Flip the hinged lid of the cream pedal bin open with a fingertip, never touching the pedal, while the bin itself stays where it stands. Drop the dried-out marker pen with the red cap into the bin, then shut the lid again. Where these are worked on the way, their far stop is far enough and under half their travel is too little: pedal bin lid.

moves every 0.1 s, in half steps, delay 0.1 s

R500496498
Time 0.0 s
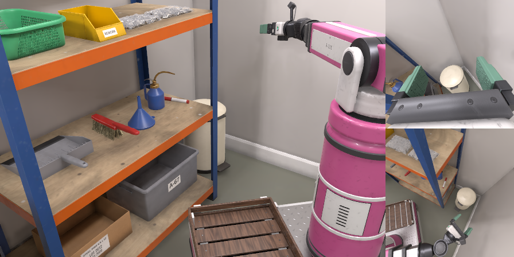C529 R579595657445519581583519552094e607584592

R496506499495500497500
R492518499489502493500
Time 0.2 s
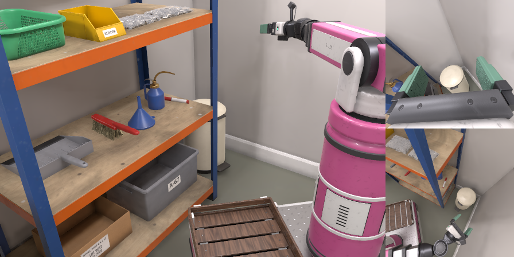C529 R579596657445520581583519552094e607584592

R486534498482502488500
R482548499475502483491
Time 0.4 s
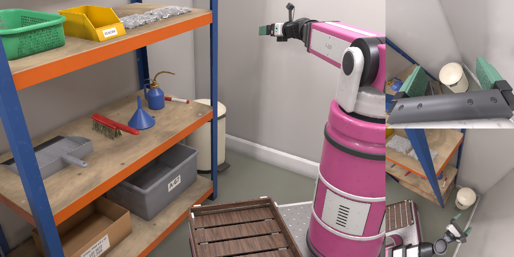C529 R578598657446525580584519551094e606584592

R478560499471502480500
R475566497467502478475
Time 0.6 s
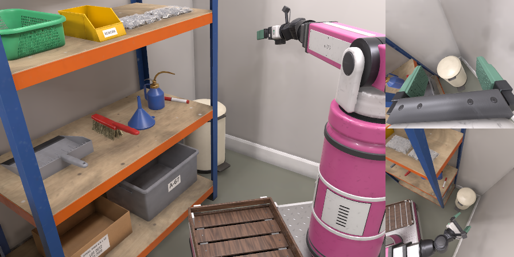C529 R576604657448536578586518548091e604584593

R473574496467504478500
R471584498467504478480
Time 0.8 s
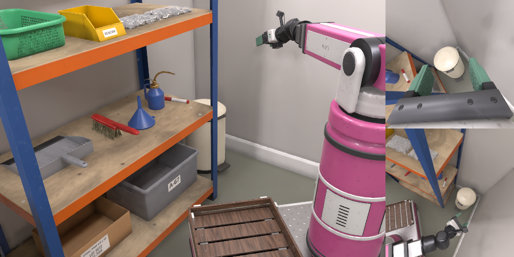C529 R572614657454552572588517544069e598586596

R465592499469502482500
R464600499471502484480
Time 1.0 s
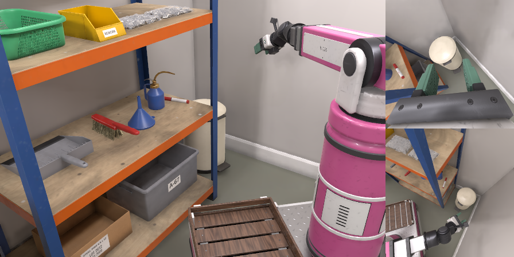C529 R569624657458563566590516542049e593590600

R461604497476502487500
R462604499480500491481
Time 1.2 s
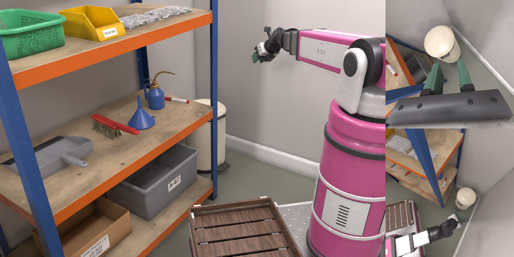C529 R565636657462570560591515539029e588597603

R462604499487500496500
R462604501490498499490
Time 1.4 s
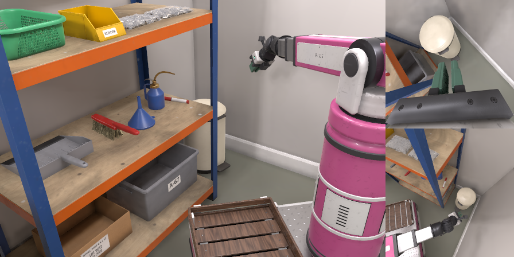C529 R561644657463574557591516539010e585601604

R462602501
R464602501496496503500
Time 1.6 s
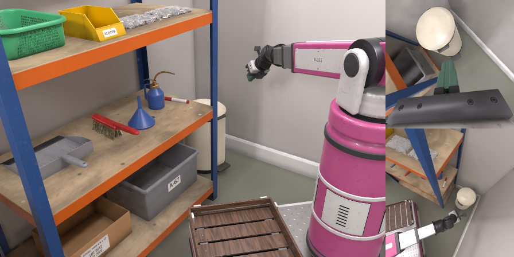C529 R557656657463575554591517539000e582610606

R464602501497496507500
R464602503499496508500
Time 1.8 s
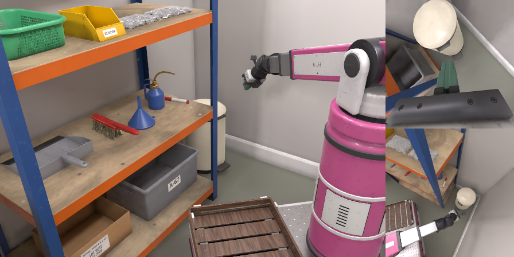C529 R553670658460575553590519540000e578625609

R464602503501494510500
R464600505504492512500
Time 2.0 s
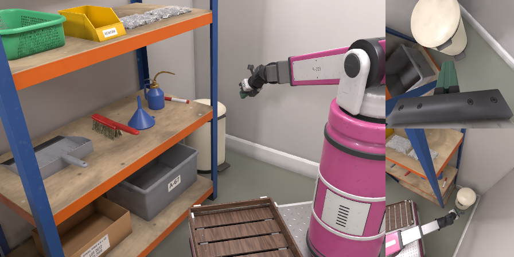C529 R549681658457573553588522542000e576636610

R466596505506492515500
R468588504506492517500
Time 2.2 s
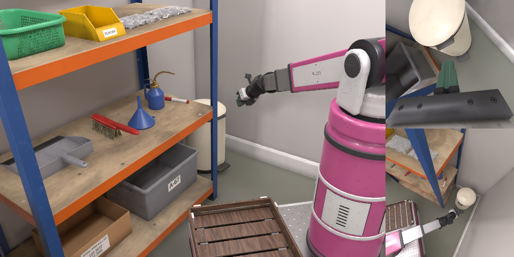C529 R546689659453571553586525544000e575641611

R474570504506494515500
R482550503506494513500
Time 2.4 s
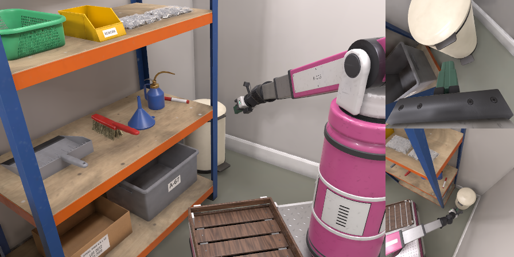C529 R543699659447566553583529547000e575652612

R490530499
hold
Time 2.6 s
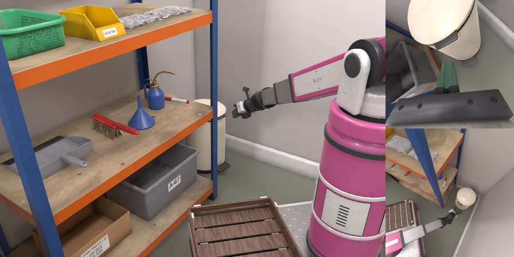C529 R541704660443563553581532549000e574661612

R498498500500500502500
R500496500
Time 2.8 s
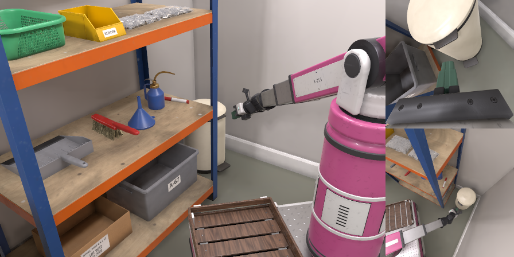C529 R541705660443562553581532549000e574662612

R500496498500500500500
R500496498
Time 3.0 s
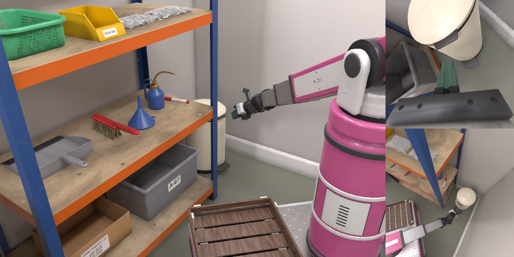C529 R541705660442562553581533549000e575662612

hold
R495510505
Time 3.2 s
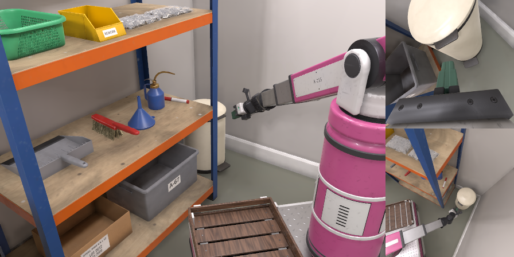C529 R541705660443562553581532549000e574662612

R486530512500498500500
R477550519
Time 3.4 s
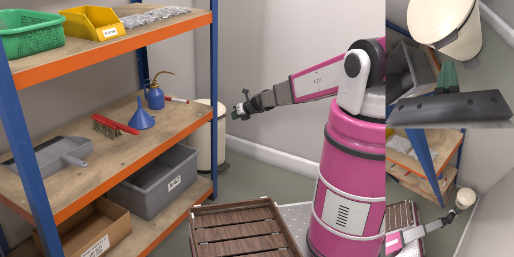C529 R539708661442562553580532550000e573665614

R471562524500498500500
R468558529500498498500
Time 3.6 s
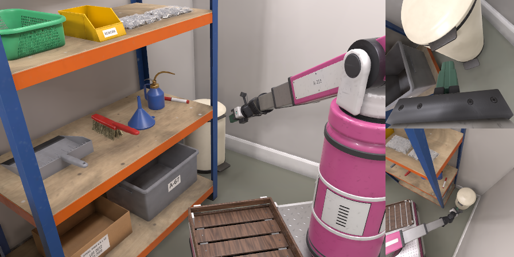C529 R537713663442562552580533550000e572668615

R466548529
R467534527500498500500
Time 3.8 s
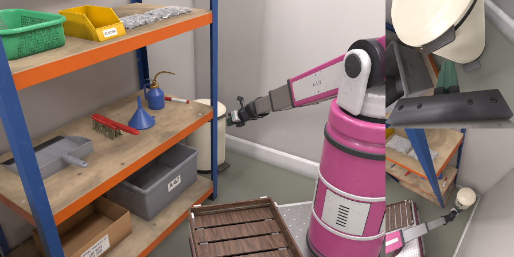C529 R533720667442563552580532551000e567676621

R471524524
R475512522
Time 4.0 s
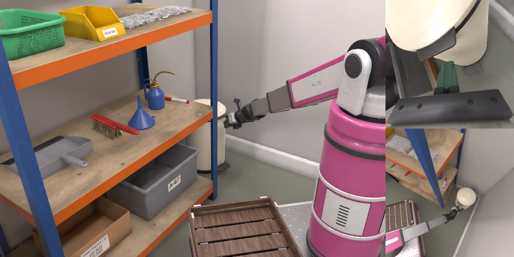C529 R530723669442563552580532551000e566678622

R478498517
R486480512
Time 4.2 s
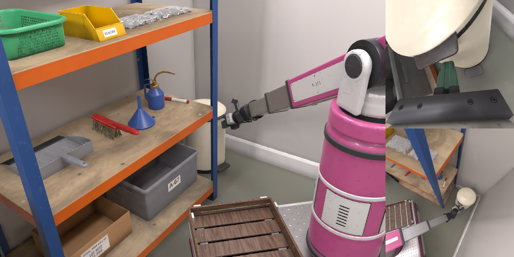C529 R528724671441563552580532551000e564680625

R493462505
R496442503498498498500
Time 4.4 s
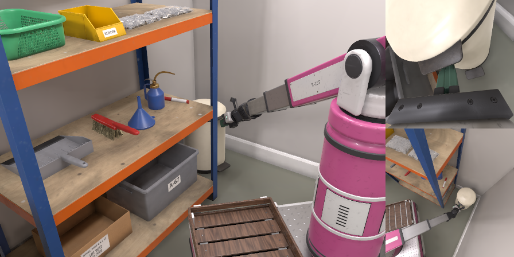C529 R527722672441563552580532551000e562679626

R496426503
R493416509498496498500
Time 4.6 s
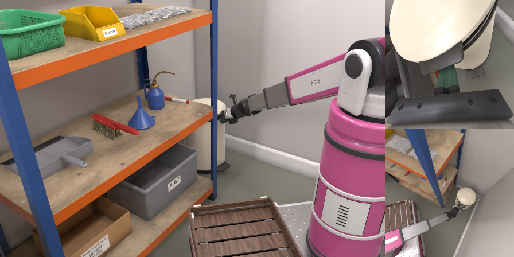C529 R526713673441564550579532552000e562670627

R488408514498496498500
R481402521497496496500
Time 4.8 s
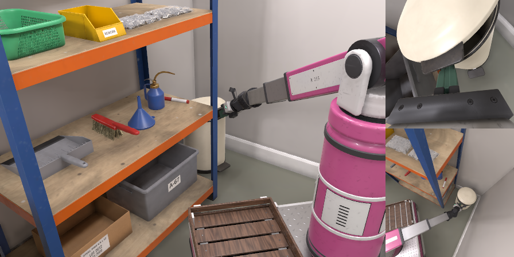C529 R525704674441565549579532553000e561661629

R476400528497496496500
R470402532496494499500
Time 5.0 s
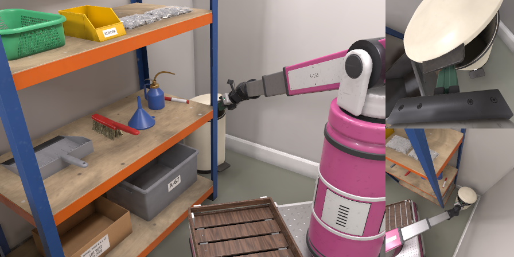C529 R523697676441566547579532553000e560656630

R465406537496494499500
R460410542498496498500
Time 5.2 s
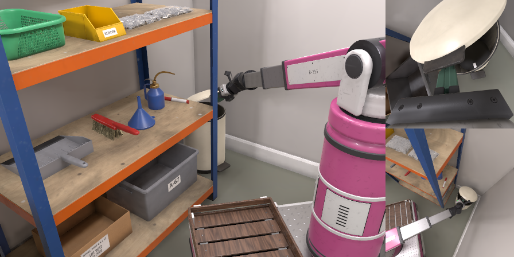C529 R519684681441567544577532555000e556643637

R456414547498496498500
R452420549498496498500
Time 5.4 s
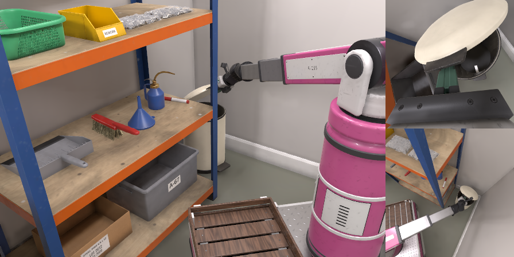C529 R516677684441568543577532555000e554638639

R449424554498496498500
R445430556496494499500
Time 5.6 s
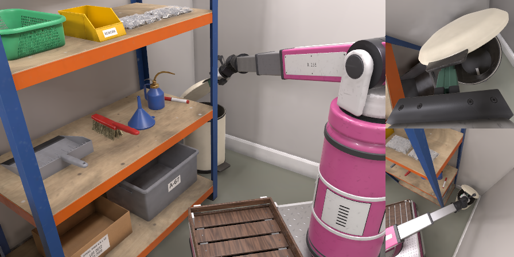C529 R509668691441569541576532556000e547627648

R444434558496494499500
R444440560498496498500
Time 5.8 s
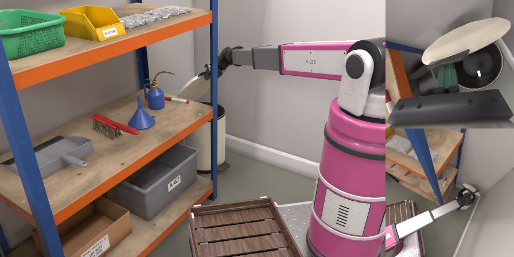C529 R505662696440570539575532557000e544624652

R442448563498496500500
R444458560498496500500
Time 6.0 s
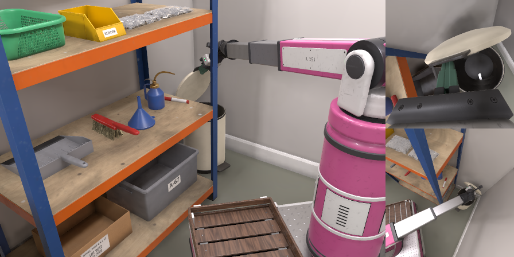C529 R498656705440571537575533558000e536616663

R447466556498496498500
R452476549498496498500
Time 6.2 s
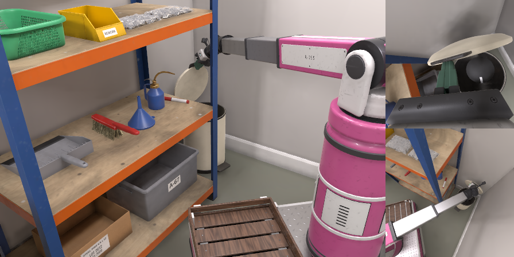C529 R493653709440572536574533559000e533614667

R458484544
R463486538500498500500
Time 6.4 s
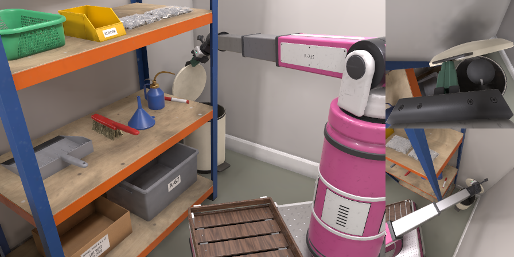C529 R488651715440572534574533559000e528612673

R468490533
R472492528498498500500
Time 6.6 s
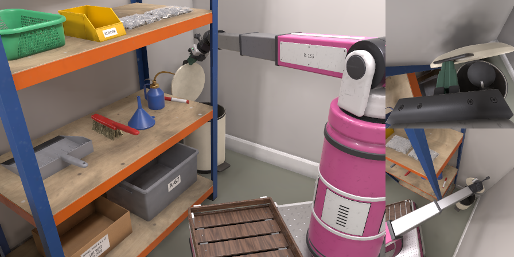C529 R484650719440572534573533560000e523611680

R475492526
R482494517
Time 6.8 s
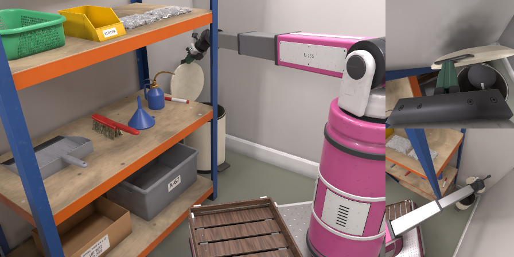C529 R482650722440573533573534560000e522610682

R491496507
hold
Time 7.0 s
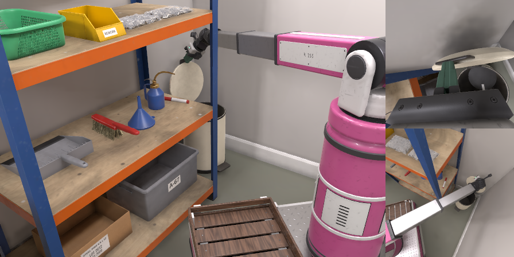C529 R480649723440573532573534560000e520610684

hold
R502496498
R514490484
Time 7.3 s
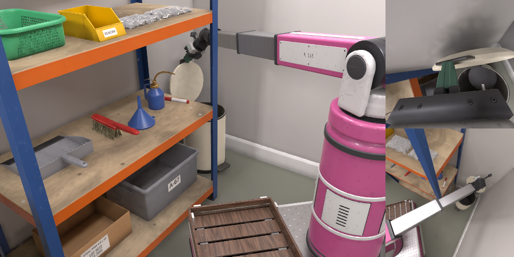C529 R480649723440573533573534560000e520610684

R529484464502498498500
R546480441
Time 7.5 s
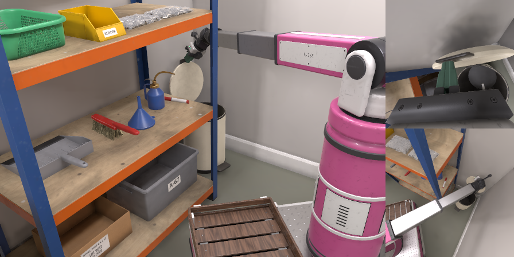C529 R483648720440573533573533560000e522609681

R560480425504496497500
R572484407507494495500
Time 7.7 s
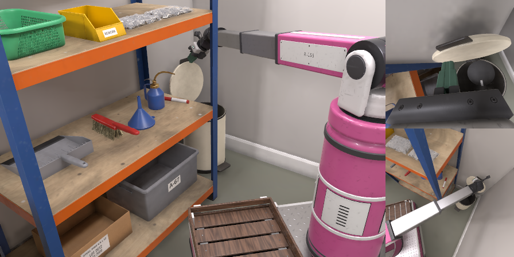C529 R488647715440573533572532561000e525608677

R578492394509492495500
R579500388511490492500
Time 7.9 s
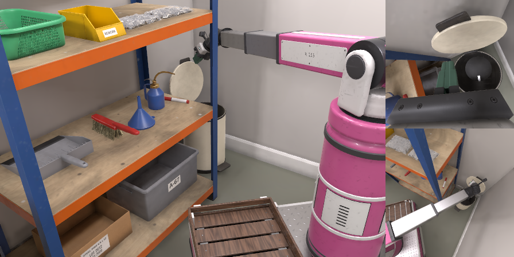C529 R495645704441573533571529564000e532606668

R577508388513488492510
R575514388515488490507
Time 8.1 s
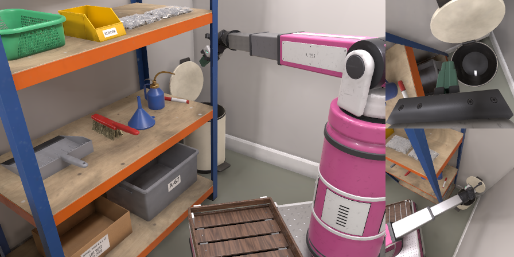C529 R506646690441573534569523569006e544607649

R573518387515488490500
R571522385517488490500
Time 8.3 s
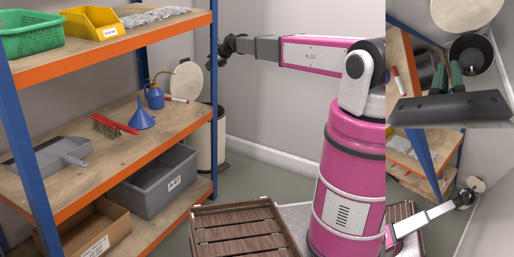C529 R514649678442573536567517573004e551608637

R569528385517486490506
R565528386519486489500
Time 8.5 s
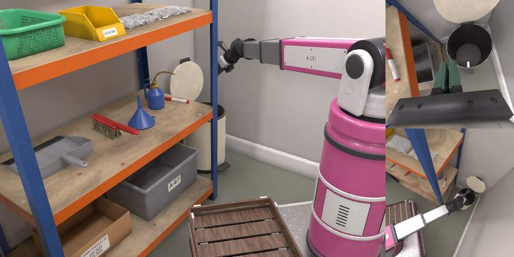C529 R519651668443573538564511576004e554609630

R562532384519486489500
R558532381520486487503
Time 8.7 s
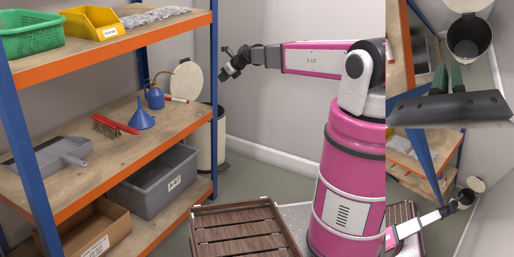C529 R526655656444573540561503579010e560612617

R552534380522484487506
R541534377526484484500
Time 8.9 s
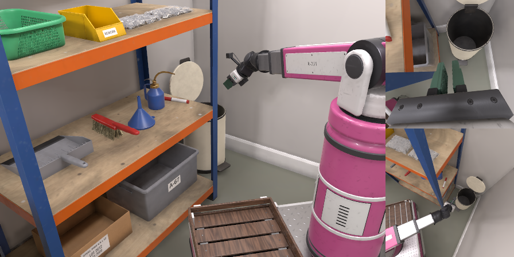C529 R534660640445572543555492583016e568617596

R531534376527484480505
R508534374529482476500
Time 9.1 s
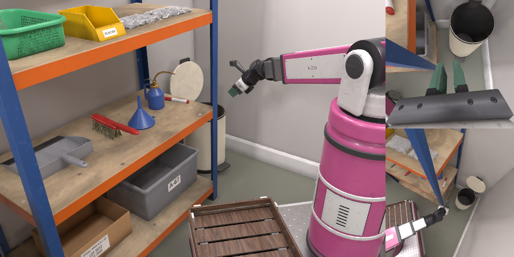C529 R537664627448571547549479585021e571620582

R485532377528480472504
R456520391528480468500
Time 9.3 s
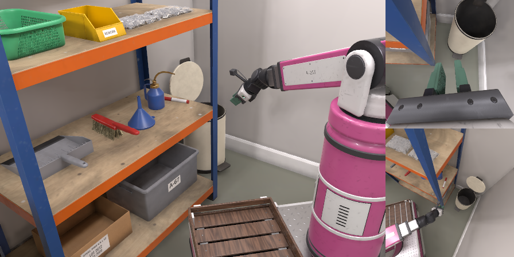C529 R536667614451570552540466585025e569623568

R436506408525482466505
R426488432524484470500
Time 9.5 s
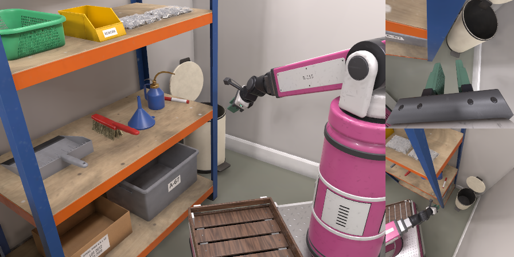C529 R529668604457571556529453583030e562623557

R422470450521488475500
R418454463521490475504
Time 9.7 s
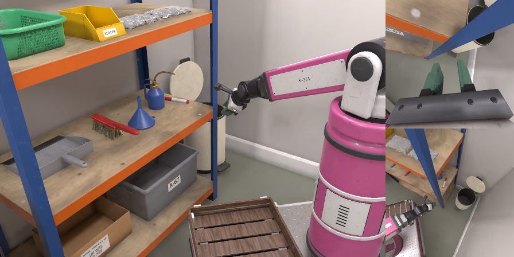C529 R523667600459570558522446581030e558622553

R413432472525490474500
R411410482529490474504
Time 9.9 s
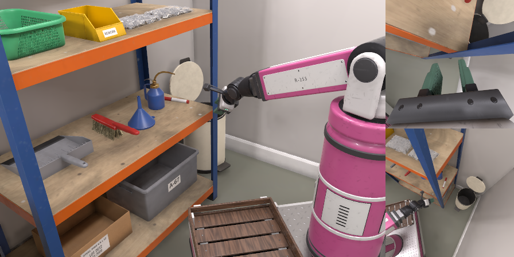C529 R514662596464569562514438577034e549619548

R420390493533492477500
R432378508538492481504
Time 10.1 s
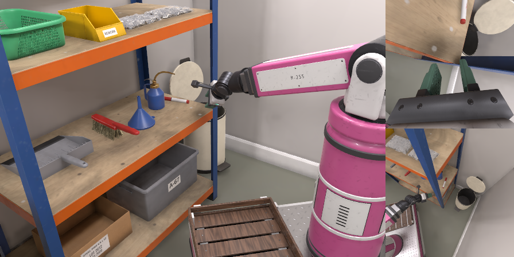C529 R505651594468565569505429570038e540613544

R445374528540492482500
R450378549540494484500
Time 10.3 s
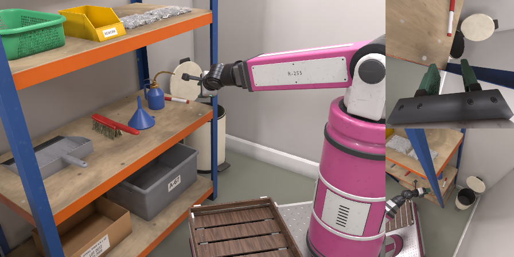C529 R498638595470558576498420560042e532605542

R450392574537498489500
R450412590531500494500
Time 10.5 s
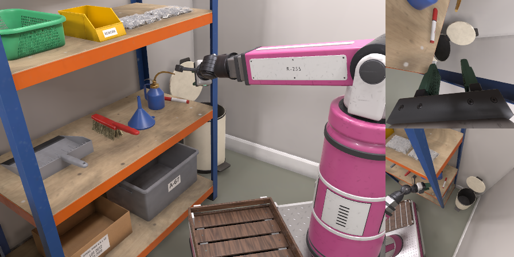C529 R492623603472546584492411545042e524596545

R455436595524500497500
R459456593518500499500
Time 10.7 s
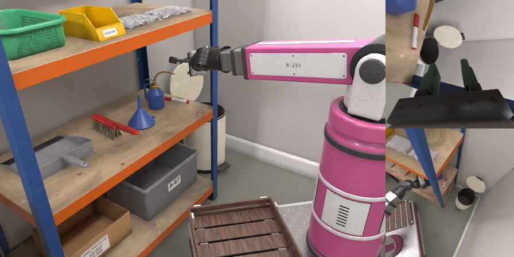C529 R488618610473540587491408539042e521595549

R462474586512502502500
R465486582507504503500
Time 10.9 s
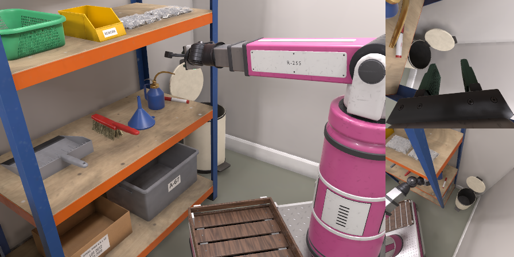C529 R483614622473534590491406533042e514593561

R465494578503504506500
R463502578497504508500
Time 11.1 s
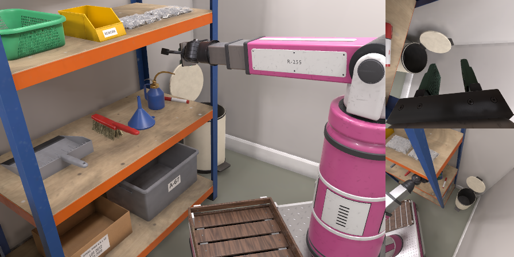C529 R479613631474533591493406533042e510594569

R461514578491506509500
R457524579487508510500
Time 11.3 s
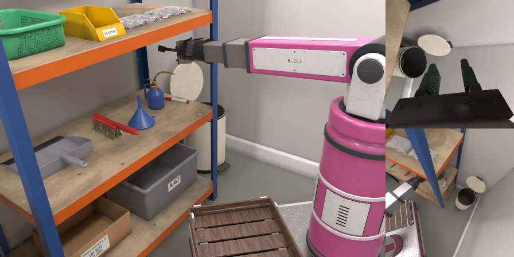C529 R476614637474534590496406534042e507594573

R452534577482510513500
R450544574472510516500
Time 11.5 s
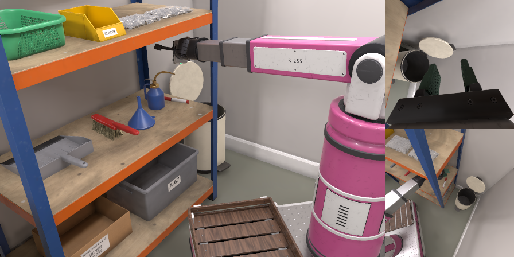C529 R470618648476539589503409541042e499596586

R447556566462514519500
R443564555455516523500
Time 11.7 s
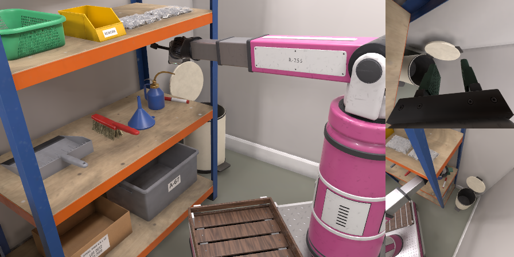C529 R466622653476546585509414550042e496596591

R444568532448516521500
R451566509442514518500
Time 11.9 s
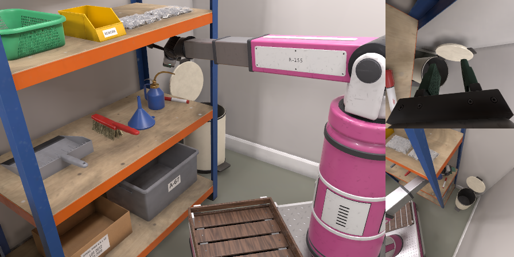C529 R458632660477562575522428566042e487598604

R462560487439514515500
R474552473439514509500
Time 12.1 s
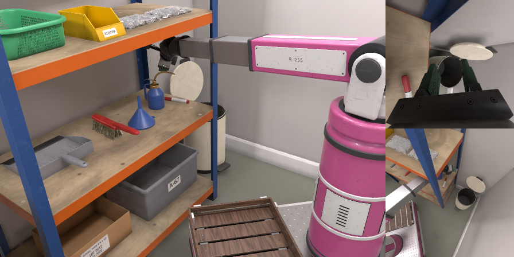C529 R455637659476573565527441576042e484599608

R490542461440512502500
R504532457445510498500
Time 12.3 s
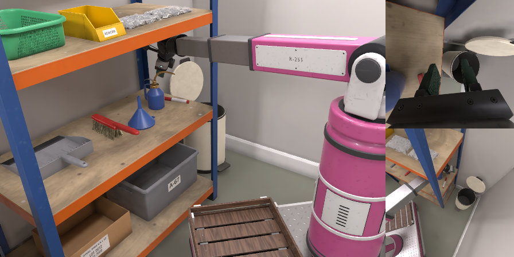C529 R453644655478587544534465587042e480598615

R516522457450508491500
R526516458455506484500
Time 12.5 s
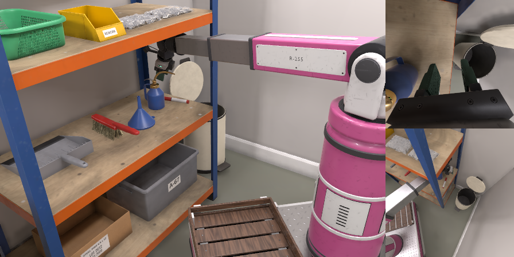C529 R454646652480593532535477591042e480598617

R535512459461504481500
R539508460466502476500
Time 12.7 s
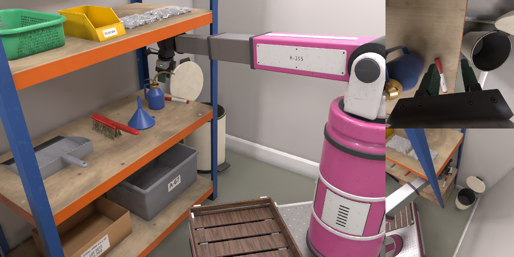C529 R458648646488598513536492593042e480598621

R545506459472502474500
R551506458475502469500
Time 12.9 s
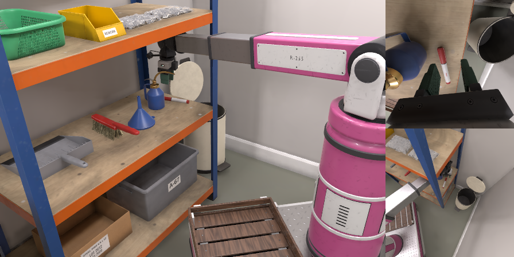C529 R462649642498600503536498593042e480598622

R555506458481500466500
R555506460485500468500
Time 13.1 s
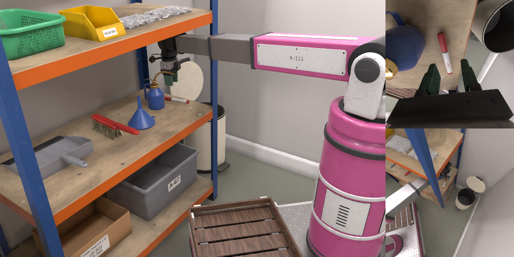C529 R467650639506600496537501593042e480598622

R548506467492498473500
R535502477495498478500
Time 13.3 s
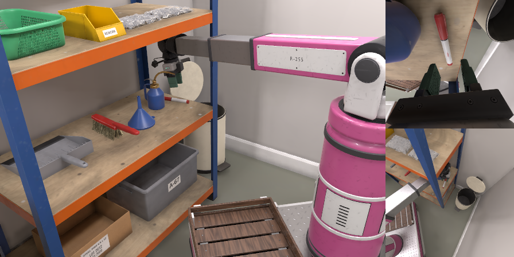C529 R473651635517598492537501593042e480600620

R516498488
hold
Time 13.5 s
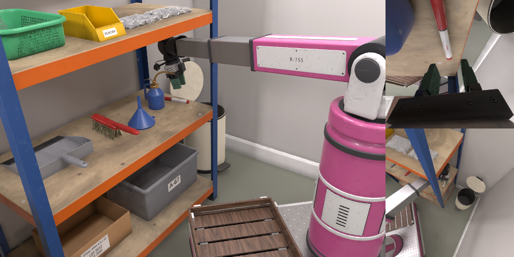C529 R476652633524597491536500593042e480601619

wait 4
R500496498
hold
hold
R505514493502502500500
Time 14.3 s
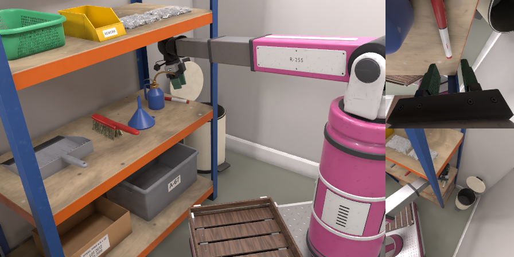C529 R476652633524597491536500593042e480601618

R511534490502504502500
R514546488503504504500
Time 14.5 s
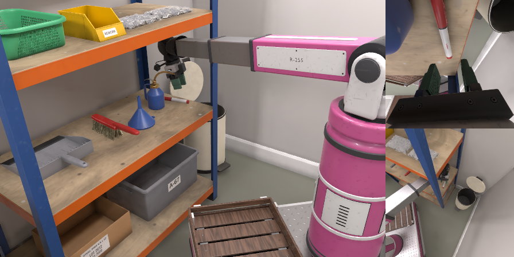C529 R476653632524597491536500593042e481602618

R514550488501502504500
R511546490501502504500
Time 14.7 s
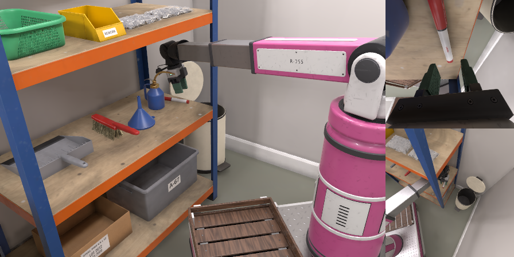C529 R478660631522597491538499593042e484609616

R507540495
R503534495
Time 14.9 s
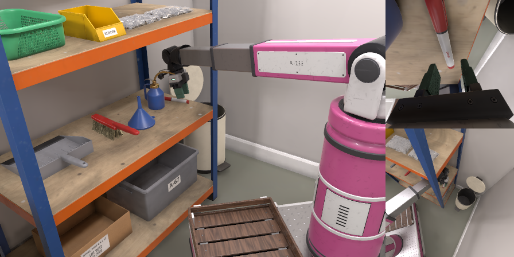C529 R479665630521597491539500592042e485613616

R502526498
R500514498
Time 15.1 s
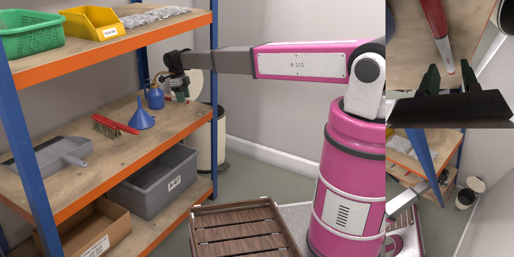C529 R479668630521597491539500592042e485615615

hold
hold
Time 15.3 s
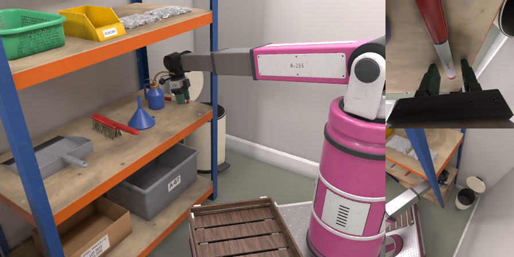C529 R479670630521597491539500592042e485617615

R500496498500500500496
hold
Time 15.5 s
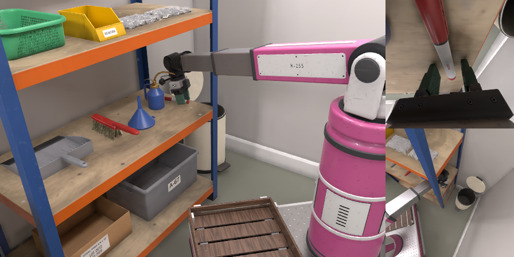C529 R479670630521597491539500592042e485617615

R500498500502500500496
R500498500
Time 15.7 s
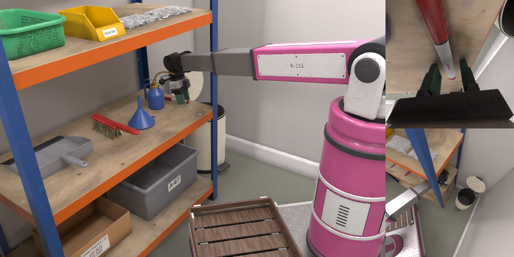C529 R479670630521597491539500592034e485617615

R500496498500500500496
R500496498
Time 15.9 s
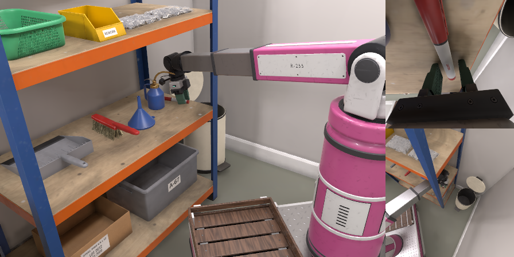C529 R479670630521597492539499592030e485617615

R500498498500500500496
R500498500
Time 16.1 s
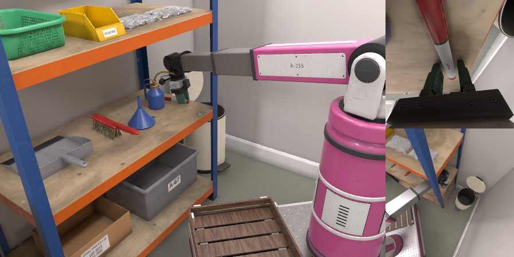C529 R479670630521597492539500592030e485617615

R500496500500500500496
hold
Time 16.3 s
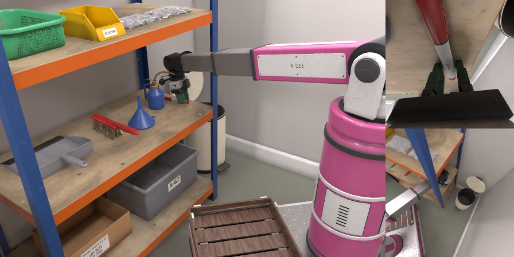C529 R479670630521597492539500592026e485617615

R500498498500500500496
R500498498
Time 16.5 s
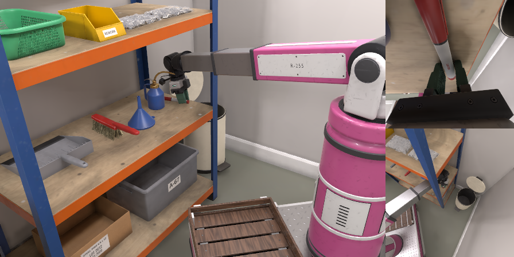C529 R479670630521597491539500592022e485617615

R500498498500500500496
hold
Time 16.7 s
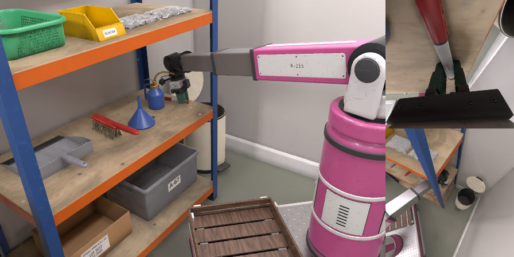C529 R479670630521597491539500592016e485617615

R500496498500500500496
hold
R498484500
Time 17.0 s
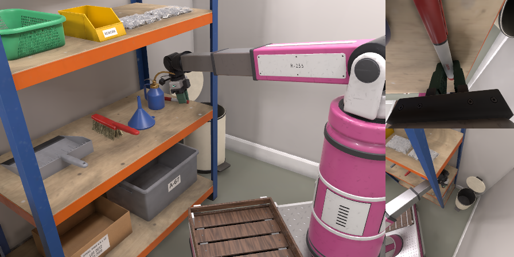C529 R479670630521597491539500592016e485617615

R498462500
R494442501
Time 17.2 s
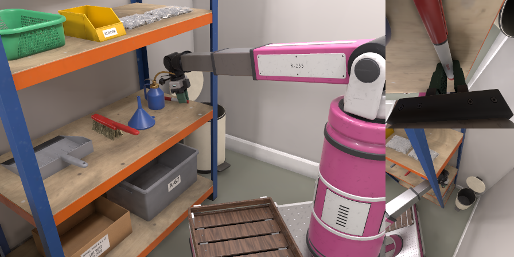C529 R479669630521597491539500592016e485616615

R490430503
R487432506
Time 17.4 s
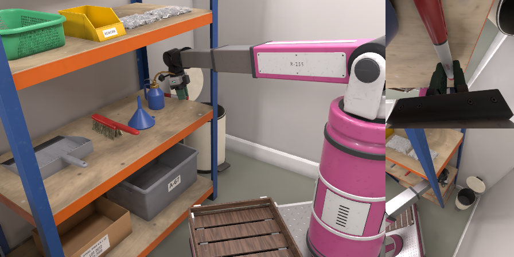C529 R479663630521597491539500592016e485611616

R487442506
R490462503
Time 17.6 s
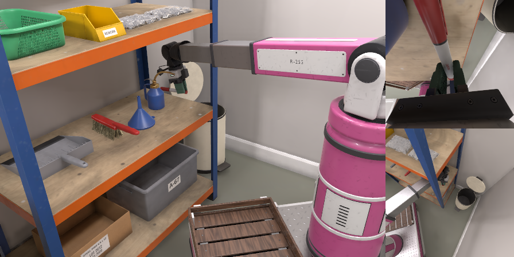C529 R477655631521597491539500592016e483602617

R496482501
hold
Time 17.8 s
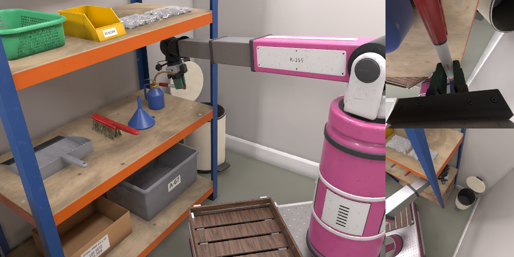C529 R477652632521597491539500592016e483601617

hold
R480494513503502510500
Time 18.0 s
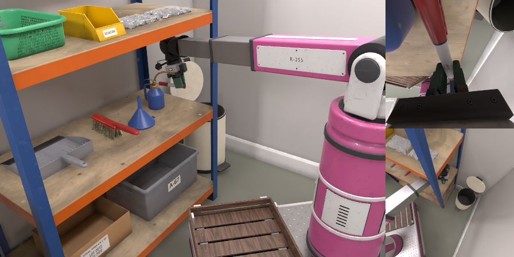C529 R476651632521597491539500592016e483601617

R456492529507502519500
R441490541512502527500
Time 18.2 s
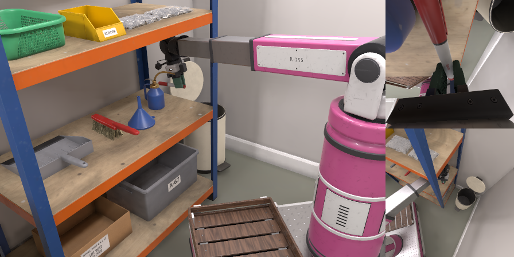C529 R474651634516598492539500592016e482600619

R435490543517502532500
R440488545523500531500
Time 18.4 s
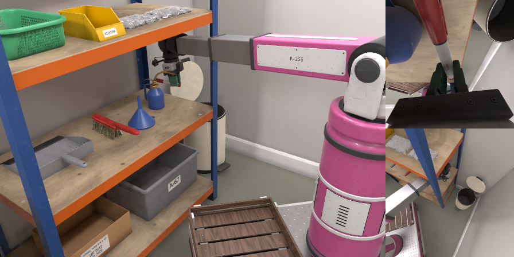C529 R467650638507600497540500592016e480598621

R448488544526498529500
R453488541532496526500
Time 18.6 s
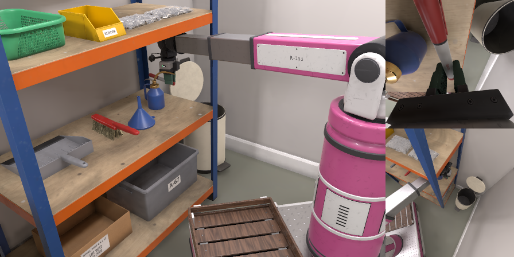C529 R462650642498600503540498592016e480598621

R459486540536496523500
R467480541541494518500
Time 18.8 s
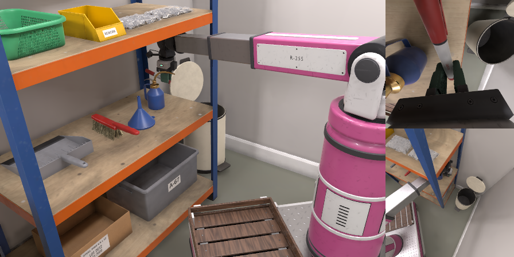C529 R457649647488598514539492592016e479598621

R478474542546494514500
R488466540552492511500
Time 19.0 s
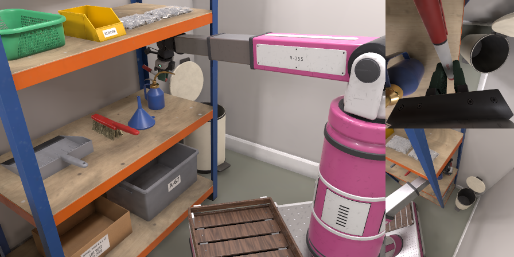C529 R454647651481594527538482590016e479598619

R497456539555490506500
R508444529557490502500
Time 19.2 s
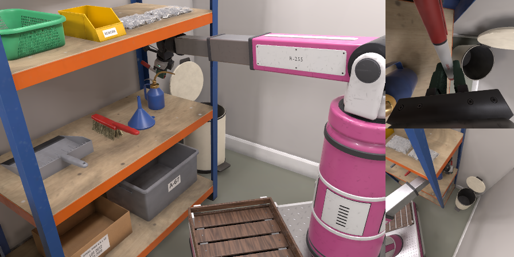C529 R452644656477587543537467587016e480598616

R518436516558488498500
R531430492558484496500
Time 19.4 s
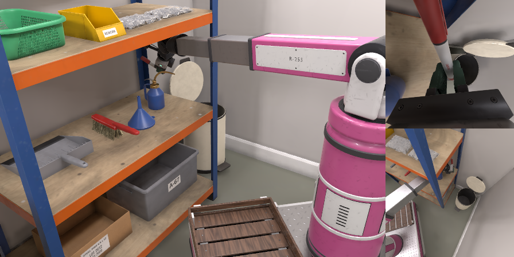C529 R453637660473573563533446577016e484598609

R540426470556482494500
R545428447548480495500
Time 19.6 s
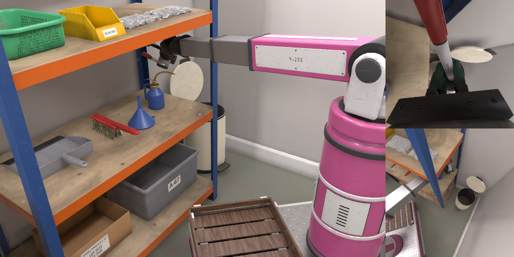C529 R456631659471563572529434569016e486598605

R545434431542480496500
R545444421534480497500
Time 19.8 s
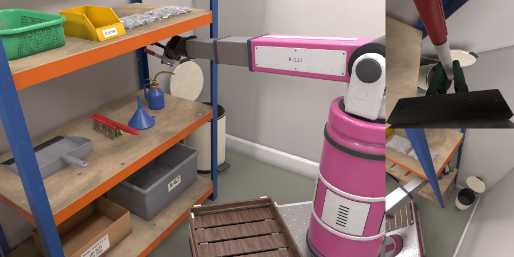C529 R462622652465547581522420555016e497596591

R545452415528482496500
R542464411520484495500
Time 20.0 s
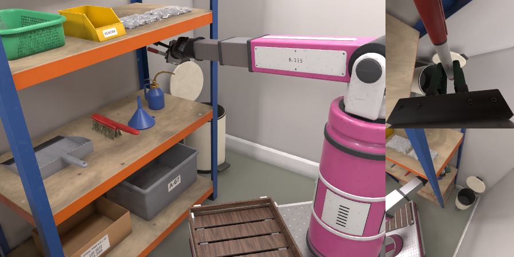C529 R466617643460537584517413547016e505595582

R540474412513486494500
R540484412507488495500
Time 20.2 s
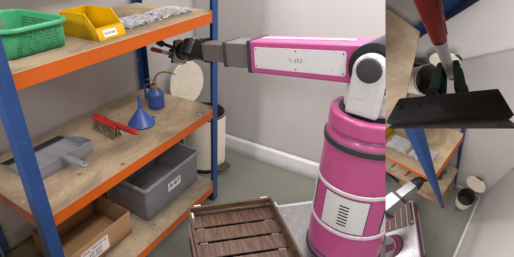C529 R471614634456533584513410542016e511594573

R539492408501490492500
R540504399494490489500
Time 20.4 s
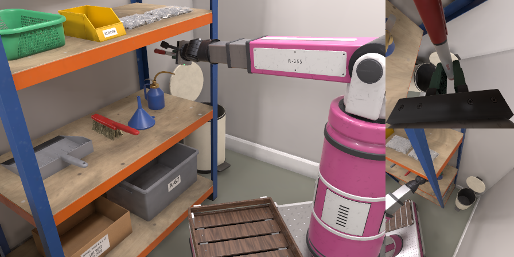C529 R474613627454532583510409540016e514594568

R546516395488490486500
R554536393481488480500
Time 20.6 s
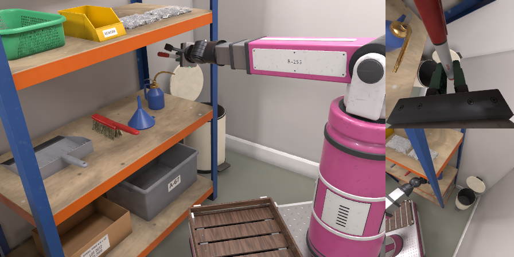C529 R478613616452535581505409542016e519593559

R559558401473488478500
R566582424464486473500
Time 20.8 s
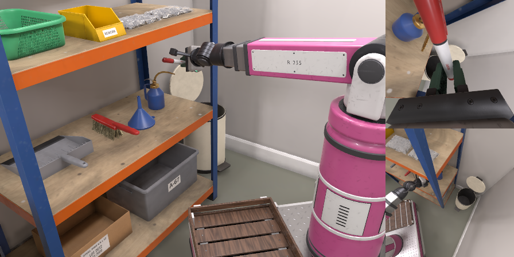C529 R484616605452543576497412547016e525592551

R572598451460484471500
R578602483464484473500
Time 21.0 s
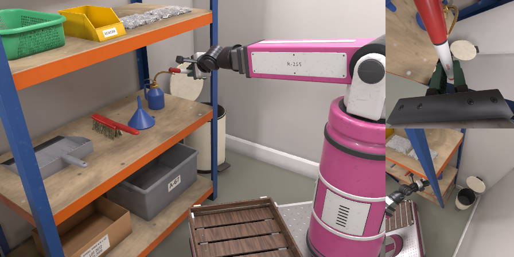C529 R491625597453556568487419557016e532593546

R587598504470484476500
R596584519479484481500
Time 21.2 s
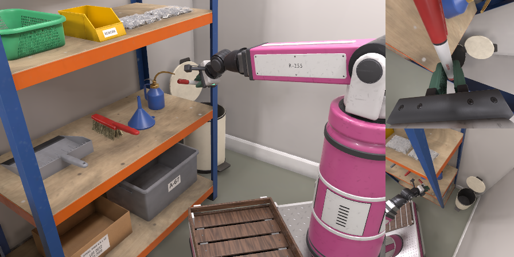C529 R502639595456571555473431568016e541600551

R601572528486486488500
R603562540493486493500
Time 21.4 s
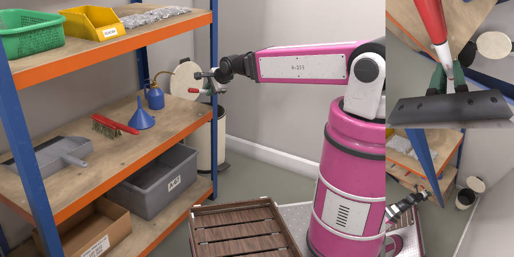C529 R509646596457576549467437570016e545602553

R602554552497486494500
R596544567500488498500
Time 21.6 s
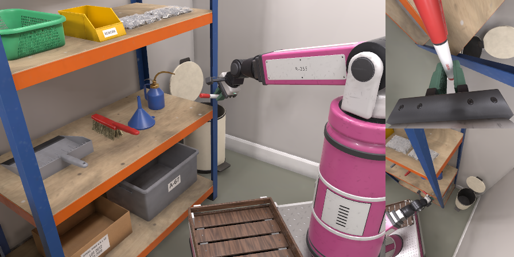C529 R523654601456579543461440570016e559609561

R588540580502490500500
R574536595502492502500
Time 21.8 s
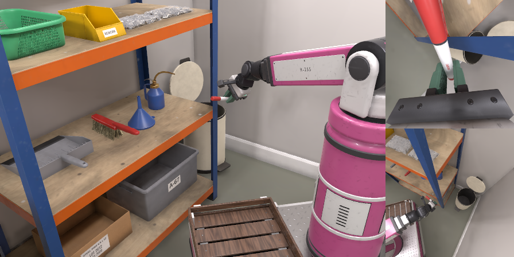C529 R533659609454579541458440568016e568613569

R562534606504494501500
R541532617504496501500
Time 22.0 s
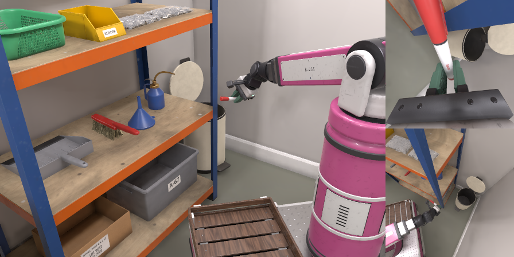C529 R541663619452578540457439566016e574617580

R522532624502498502500
R498530628500502502500
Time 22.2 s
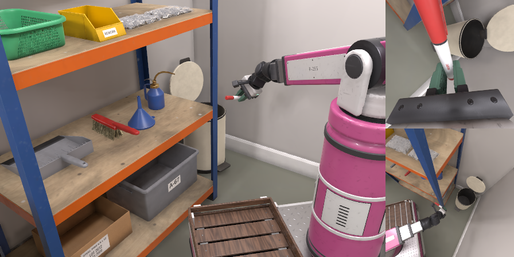C529 R544666628451577540456438565016e575619586

R481530624500504502500
R466530620500506502500
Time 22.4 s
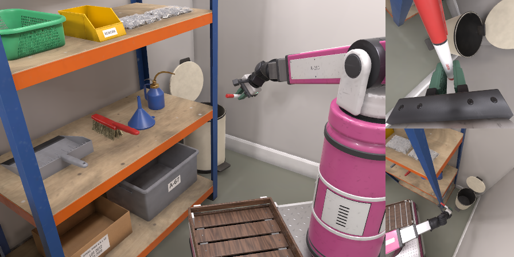C529 R544670645451577540457438566016e574625606

R456530617500508502500
R447532613500508500500
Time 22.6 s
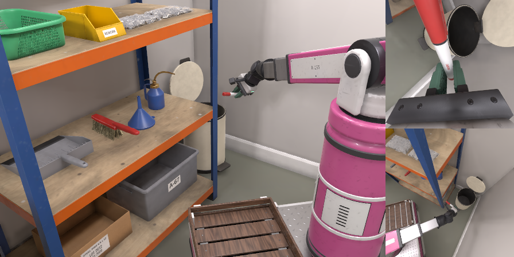C529 R540674658451577542459438567016e569629618

R441534609500508500500
R438536606498508502500
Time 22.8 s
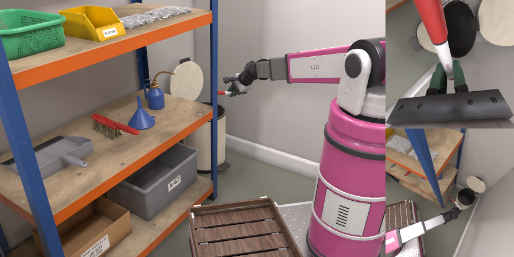C529 R536677667452577542461438568016e566631623

R436540602498506502500
R433546598498506502500
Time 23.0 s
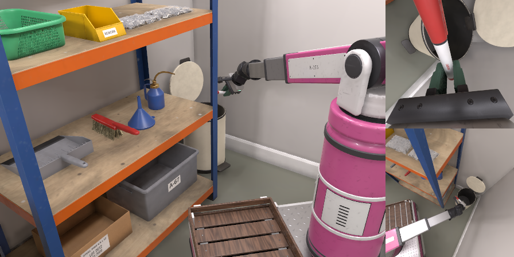C529 R528682682453577543463438570016e557638640

R435552596498508502500
R438564588500508502500
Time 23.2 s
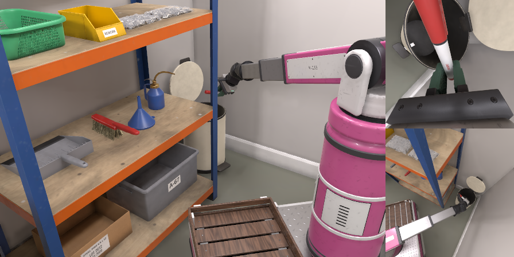C529 R522686690453577544465438571016e553640645

R444574577500506502500
R459580556500504500500
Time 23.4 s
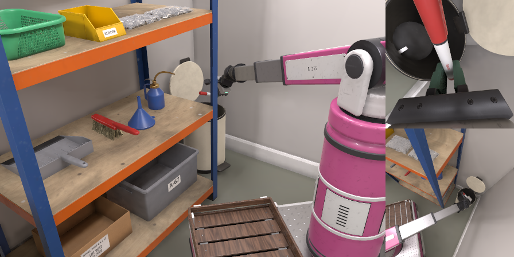C529 R516693699454577545467438572016e546647655

R475578536
R488566516500502500500
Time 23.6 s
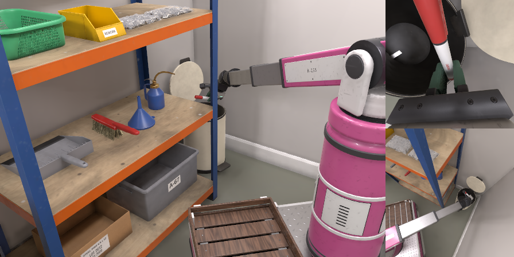C529 R511702706454577545469438572016e542655662

R497546505500502500540
R500522500
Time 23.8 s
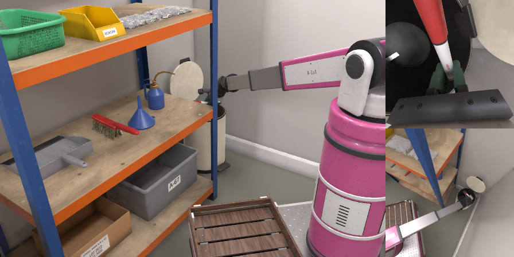C529 R509710708455577546469438573016e540663664

hold
hold
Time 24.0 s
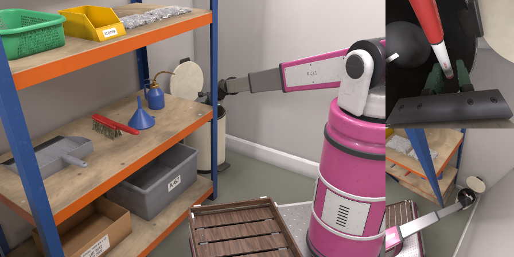C529 R509713708455577546470439573043e540666664

R500496498
hold
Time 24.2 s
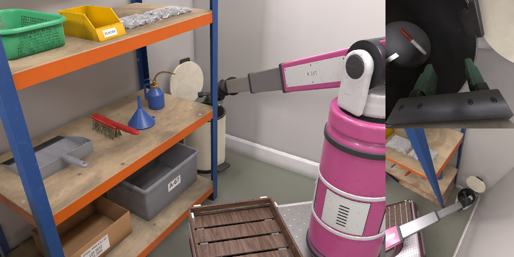C529 R509713708455577546469439573056e540666664

hold
hold
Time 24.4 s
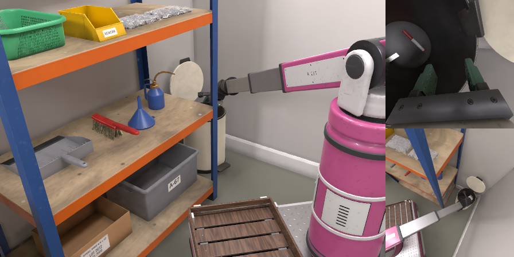C529 R509713708455577546469439573056e540666664

hold
hold
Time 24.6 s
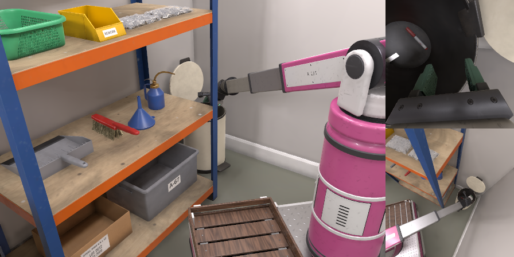C529 R509713708455577546469439573056e540666664

hold
hold
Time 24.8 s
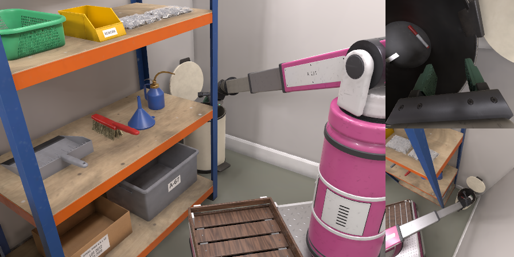C529 R509713708455577546469439573056e540666664

hold
hold
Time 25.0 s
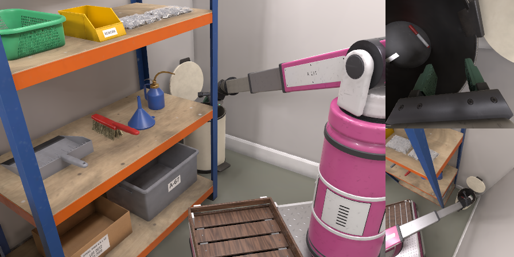C529 R509713708455577546469439573056e540666664

hold
hold
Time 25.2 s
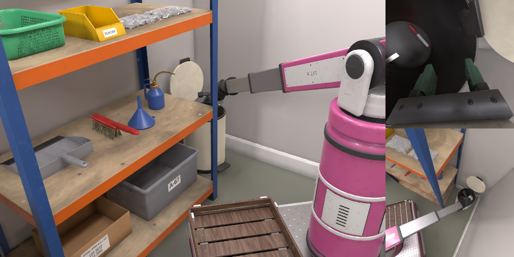C529 R509713708455577546469439573056e540666664

hold
hold
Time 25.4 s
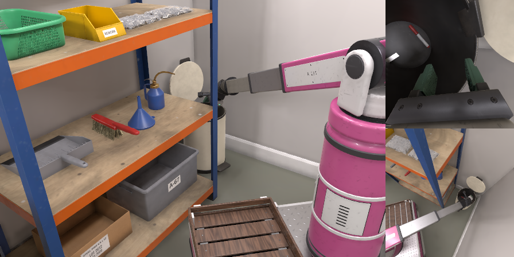C529 R509713708455577546469439573056e540666664

hold
R500472500
R498446500500498500500
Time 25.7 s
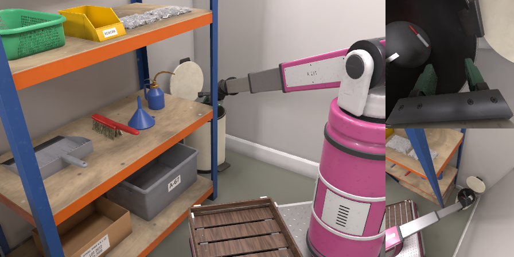C529 R509713708455577546469439573056e540666664

R494420501498496502500
R488404502498496502500
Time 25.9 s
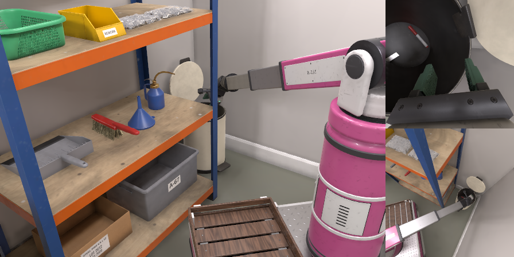C529 R509704709454577545469439573056e540657664

R482392503498494502500
R478388503496490503500
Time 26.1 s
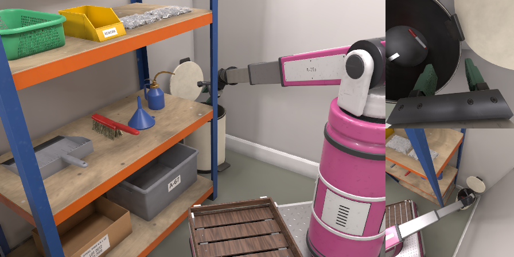C529 R507693709453577543468439572056e539647665

R472388504495488505500
R469388506495486505500
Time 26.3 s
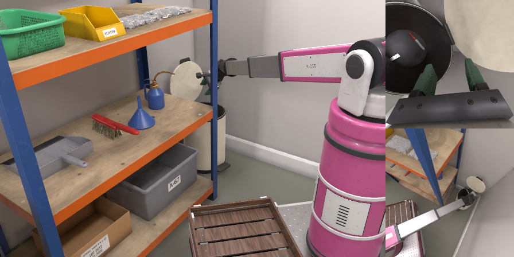C529 R505684709451577541466440572056e538642666

R467388509493484505500
R463390509491482505500
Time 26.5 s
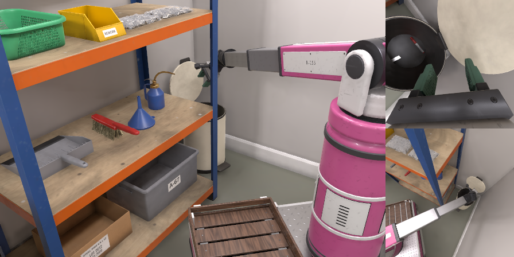C529 R501670710446577535462442572056e536626670

R459392510489482506500
R456396514489480506500
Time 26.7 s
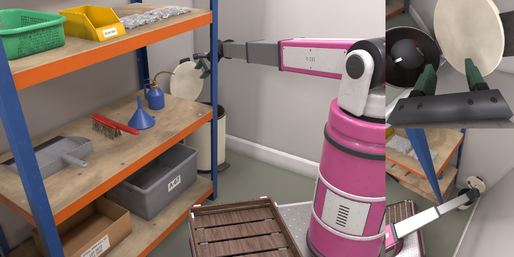C529 R497658711443577528459444572056e534616674

R450400521486476504500
R445412528486474502500
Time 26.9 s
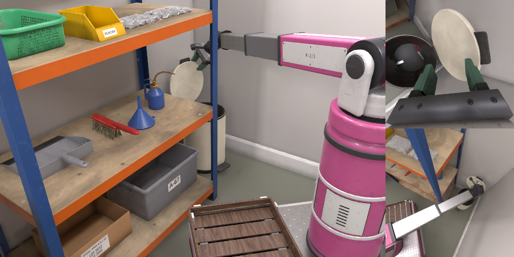C529 R494650713440577522455446571056e532611677

R441444539488478500500
R442480545492482497500
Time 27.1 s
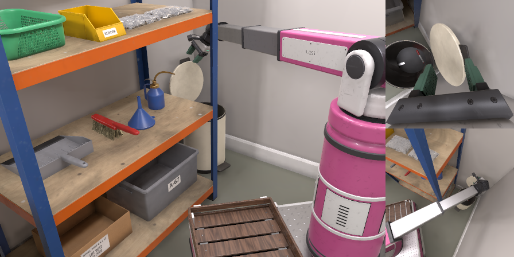C529 R486641717439578510447450569056e525600689

R451510541495488497500
R466526531
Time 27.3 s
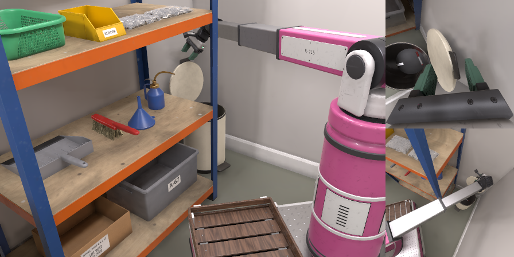C529 R480642722439579505443452567056e519601696

R480538519
R489544510
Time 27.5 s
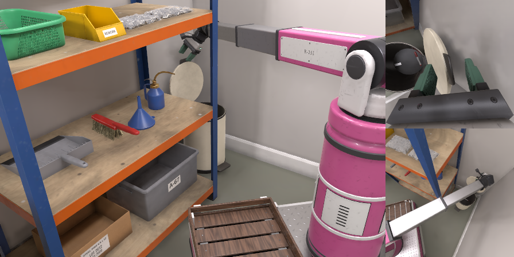C529 R478645724440579505443452567056e518603698

R498542500500500502500
R503534493502500502500
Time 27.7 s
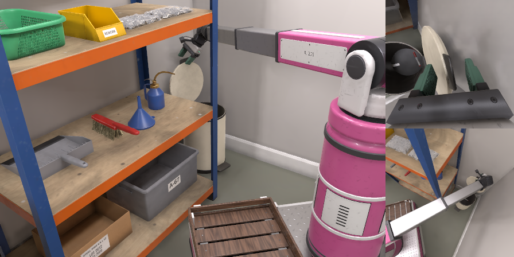C529 R478650725439579505443452567056e517607699

R516516482507500503500
R526500470510500503500
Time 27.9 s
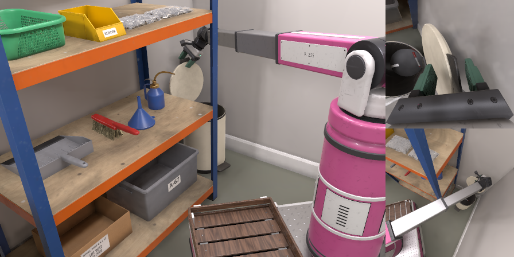C529 R479654724438578506444450566056e519612697

R539494458512500502500
R544496451513502504500
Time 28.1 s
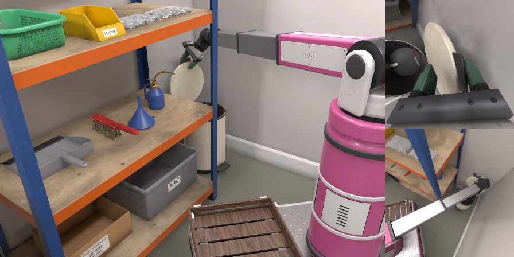C529 R483654720438577510444447564056e523612691

R553502444513502504500
R558506437515502504500
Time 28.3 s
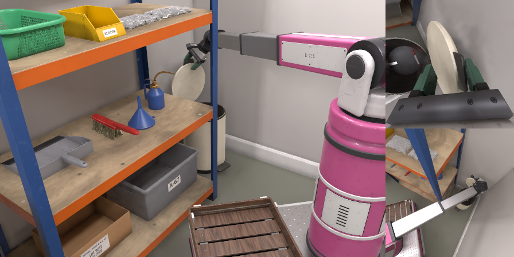C529 R488654714436576514446443561056e528613684

R563514432517502504500
R565522428517502506505
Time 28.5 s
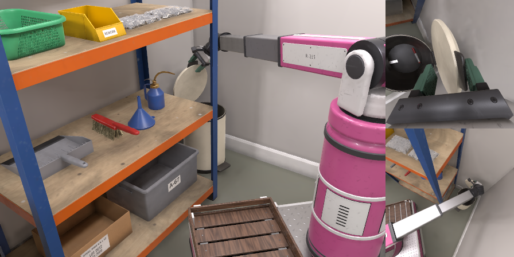C529 R493655709436574518447440559056e532614679

R565534430517502506500
R561542433517502506507
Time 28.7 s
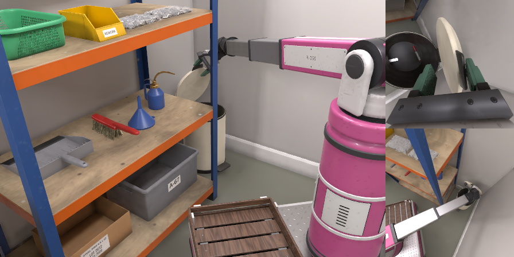C529 R500658701434572523448435555061e539617669

R558552437517502504500
R552560442517502504504
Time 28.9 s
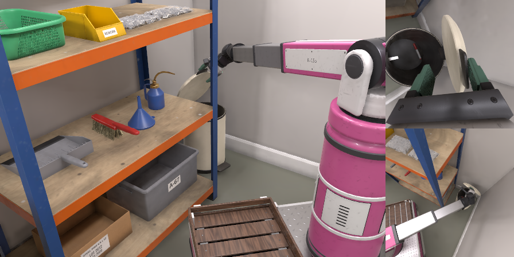C529 R508665693433568529450429551065e549626655

R547572447517502504500
R542578454517502506504
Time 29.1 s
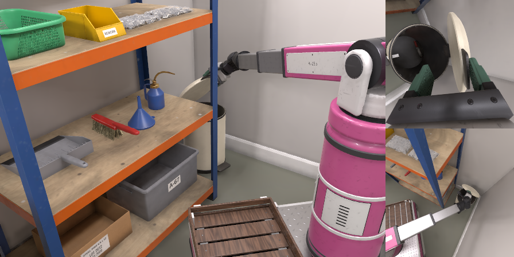C529 R512671688432566532452427548069e552629651

R535582461517502506500
R530582468515504504500
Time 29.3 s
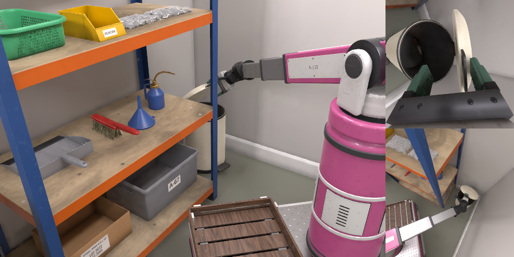C529 R516680684431562537454423543073e556639644

R523578475512504502500
R516572482512502502503
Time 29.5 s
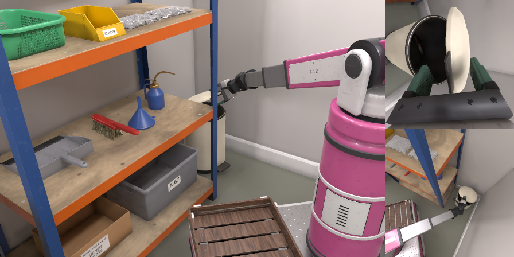C529 R520691680430558542456419539073e561652637

R510564488510502503500
R507556493508502503500
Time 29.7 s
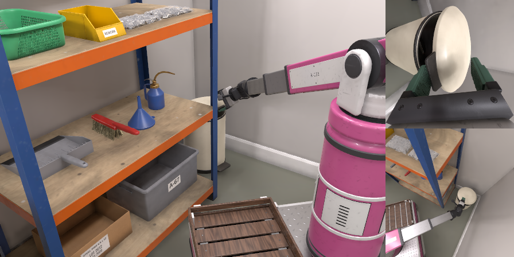C529 R521698679430556545457417536076e562660635

R505548495507502503500
R503544495506502501500
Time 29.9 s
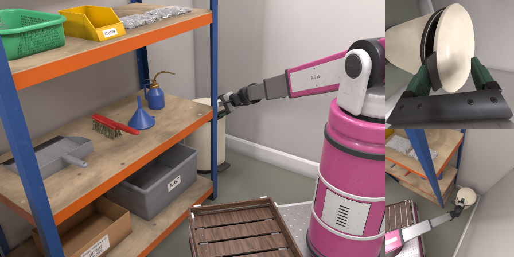C529 R522704678430554547458416534076e562666634

R504538497506500501500
R502532498504500501500
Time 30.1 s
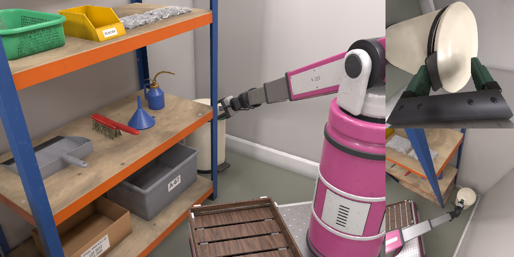C529 R522708678430553548459415533076e563669633

R502518498
hold
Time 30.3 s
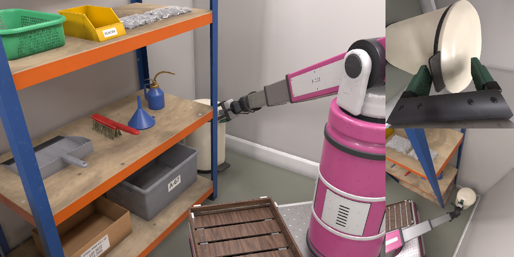C529 R522711678429552549459414532076e563673633

R500496498
hold
hold
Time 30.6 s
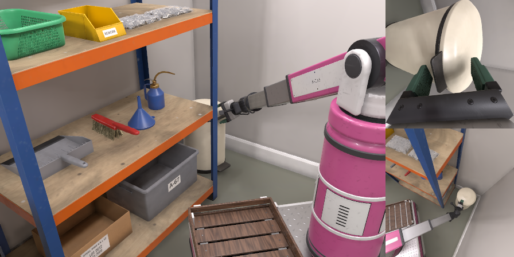C529 R522712678429552549459414532076e563674633

hold
R516486488500500500503
R535474475500500500506
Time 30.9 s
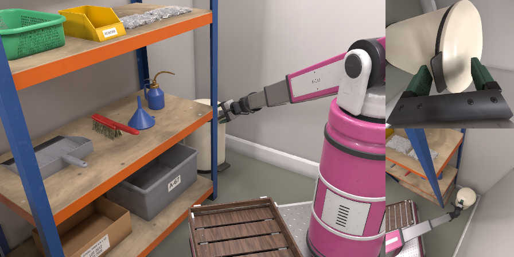C529 R522711678429552549459414532076e564673632

R549464463
R555460458502500498504
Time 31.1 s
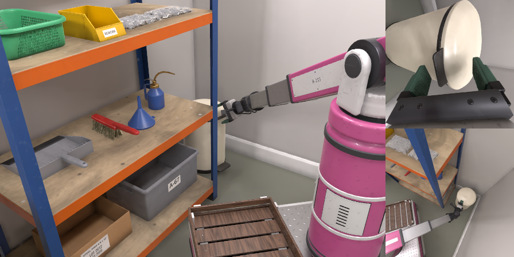C529 R527708675429552548459414532082e569670628

R556456452
R555450446500500500506
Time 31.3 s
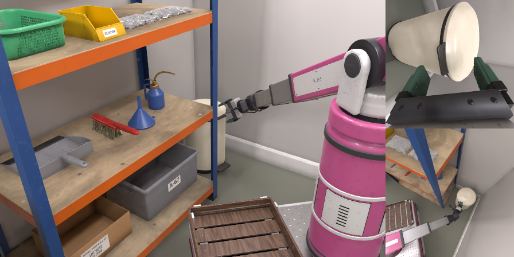C529 R531706671430552549459415531086e571668626

R546446441
R534446439
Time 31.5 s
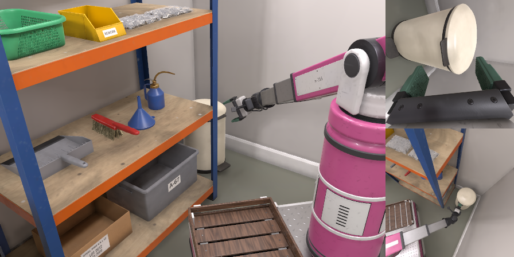C529 R537701665430552549459415531092e577663620

R523454448
R513466464
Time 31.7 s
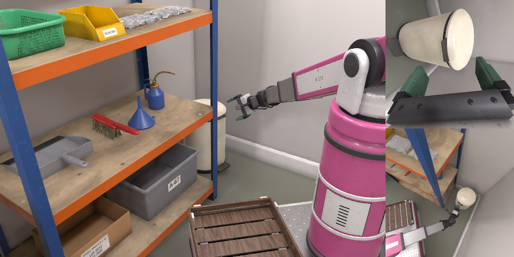C529 R542694657430552549459415531092e582656611

R505482481
hold
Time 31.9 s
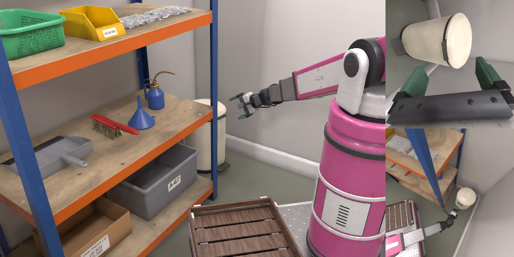C529 R543691654430552549459415531092e582654609

hold
hold
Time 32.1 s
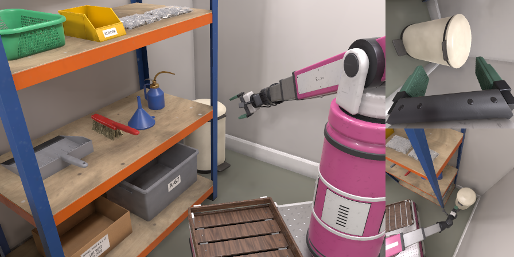C529 R543691654430552549459415532092e582654609

hold
hold
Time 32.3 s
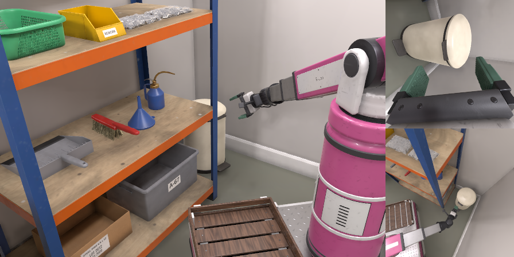C529 R543691654430552549459415532092e582654609

hold
hold
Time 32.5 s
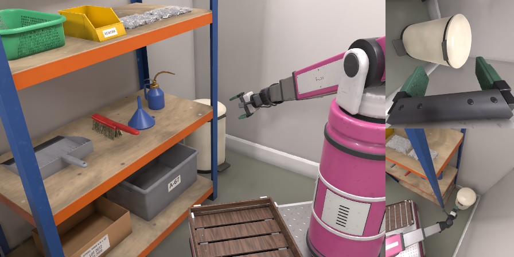C529 R543691654430552549459415532092e582654609

hold
hold
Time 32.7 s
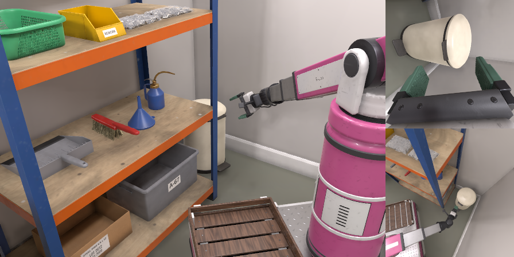C529 R543691654430552549459415532092e582654609

done
